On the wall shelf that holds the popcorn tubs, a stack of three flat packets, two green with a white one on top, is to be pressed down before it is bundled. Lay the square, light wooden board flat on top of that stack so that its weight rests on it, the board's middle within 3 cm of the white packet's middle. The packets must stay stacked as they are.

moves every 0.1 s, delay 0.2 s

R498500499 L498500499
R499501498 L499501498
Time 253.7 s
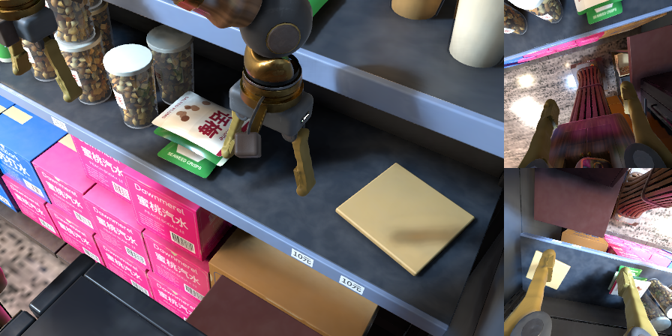C548 R508617352499600500417499555100e440525332 L424617397499600500583501445100e352531397

R499507498e512518512 L499507498e510519510
R499515498e512527512 L499516498e510527510
R499524498e512535512 L499525498e510535510
R499531498e513539513 L499531499e511539510
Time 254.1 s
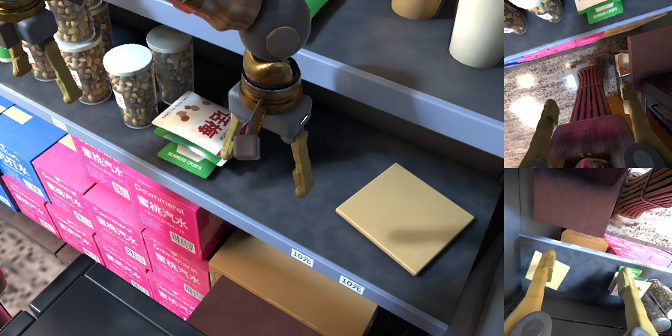C548 R508619352499600500417499555100e440527332 L424619397499600500583501445100e352533397

R499532499e513540513 L499532499e511540510
R499531499e513540513 L499531498e510540511
R499528499e511539512 L499528498e509539510
R499527498e511539512 L499527498e509539510
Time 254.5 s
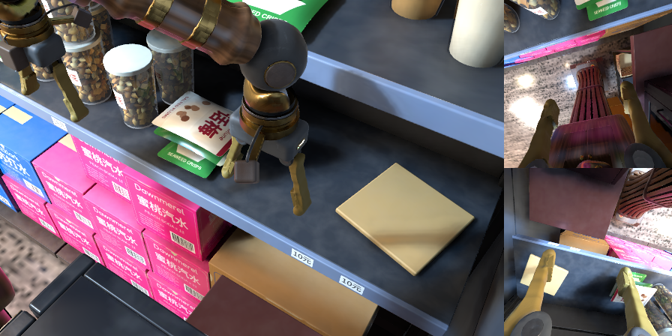C548 R508630352499600500417499555100e441537332 L424630397499600500583501445100e353542398

R499527498e511539512 L499527499e509539510
R499527498e511538512 L499527499e509539510
R499526498e510538512 L499526498e508538510
R499520498e508536511 L499521498e507537510
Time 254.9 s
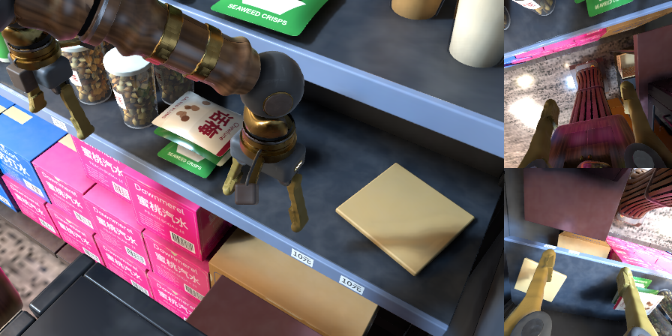C548 R508639352499600500417499555100e441546332 L424639397499600500583501445100e353551398

R499512498e508528511 Le507528509
hold
hold
hold
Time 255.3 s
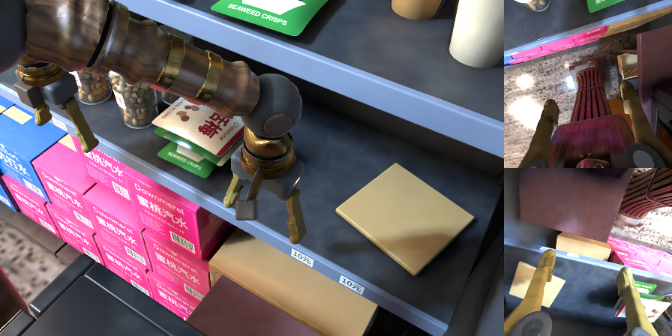C548 R508644352500600500417499555100e440553332 L424644397499600500583501445100e352558397

R502503499500498498500
R505505498499496496500
R511509498498491493500
R516513498496487490500
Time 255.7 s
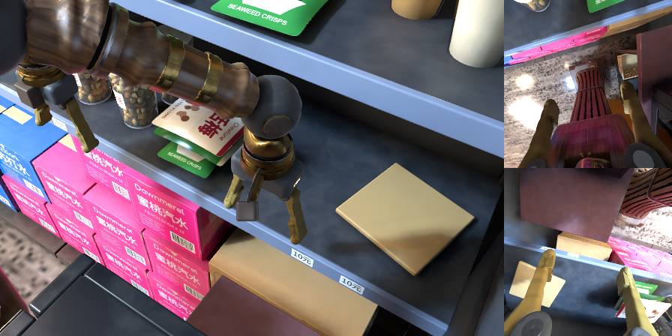C548 R509645352501600500416501554100e440553332 L424644397499600500583501445100e352558397

R520517498495484487500
R523518498495482485500
R524518497495482484500
R524518497495482484500
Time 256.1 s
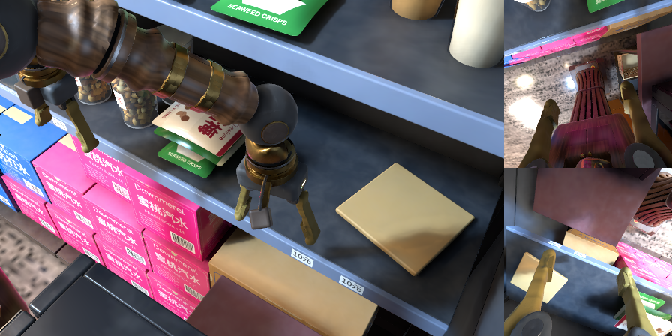C548 R515650352514599497409514539100e442555334 L424645397499600500583501445100e352558397

R524518497495481484500
R524519498495481484500
R524518498495481484500
R524518499495482484500
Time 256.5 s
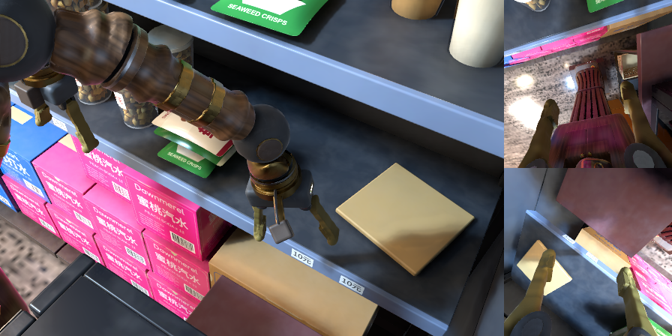C548 R523657352532595496407532519100e445557336 L424645397499600500583501445100e352558397

R525515501495482484500
R526513504495482484500
R528509507495481484500
R529506510495481484500
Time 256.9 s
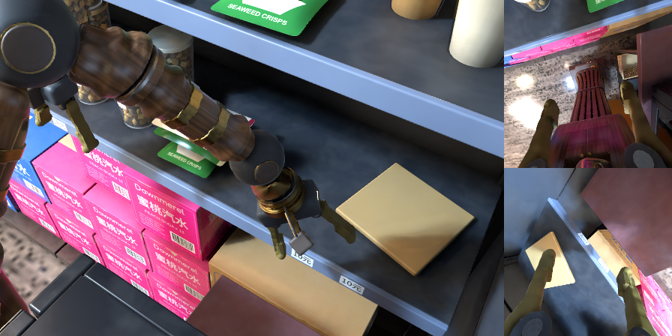C548 R531662353548587499413548497100e449560338 L424645397499600500583501445100e352558397

R530503512495481484500
R530502513495482484500
R530502514495482484500
R530502514495482484500
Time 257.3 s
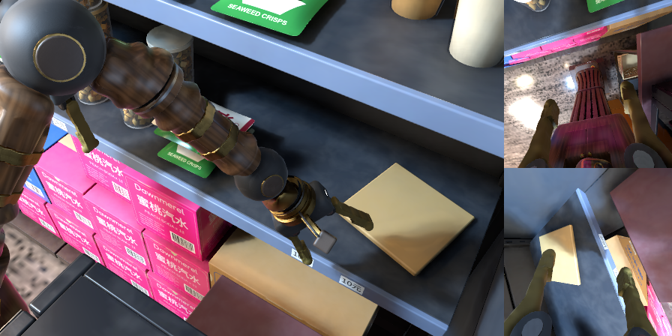C548 R541664357562578506425562477100e454565341 L424645397499600500583501445100e352558397

R530502514495481484500
R530502514495481484500
R529503514495482485500
R529504514495483486500e525535510
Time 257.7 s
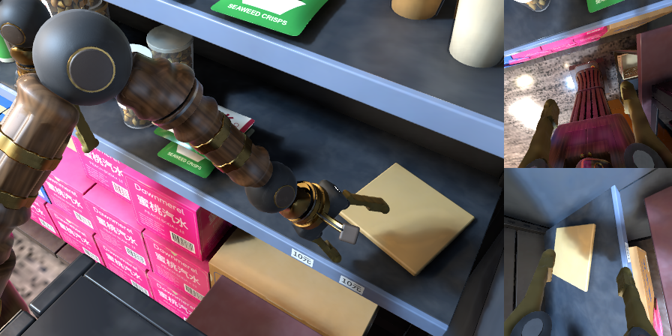C548 R551665362573567516444572459100e459571344 L424645397499600500583501445100e352558397

R528508513496487488500e525536509
R526510512498490491500e524537509
R520511508e520534509
R514509506
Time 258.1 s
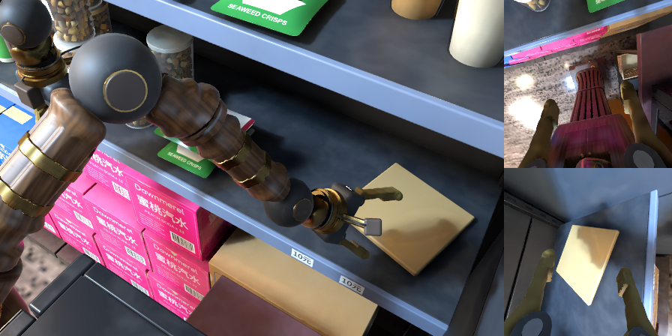C548 R561668367578557526461576448100e466579345 L424645397499600500583501445100e352558397

R508505502
R503502500
hold
hold
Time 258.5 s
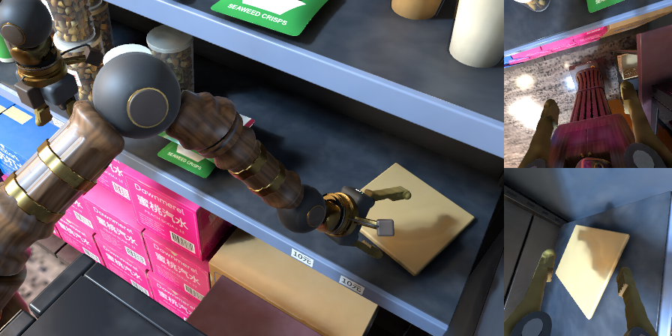C548 R565670369578556528464577447100e468583345 L424645397499600500583501445100e352558397

hold
hold
hold
R498498498
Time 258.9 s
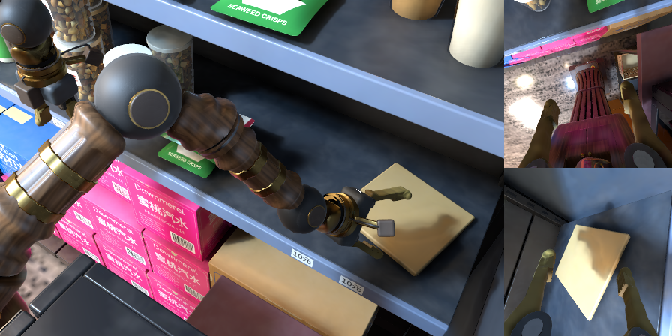C548 R565671369578556528464577447100e469583345 L424645397499600500583501445100e352558397

R498498497
hold
hold
hold
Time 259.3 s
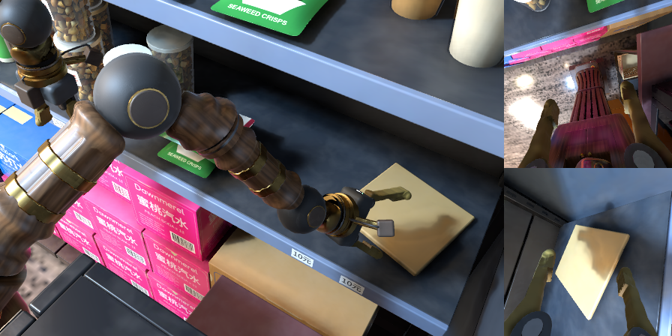C548 R565671369578556528464577447100e468583345 L424645397499600500583501445100e352558397

hold
R499500499
R500502498
R500503498
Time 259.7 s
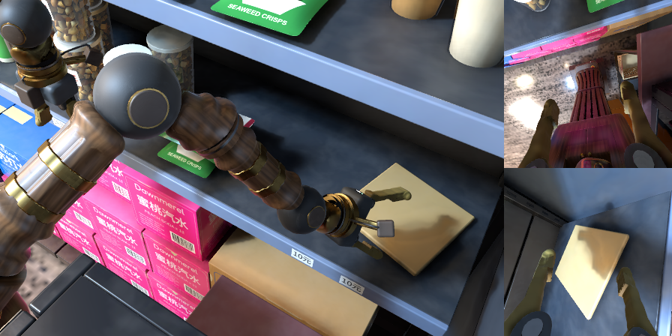C548 R565671369578556528464577447100e468583345 L424645397499600500583501445100e352558397

R500504498
R500504499
R499505499
R499505499
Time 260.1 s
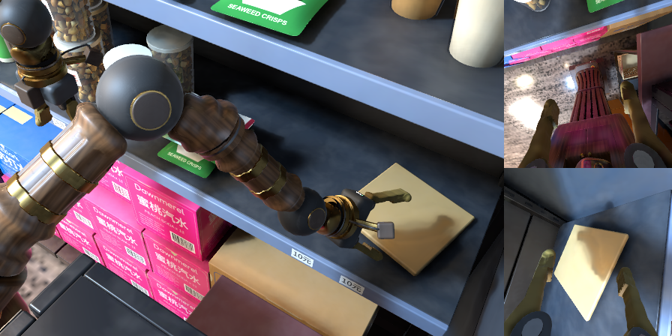C548 R565672369578556528464577447100e469584346 L424645397499600500583501445100e352558397

R499504498
R499504498
R499503498
R499503498
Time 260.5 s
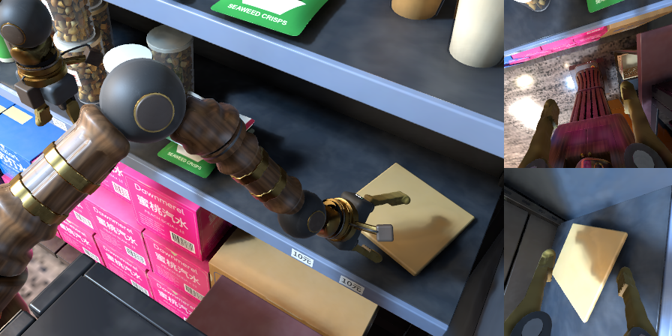C548 R565674369578556528464577447100e470585346 L424645397499600500583501445100e352558397

R499503499
R499505499
R499499499 L499500499
hold
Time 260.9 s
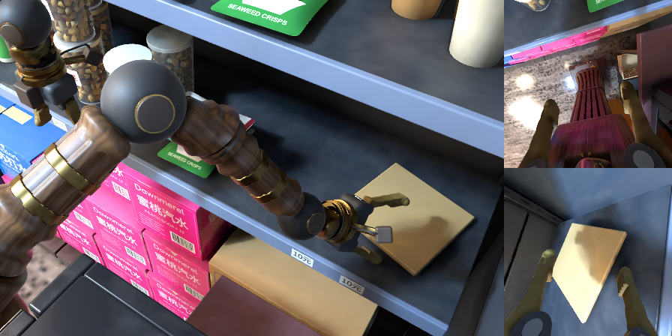C548 R565674369579555528464577447099e470586347 L424644397499600500583501445100e352558397

hold
hold
hold
hold
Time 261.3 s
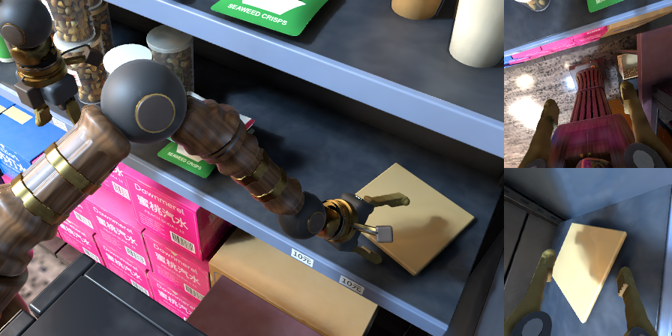C548 R565674369578556527464577447100e470586347 L424645397499600500583501445100e352558398

R508499500
R517498502
R528498506
R533499510
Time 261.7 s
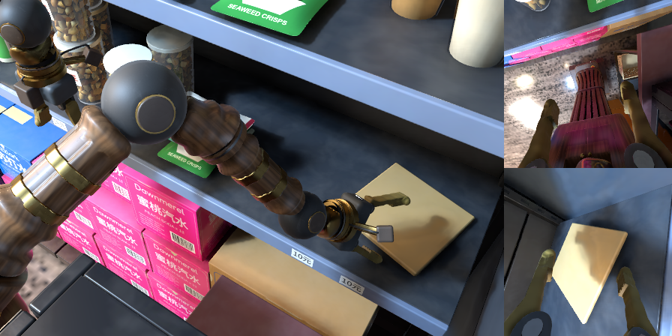C548 R567674369578556528464577447100e471587346 L423645397499600500583501445100e352558398

R533498516
R532498522
R527498528
R520498532500500499500
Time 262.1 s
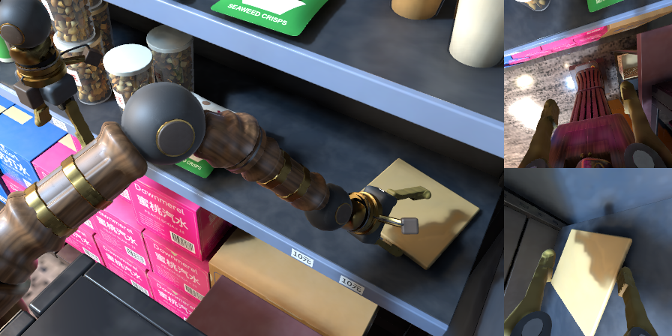C548 R578674374578556527464576447100e476593343 L424645397499600500583501445100e352558397

R513498534
R507499533
R500499527
R495499518
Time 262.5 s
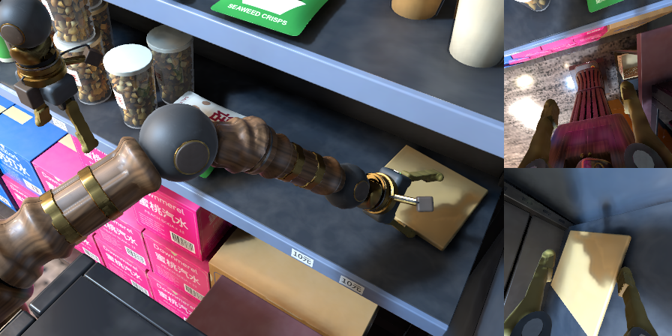C548 R584674385578556527464576446100e478602346 L424645397499600500583501445100e352558397

R493499510
hold
hold
hold
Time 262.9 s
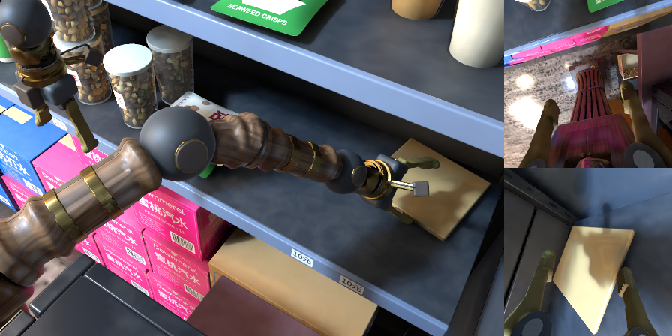C548 R583674390578556527464576447100e477604349 L424645397499600500583501445100e352558397

hold
R497499500
R499499502
R500499504
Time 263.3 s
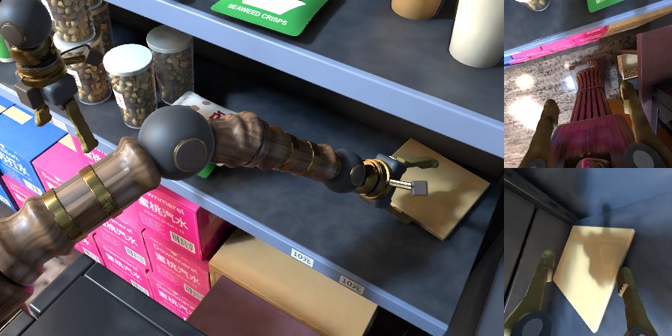C548 R583674390578556527464576446100e477604349 L424645397499600500583501445100e352558397

R501499506501499500500
R497500499500500500500 L499500500
R496499498
R495499497501500499500
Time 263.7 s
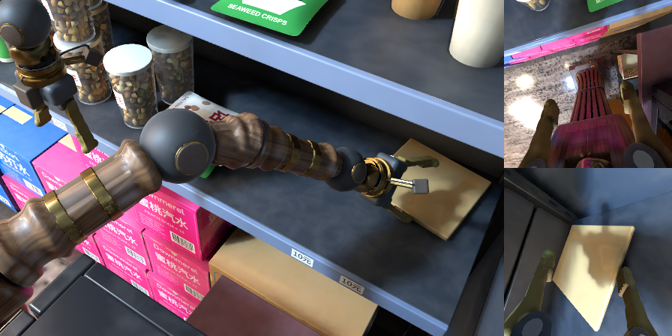C548 R584674391578557527463576446100e477605348 L424645397499600500583501445100e352558398

hold
hold
hold
R497498499501499499500
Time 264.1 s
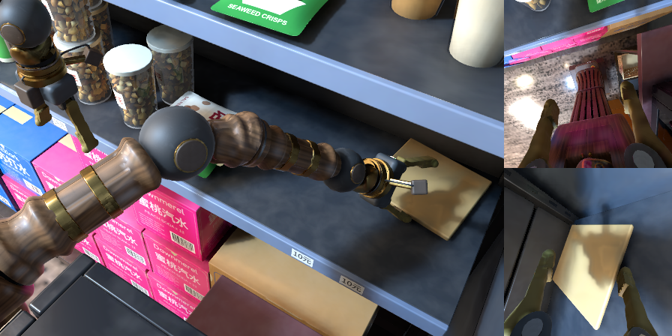C548 R583674391578556527464576447100e477604349 L424645397499600500583501445100e352558398

R498497500504499497500
R498496500506499496500
R499497501506499496500
R500498503
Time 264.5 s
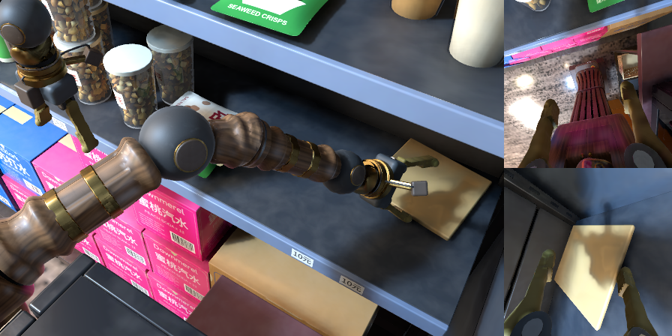C548 R584674391579553529466579449100e476604349 L424645397499600500583501445100e352558398

R505498503 L499500499
R511499501
R516499500
R519498499
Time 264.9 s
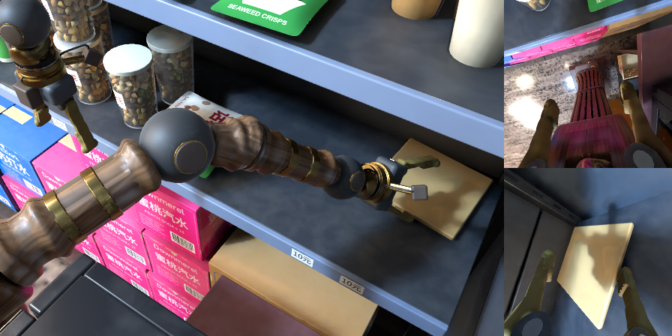C548 R585674391580552531467580450100e478606348 L423645397499600500583501445100e352558398

R517498498
R512497496502500499500
R508491497505500496500
R502488499509499493496
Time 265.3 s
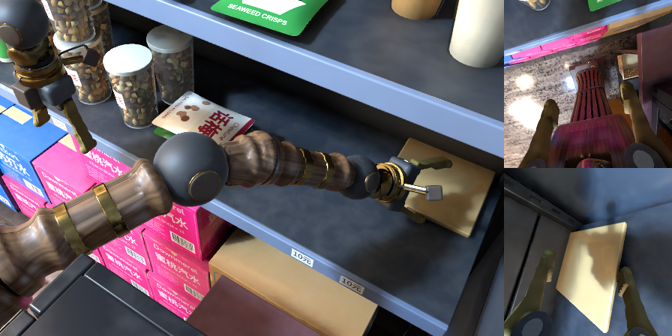C548 R591673389580553530466580450100e482611343 L423645397499600500583501445100e352558398

R496492499514499491500
R494499495518500489482
R498474494521500484500 L501500501
R496461496523500482473
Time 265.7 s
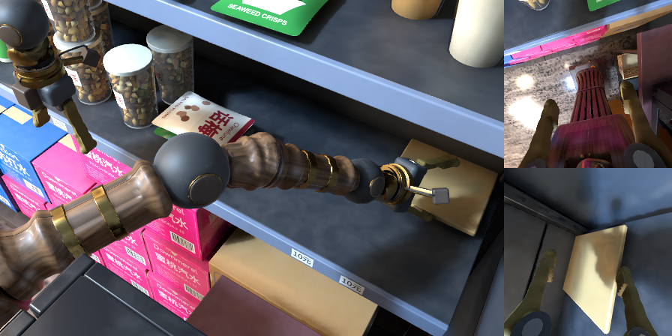C548 R591671387582546534470586458094e481607343 L424645398499600500583501445100e352559398

R499483498522501486500
R505487499521501485485
R501481499521501485500
R496477494521501485481 L495497494
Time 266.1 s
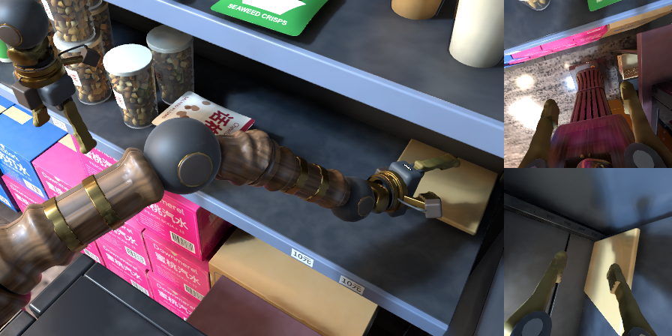C548 R592662388588522543486597479057e480605345 L424645398499600500583501445100e352559398

R498480497520501486500
R503486503519500486485
R503486504519500486500
R500483501519500486500
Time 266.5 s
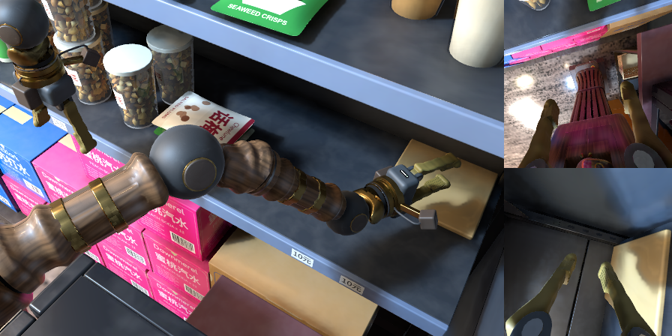C548 R592656388589498545501600502029e481611346 L424645397499600500583501445100e352558398

R498484501519500487500
R499488502518500487500
R499494502513501491500
R497498500508501494500
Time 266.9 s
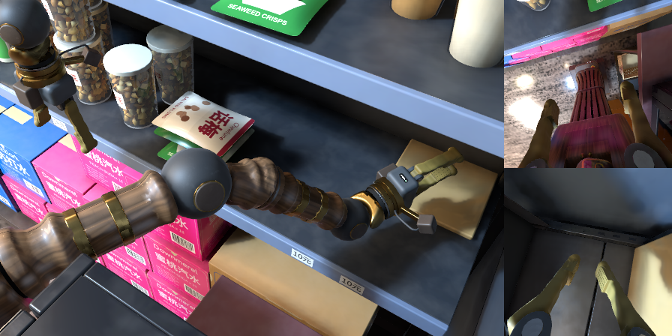C548 R593651390587476542515596523028e482622345 L423645397499600500583501445100e352558397

R495498499
R494499498501500499500
hold
hold
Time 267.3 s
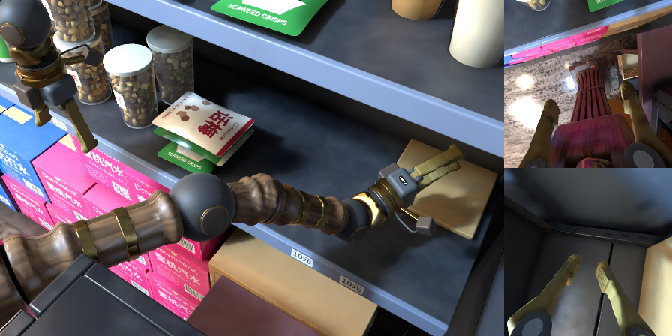C548 R594652391586468540520593530028e483630343 L423645397499600500583501445100e352558398

hold
hold
hold
hold
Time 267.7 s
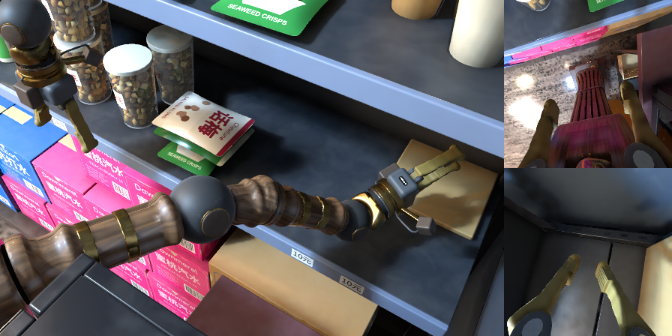C548 R594652391586469540520593530028e483630343 L423645397499600500583501445100e352558398

R493496495
hold
hold
hold
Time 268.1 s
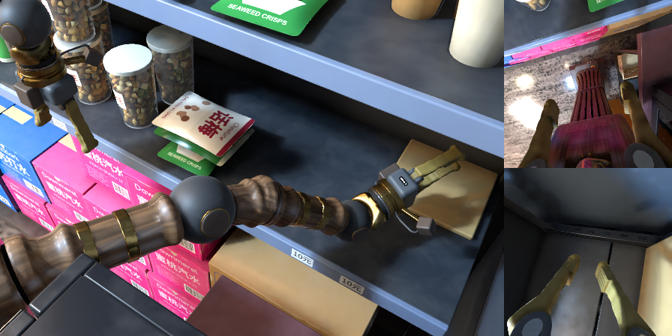C548 R594652391586469540520593530028e483630343 L423645397499600500583501444100e352558398

R491498494495500504510
R488498491491500507523
R485497489486500510500
R483499487482501512525
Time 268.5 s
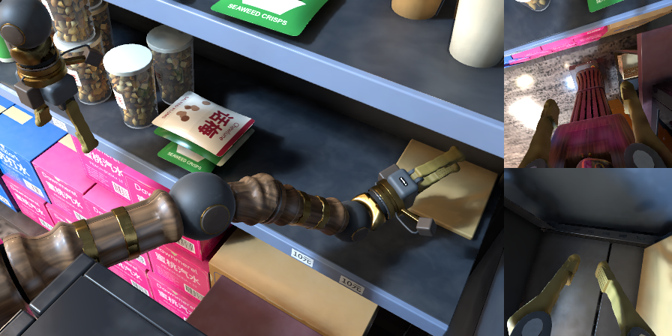C548 R593652390587473541517595526040e483624344 L424645397499600500583501445100e352558398

R483501486480501514500
R483504487479500515517
R484506488479500515500
R486508491479500514517
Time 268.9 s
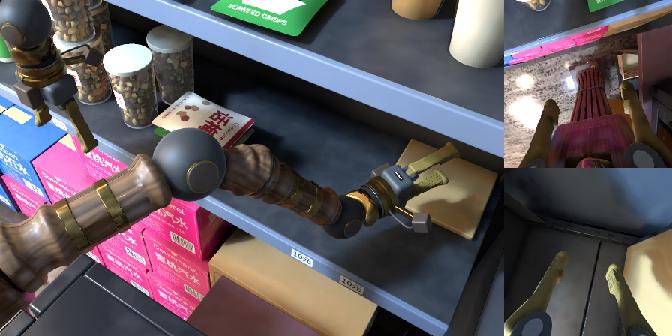C548 R588653387590495544503600505075e479607347 L423645397499600500583501445100e352558398

R488511494479500514500
R490514497478500514512
R492518500478500515500
R494522503478500515500
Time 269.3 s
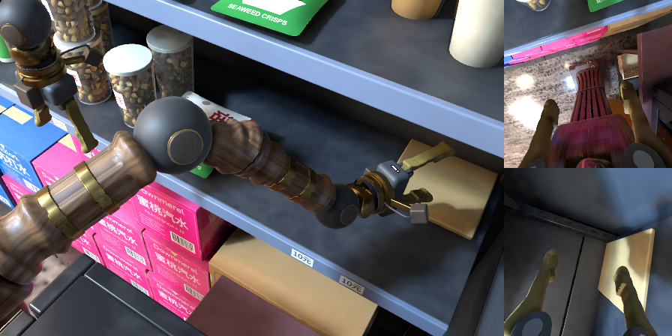C548 R585657386588520543487597481100e475597347 L423645397499600500583501445100e352558398

R495526506479500515500
R496529508479500514500
R497529507481500513500
R498526506484500510500
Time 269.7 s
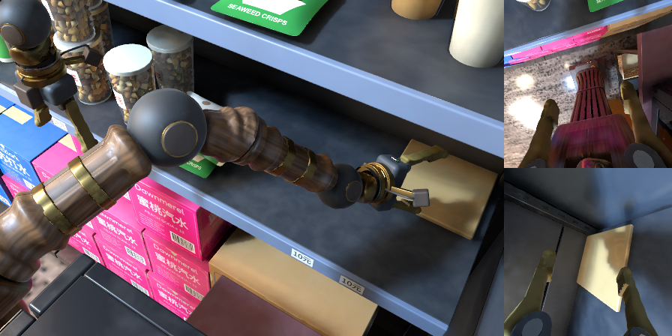C548 R584665388583544535472587459100e475597348 L423645397499600500583501445100e352558398

R499520503489500507500
R498515502
R497509501
hold
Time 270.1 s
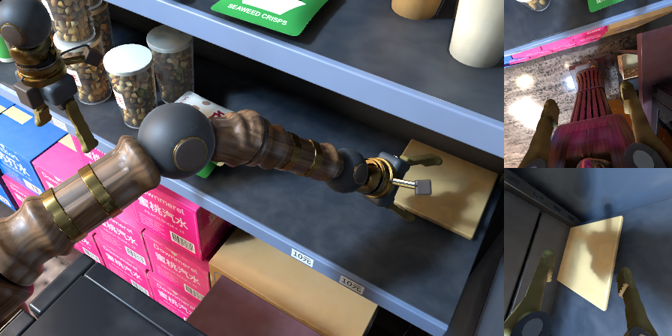C548 R584673390578556527464577447100e477603347 L423645397499600500583501445100e352558398

hold
R496500499
hold
hold
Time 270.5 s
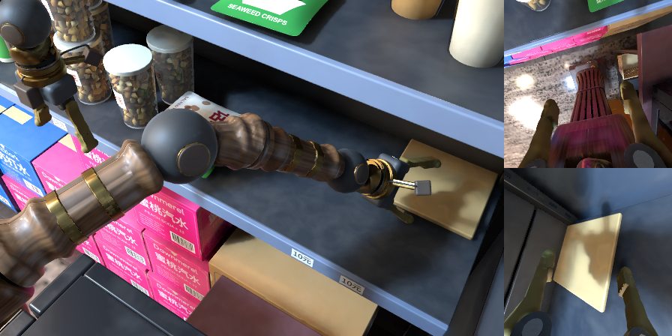C548 R584674390578556527464576446100e478604348 L423645397499600500583501445100e352558398

hold
hold
R496500500
hold
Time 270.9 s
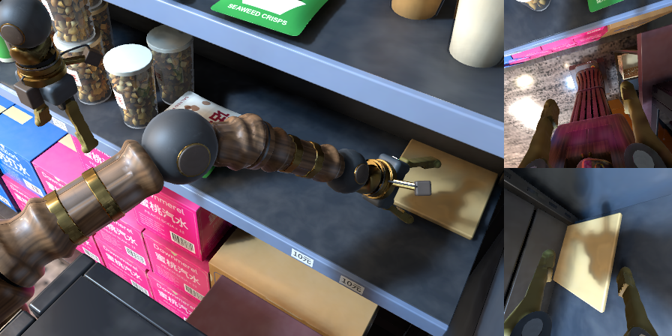C548 R584674390578556527464576446100e478604348 L423645397499600500583501445100e352558398

hold
hold
hold
R497499501
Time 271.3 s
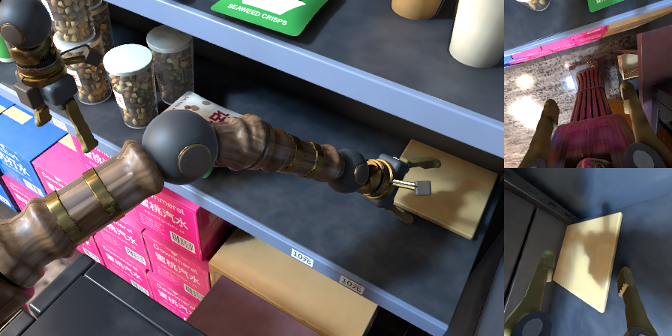C548 R584674390578556527464576446100e478604348 L423645397499600500583501445100e352558398

R498499502
R499499504501500499500
R499498504
R499498504
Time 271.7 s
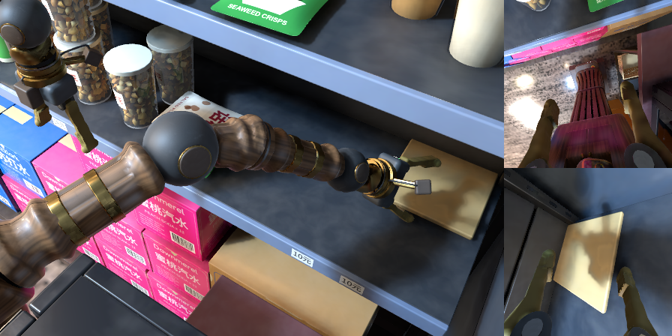C548 R585674391578556527464576446100e478605348 L423645397499600500583501445100e352558398

R499498505500500500500
R499499504
R499499504
R498499505
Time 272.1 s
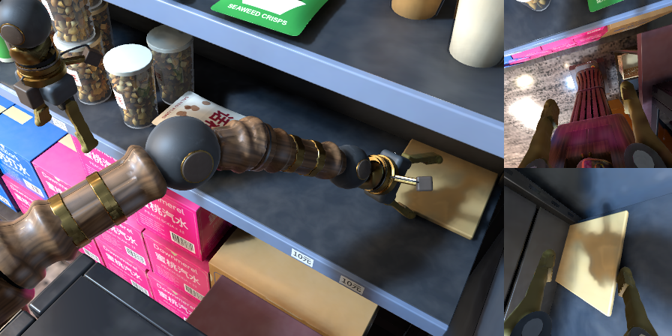C548 R586674393578556527464577447100e479608348 L423645397499600500583501445100e352558398

R495499499500500500500 L498500499
R494499499501499499500
L499500500
hold
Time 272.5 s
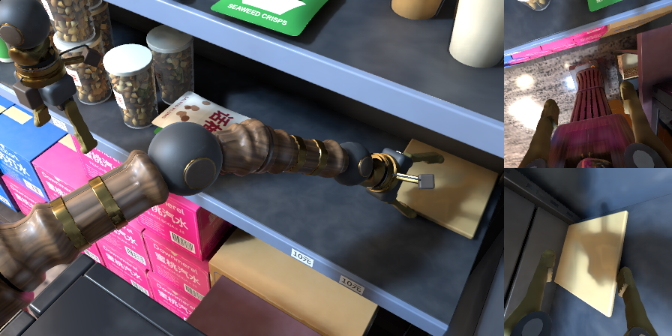C548 R587674393578557526463576446100e479608347 L423645397499600500583501445100e352558398

hold
hold
R496499502
R498498505501500499500
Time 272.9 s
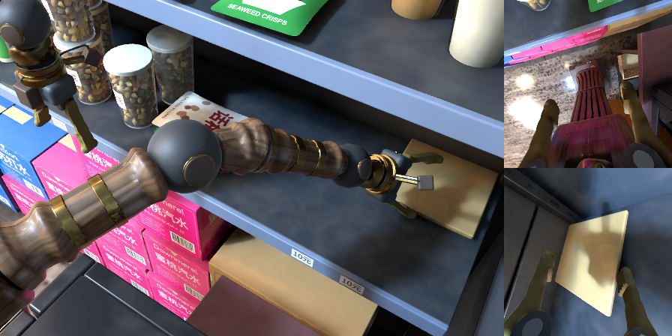C548 R586674393578556527464576447100e479608347 L423645397499600500583501445100e352558398

R499498506
R499497507
R499493507504499496500
R499494506507499494500
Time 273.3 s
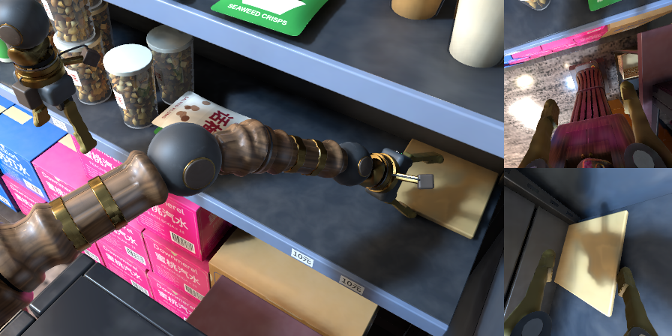C548 R586672393578557526463576446100e479609347 L423645397499600500583501445100e352558398

R498509502499500501500 L503502504
R502505503
hold
R497490503500499499500 L496498495
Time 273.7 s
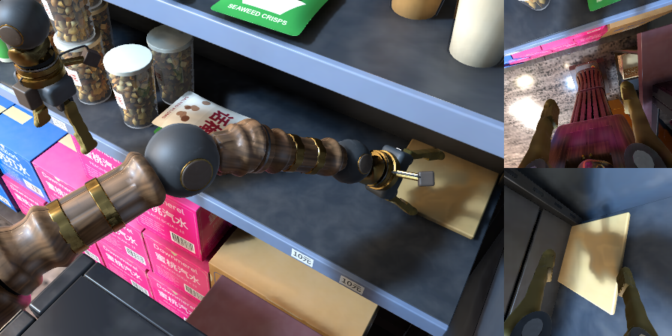C548 R587672394578556526463576446100e478607347 L424645399499600500583501445100e352559398

hold
R496493497
R493494495
R491496491500500500500
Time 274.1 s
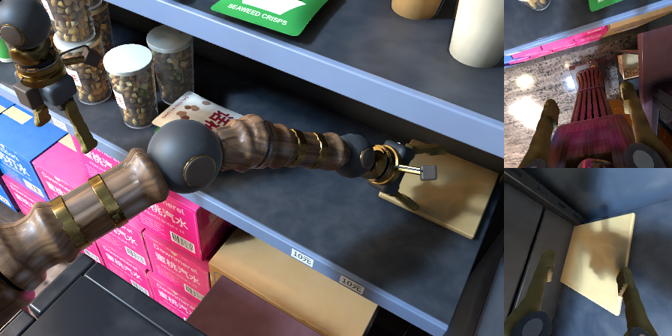C548 R587670395578556526464576446100e479608347 L423645398499600500583501445100e352558398

R490500489
R490505489 L500499498
R491507492
R493508496
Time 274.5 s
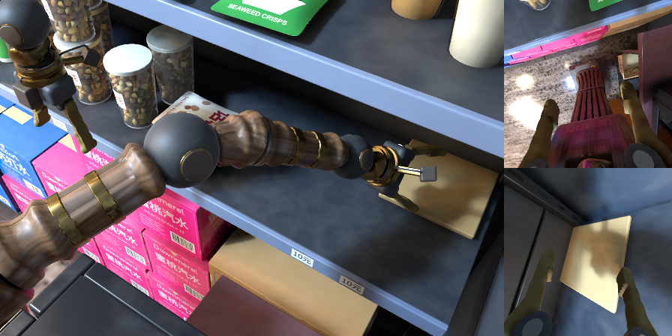C548 R586670393578556526464576446100e478604347 L423645398499600500583501445100e352558398

R496507499
R497504501
R498502502
R497500502
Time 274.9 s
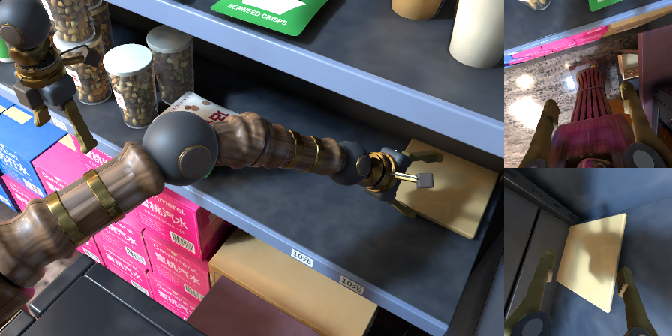C548 R586673392578556526464576446100e478606348 L423645398499600500583501445100e352558398

R497500502
R497499502
R497499502
hold
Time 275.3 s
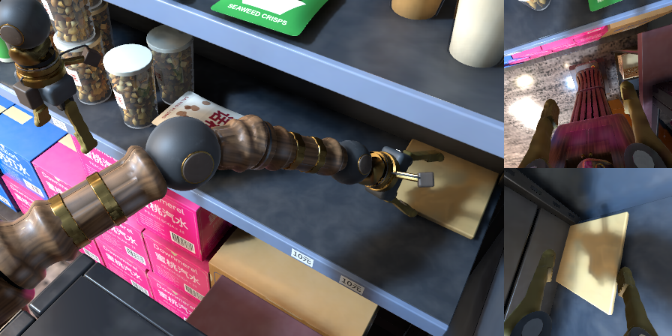C548 R586673393578557526463576446100e479608348 L423645397499600500583501445100e352558398

R496498502
R496498502
hold
hold
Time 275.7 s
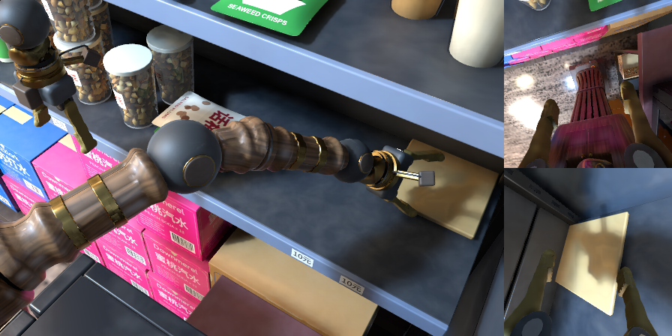C548 R587673393578557525463575445100e479608347 L423645397499600500583501445100e352558398

R494498499
R493498497
R492498496
hold
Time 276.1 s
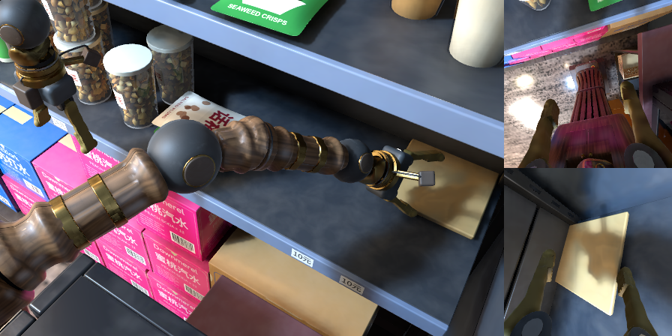C548 R586673393578557526463575445100e479607347 L423645397499600500583501445100e352558398

hold
hold
hold
hold
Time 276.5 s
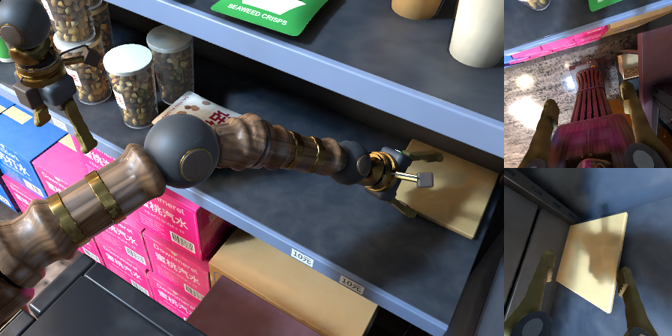C548 R586673393578556526464576446100e478606348 L423645397499600500583501445100e352558398

R495501498
R494503497501500499500
R494504498
R495504499
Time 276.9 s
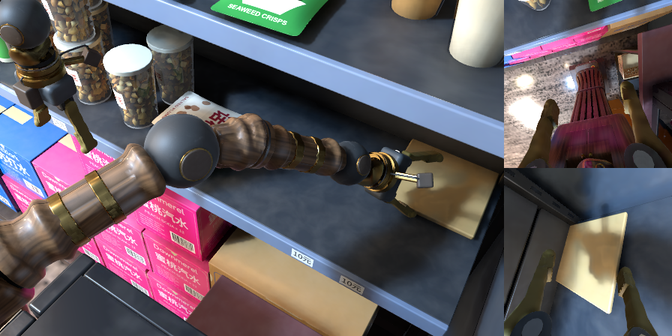C548 R586673392578556526464576446100e478606348 L423645397499600500583501445100e352558398

R496502502
R497500502
R497499503
R497500503
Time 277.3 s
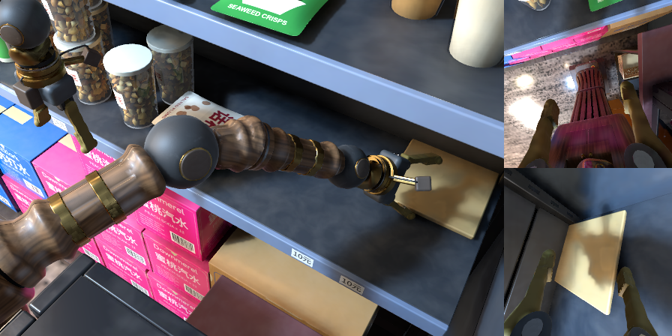C548 R586674393579556526464577447100e478608349 L423645397499600500583501445100e352558398

R497499503500499500500
R498499504
R498499505
hold
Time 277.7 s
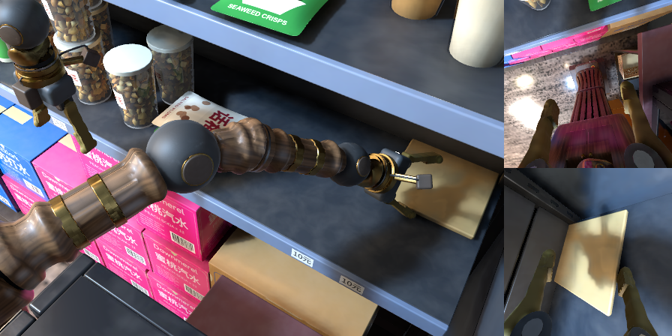C548 R586674393578557526463575446100e479609348 L423645397499600500583501445100e352558398

L500500500
hold
R498507504
hold
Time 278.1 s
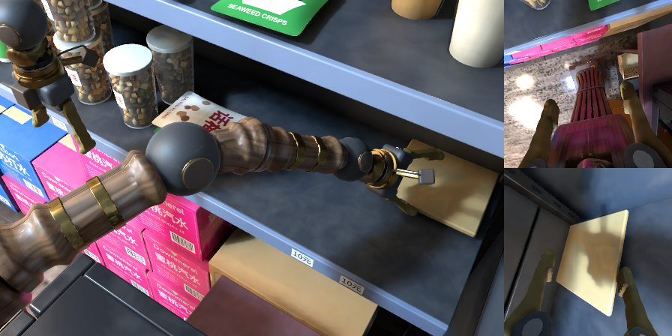C548 R586672394578557525463575445100e479609347 L422645397499600500583501445100e352558398

hold
R494503499500500500500 L498500499
hold
hold
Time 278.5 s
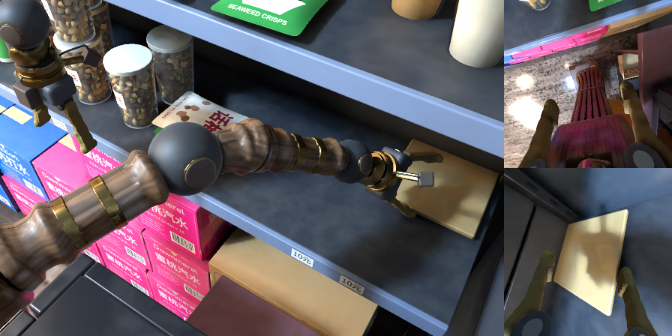C548 R586675393577558525462574445100e479609347 L423645397499600500583501445100e352558398

hold
hold
R492497497504499497500
R489495495508499494500
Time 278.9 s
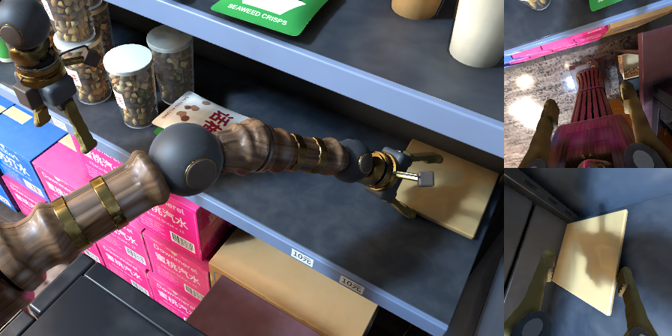C548 R586675394577559525462574444100e479609347 L423645398499600500583501445100e352558398

R487494494511499492500
R487493494512500492500
R490494496509500494500
hold
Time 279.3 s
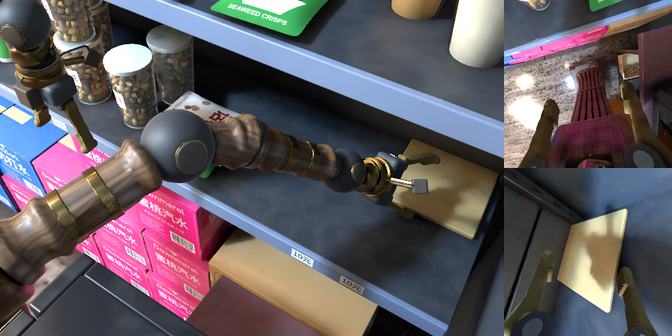C548 R584673392581550531468582452100e475606352 L423645398499600500583501445100e352558398

hold
hold
hold
hold
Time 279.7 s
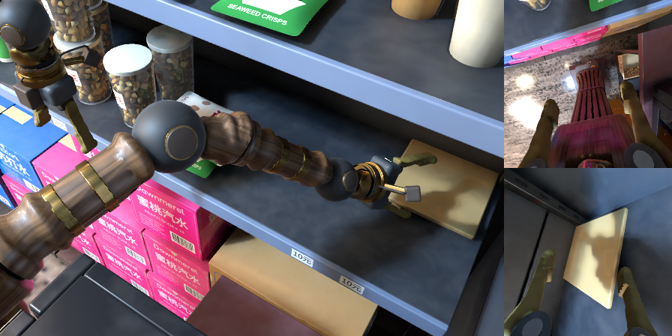C548 R583673392582546533470585456100e473606354 L423645398499600500583501445100e352558398

hold
hold
R498499498
hold
hold
R497499498
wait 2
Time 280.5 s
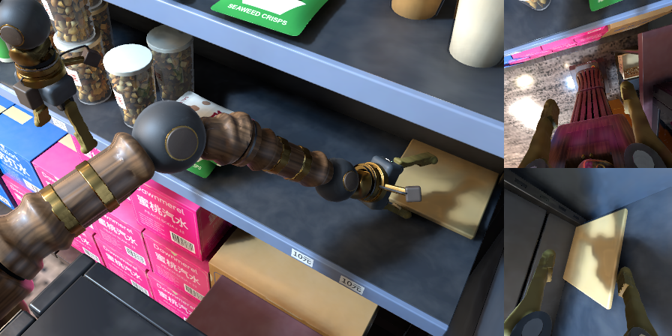C548 R583673392582546533470584456100e473606354 L423645398499600500583501445100e352558398

hold
R498500500
R499501502499500501500
R500501504
R501500505
R500499504
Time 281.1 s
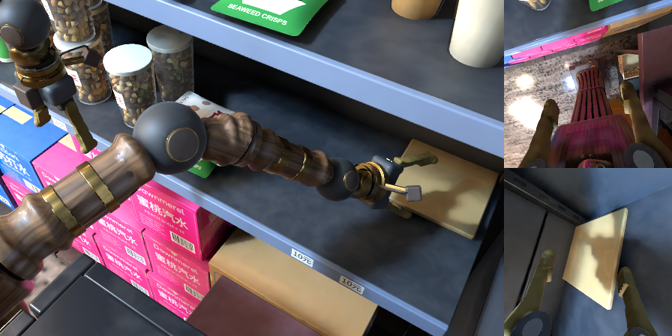C548 R584673393582547532470584455100e474606353 L423645398499600500583501445100e352558398

R499498504
R499493503503499498500
R499486502507499495500
R498476501511499492500
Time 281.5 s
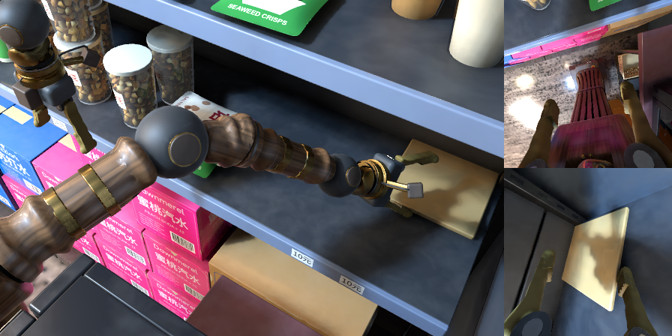C548 R584673393582548531469583454100e474607353 L423645398499600500583501445100e352558398

R498470500513499490500
R499474501511500492500
hold
hold
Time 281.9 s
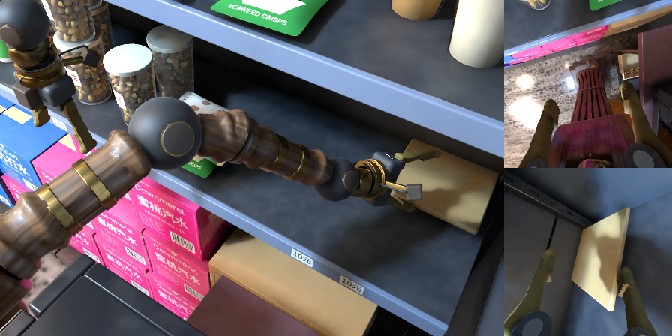C548 R583667392585539536475589463100e472604355 L423645397499600500583501445100e352558398

hold
hold
hold
R500489503507499495500
R500481502512499491491
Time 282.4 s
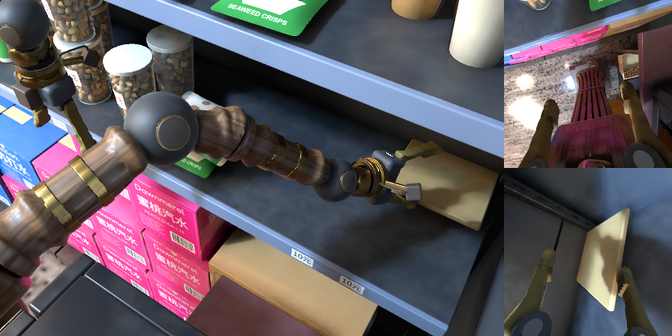C548 R583665392585538536475590464100e471603355 L423645397499600500583501445100e352558398

R499476501516499489500
R498475501517500488479
R500477502517500487500
R501480504518500487486
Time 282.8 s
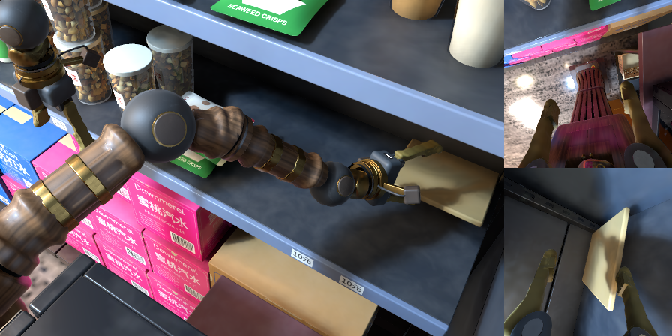C548 R583661391587528540481595473089e470602356 L422645397499600500583501445100e352558398

R502483505518500487500
R503485506518500487487
R503488507517500487500
R503490507517500488488
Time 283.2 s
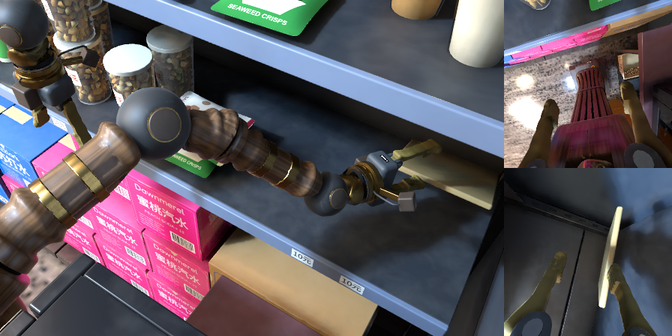C548 R582654391590510543493599491064e469605358 L422645397499600500583501445100e352558398

R504492509517499488500
R504493508516499488489
R504495509516499488500
R503494508516500489495
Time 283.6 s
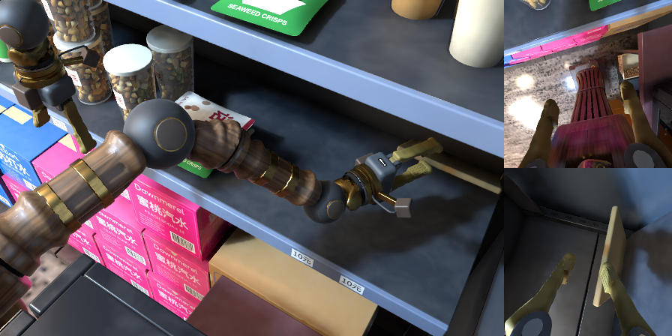C548 R583651392590492543505600508039e471612358 L423645397499600500583501445100e352558398

R502494506516500489500
R501492502515500490500
R499495500511500492500
R498498500
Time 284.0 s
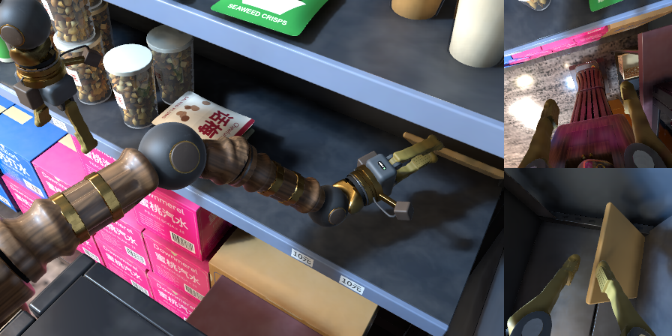C548 R585650396588474541517595525028e474622356 L423646398499600500583501445100e352558398

hold
hold
R496498498
hold
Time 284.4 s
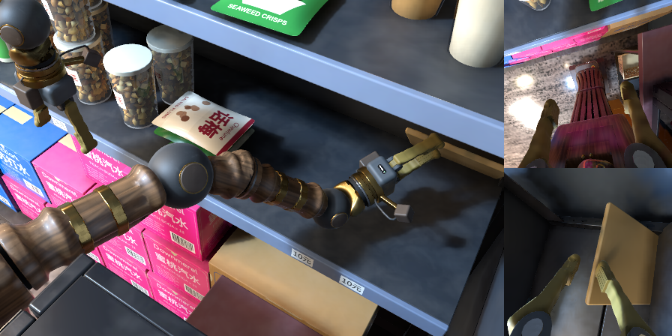C548 R586649396586466538522592532028e475626355 L423645398499600500583501445100e352558398

hold
hold
R496505496496500503500 L497499500
R496512496491501507500 L494499502
R496517495488501509500 L488499506
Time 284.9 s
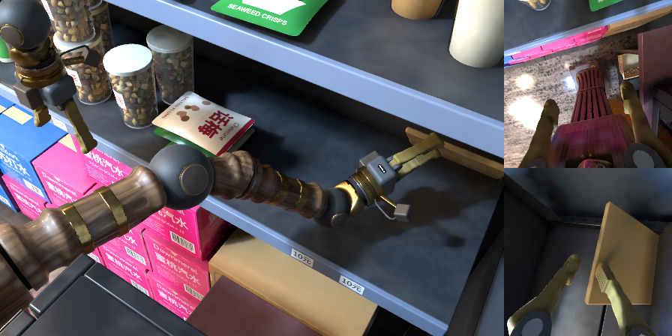C548 R586650397586467539521593531028e475626355 L423645398499600500583501445100e352558398

R496518496486500510500 L484499509
R497519495486500510500 L480499511
R497518496486500510497 L478499512
R497519497486500509500 L478499513
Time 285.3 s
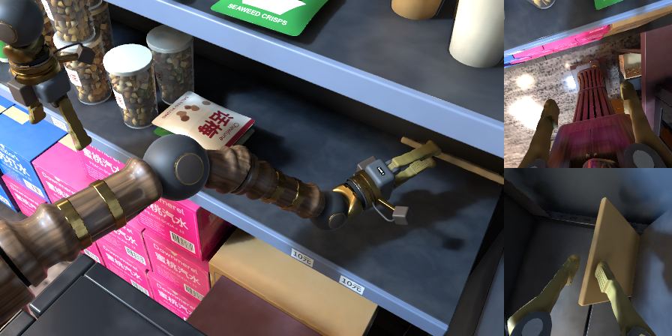C548 R586656396589482542511598517028e473622357 L419645401499600500583501444100e348557399

R497519497486500509495 L479499512
R498519497486501509500 L483499509
R499519497486501510496 L488499507
R499520497486500510500 L493500504
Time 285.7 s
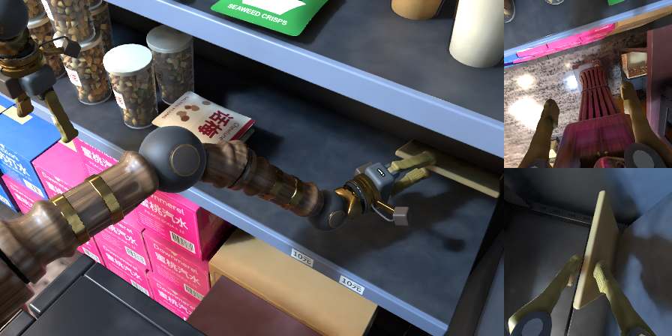C548 R585663396590498544501600502022e472619358 L412645405500600500583500445100e342555402

R499518497487500509490
R499514496490500507482 L498499499
R499507497
hold
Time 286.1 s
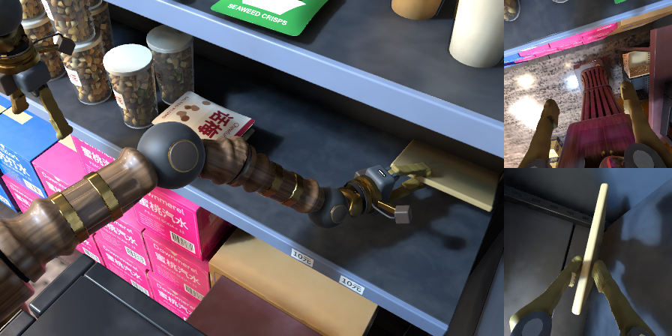C548 R585670395589514543491599486013e472618358 L410645406499600500583501445100e341555402

R499498499
R495494498503500498500
R489489495505499496500
R477482491508498493500
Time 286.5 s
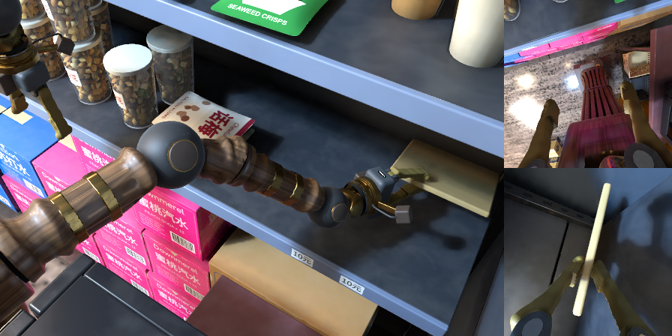C548 R585671395589517543490598483012e472618358 L410645406499600500583501445100e341555402

R467475485510496490500
R458470481512495488500
R455467479513495486500
R452467480513495486500
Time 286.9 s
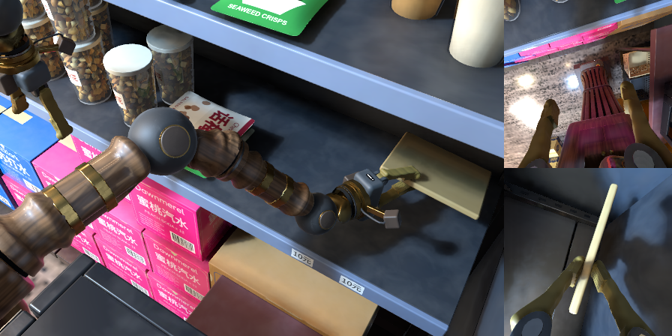C548 R576666392588506547498600493012e468612361 L410645406499600500583501445100e341555402

R449469483512495487500
R445475491510494489500
R441481500507494492500
R437488510505493495500
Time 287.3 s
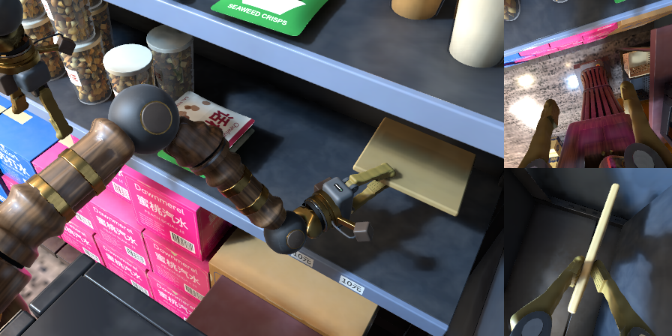C548 R560657386585488552510599506012e462606364 L410645406499600500583501445100e341555402

R434493516503492497500
R431496520502491498500
R431497521501491498500e469497516
R430498522501492498500e477489508
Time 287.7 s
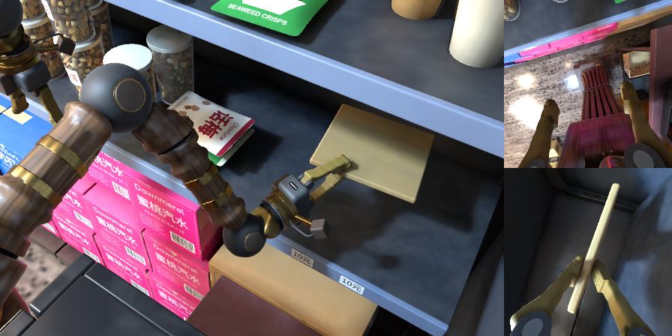C548 R540654391580484558513599510012e451602370 L410645406499600500583501445100e341555402

R430498523501492498500e488484500
R430498523501492499500e492483497
R430498523501491499500e490486499
R430498523501491499500e490490500
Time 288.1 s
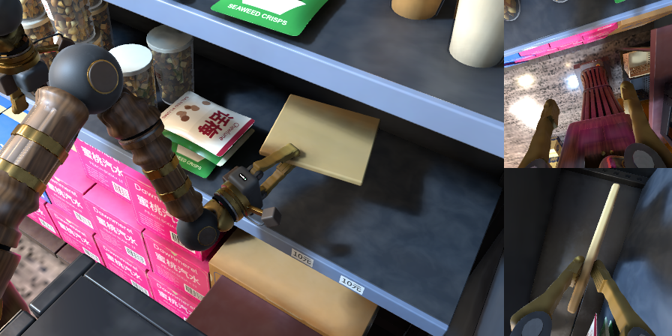C548 R518655398574483565512599512012e444595371 L410645406499600500583501445100e341555402

R430498523501491498500e492493500
R430498522501491499500e496495499
R431499522501491499500e492498502
R434500521501492499500e493502504
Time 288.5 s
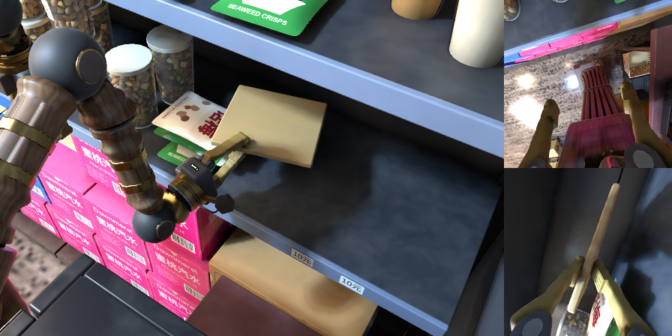C548 R495655406568483572511599513012e440590371 L410645406499600500583501445100e341555402

R439502521501492499500e495507505
R449505518e495512507
R461509515501496499500e493516510
R473509511e494518510
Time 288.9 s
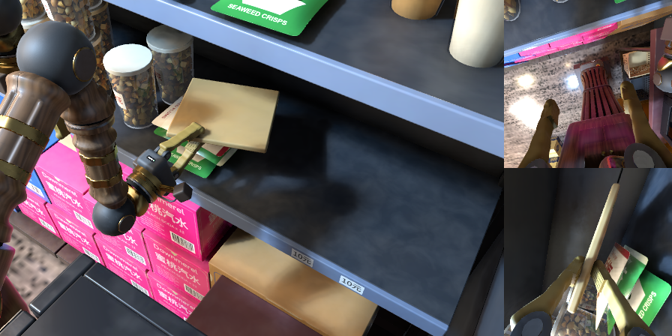C548 R476656413562483577510599513012e437589371 L410645406499600500583501445100e341555402

R483508507e497516508
R491505503e501512505
R495502501
hold
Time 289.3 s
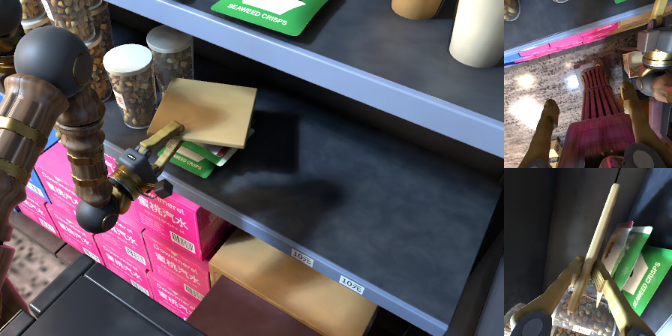C548 R469659416560483578510599514012e435592374 L410645406499600500583501445100e341555402

hold
hold
R499498498502500499500
hold
hold
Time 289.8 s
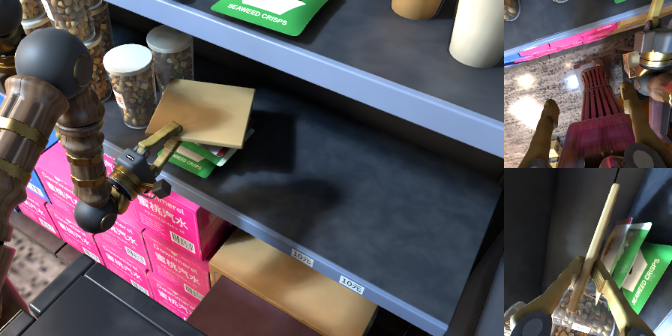C548 R469659416560483578510599514012e435593374 L410645406499600500583501445100e341555402

hold
hold
hold
L498498497
hold
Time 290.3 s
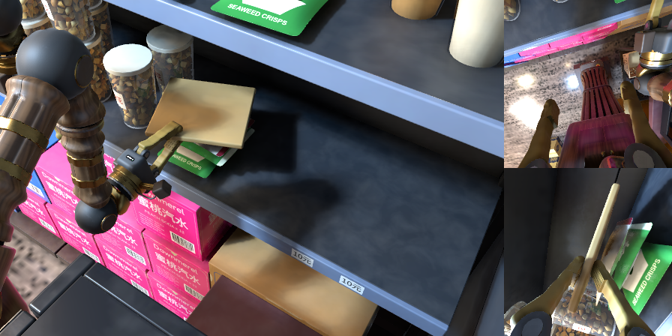C548 R469659416560482578511598515012e435593374 L410645406499600500583501445100e341555402

hold
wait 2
R499500499
R499502499501500499500
R499504500501499499500
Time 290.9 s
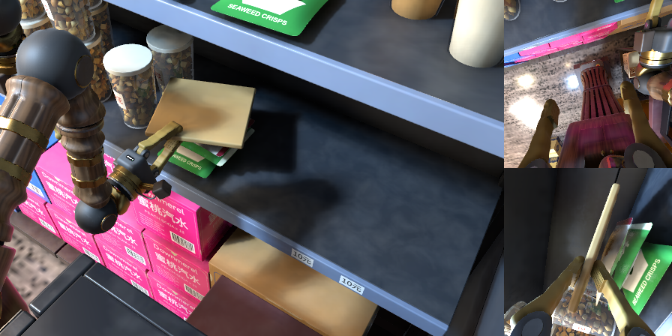C548 R469659416560482578511598515012e435593374 L410645406499600500583501445100e341555402

R498505500502499499500e507513503
R498506500502499499500e511514502
R498506500e513514501
R499506500e514513500 L499499498
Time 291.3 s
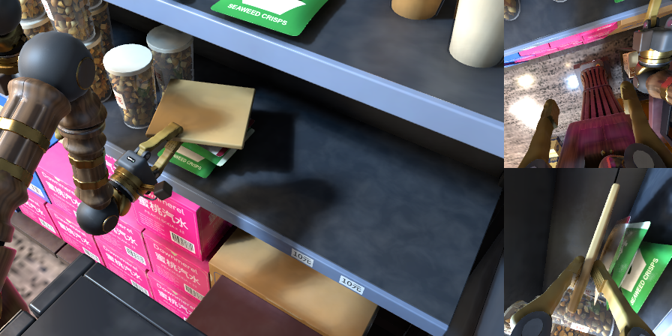C548 R469661417559481578511598515012e436596375 L410645406499600500583501445100e340555402

R499506499e512512500
R499505498
R499504498
R499503499
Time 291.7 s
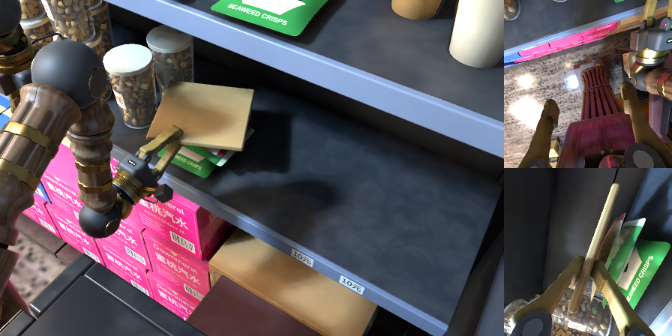C548 R469663417559480578512598516012e439598375 L410645406499600500583501445100e340555402

R499503499
R499503499
R499498499 L498500499
hold
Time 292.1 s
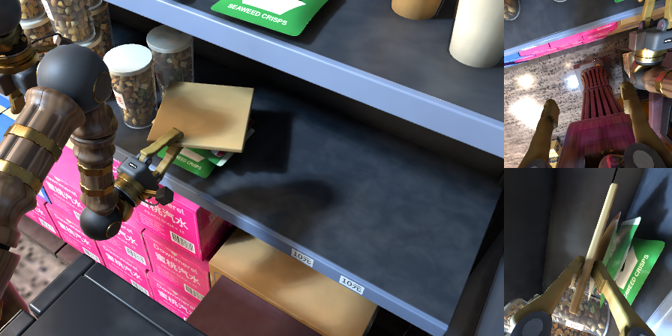C548 R469664417559480578512598517012e440600375 L410645406499600500583501445100e340555402

R499497499
hold
hold
hold
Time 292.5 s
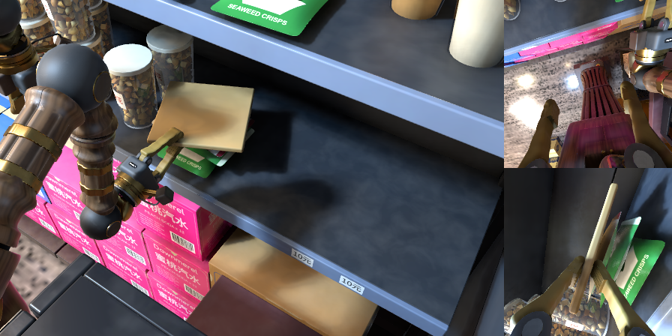C548 R469664417559480578511598516012e440599375 L410645406499600500583501445100e340555402

R499499498500500500524
hold
hold
hold
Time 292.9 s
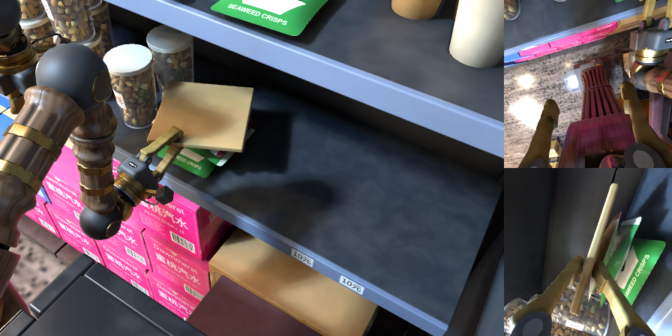C548 R468664417559480578511598516032e440599375 L410645406499600500583501445100e340555402

R499500498
R498500495499502501500
R497500490497505503505
R494499482494510505500
R492499473492515508511
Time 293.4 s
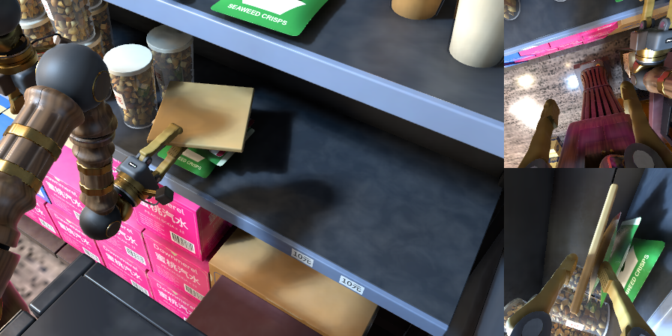C548 R468664417560481578511598515036e440598374 L410645406499600500583501445100e340555402

R493500465491518510500
R494502458490520512509
R496503452490520512500e508484489
R498503448491521513504e505483489
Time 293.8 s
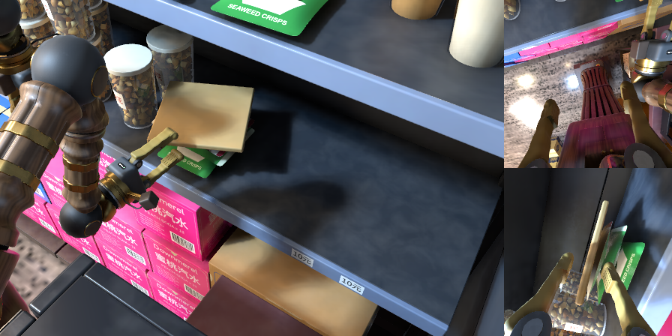C548 R467664408573494569504600505051e441593372 L410645406499600500583501445100e340555402

R499503452492518511500e500484492
R499502461494515509500e495485494
R499501474496510506500e495489496
Re496494498
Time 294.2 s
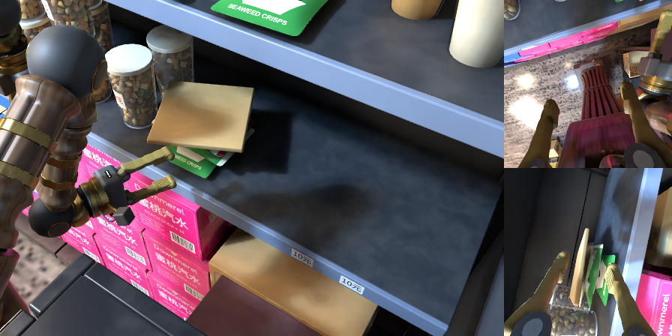C548 R466665393585511552491599495060e441587369 L410645406499600500583501445100e340555402

hold
R499500497
hold
hold
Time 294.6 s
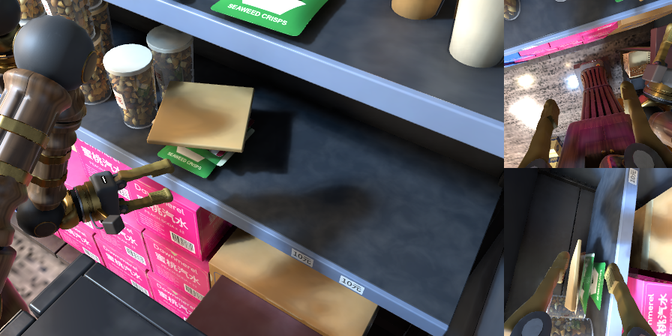C548 R467665389588515546486599493060e439585369 L410645406499600500583501445100e340555402

hold
hold
R498501498
hold
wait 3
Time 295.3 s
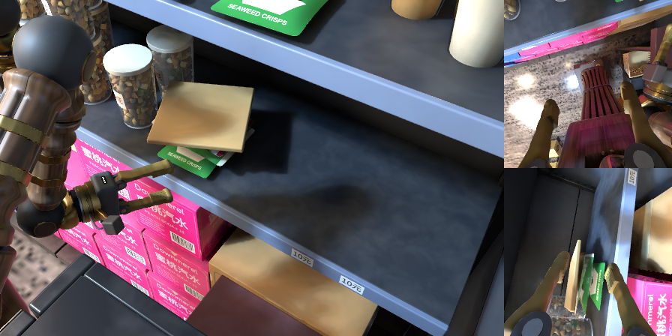C548 R466665389588515546486599493060e439585369 L410645406499600500583501445100e340555402

hold
hold
hold
hold
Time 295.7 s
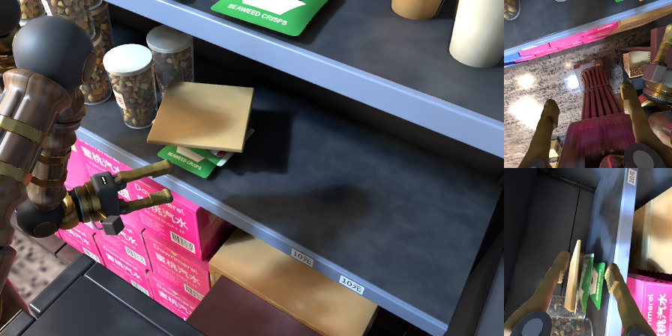C548 R466665389588515546486599493060e439585369 L410645406499600500583501445100e340555402

hold
hold
hold
hold
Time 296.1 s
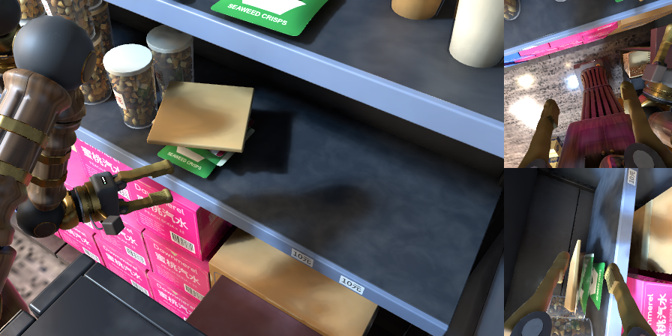C548 R466665389588515546486599493060e439585369 L410645406499600500583501445100e340555402

done
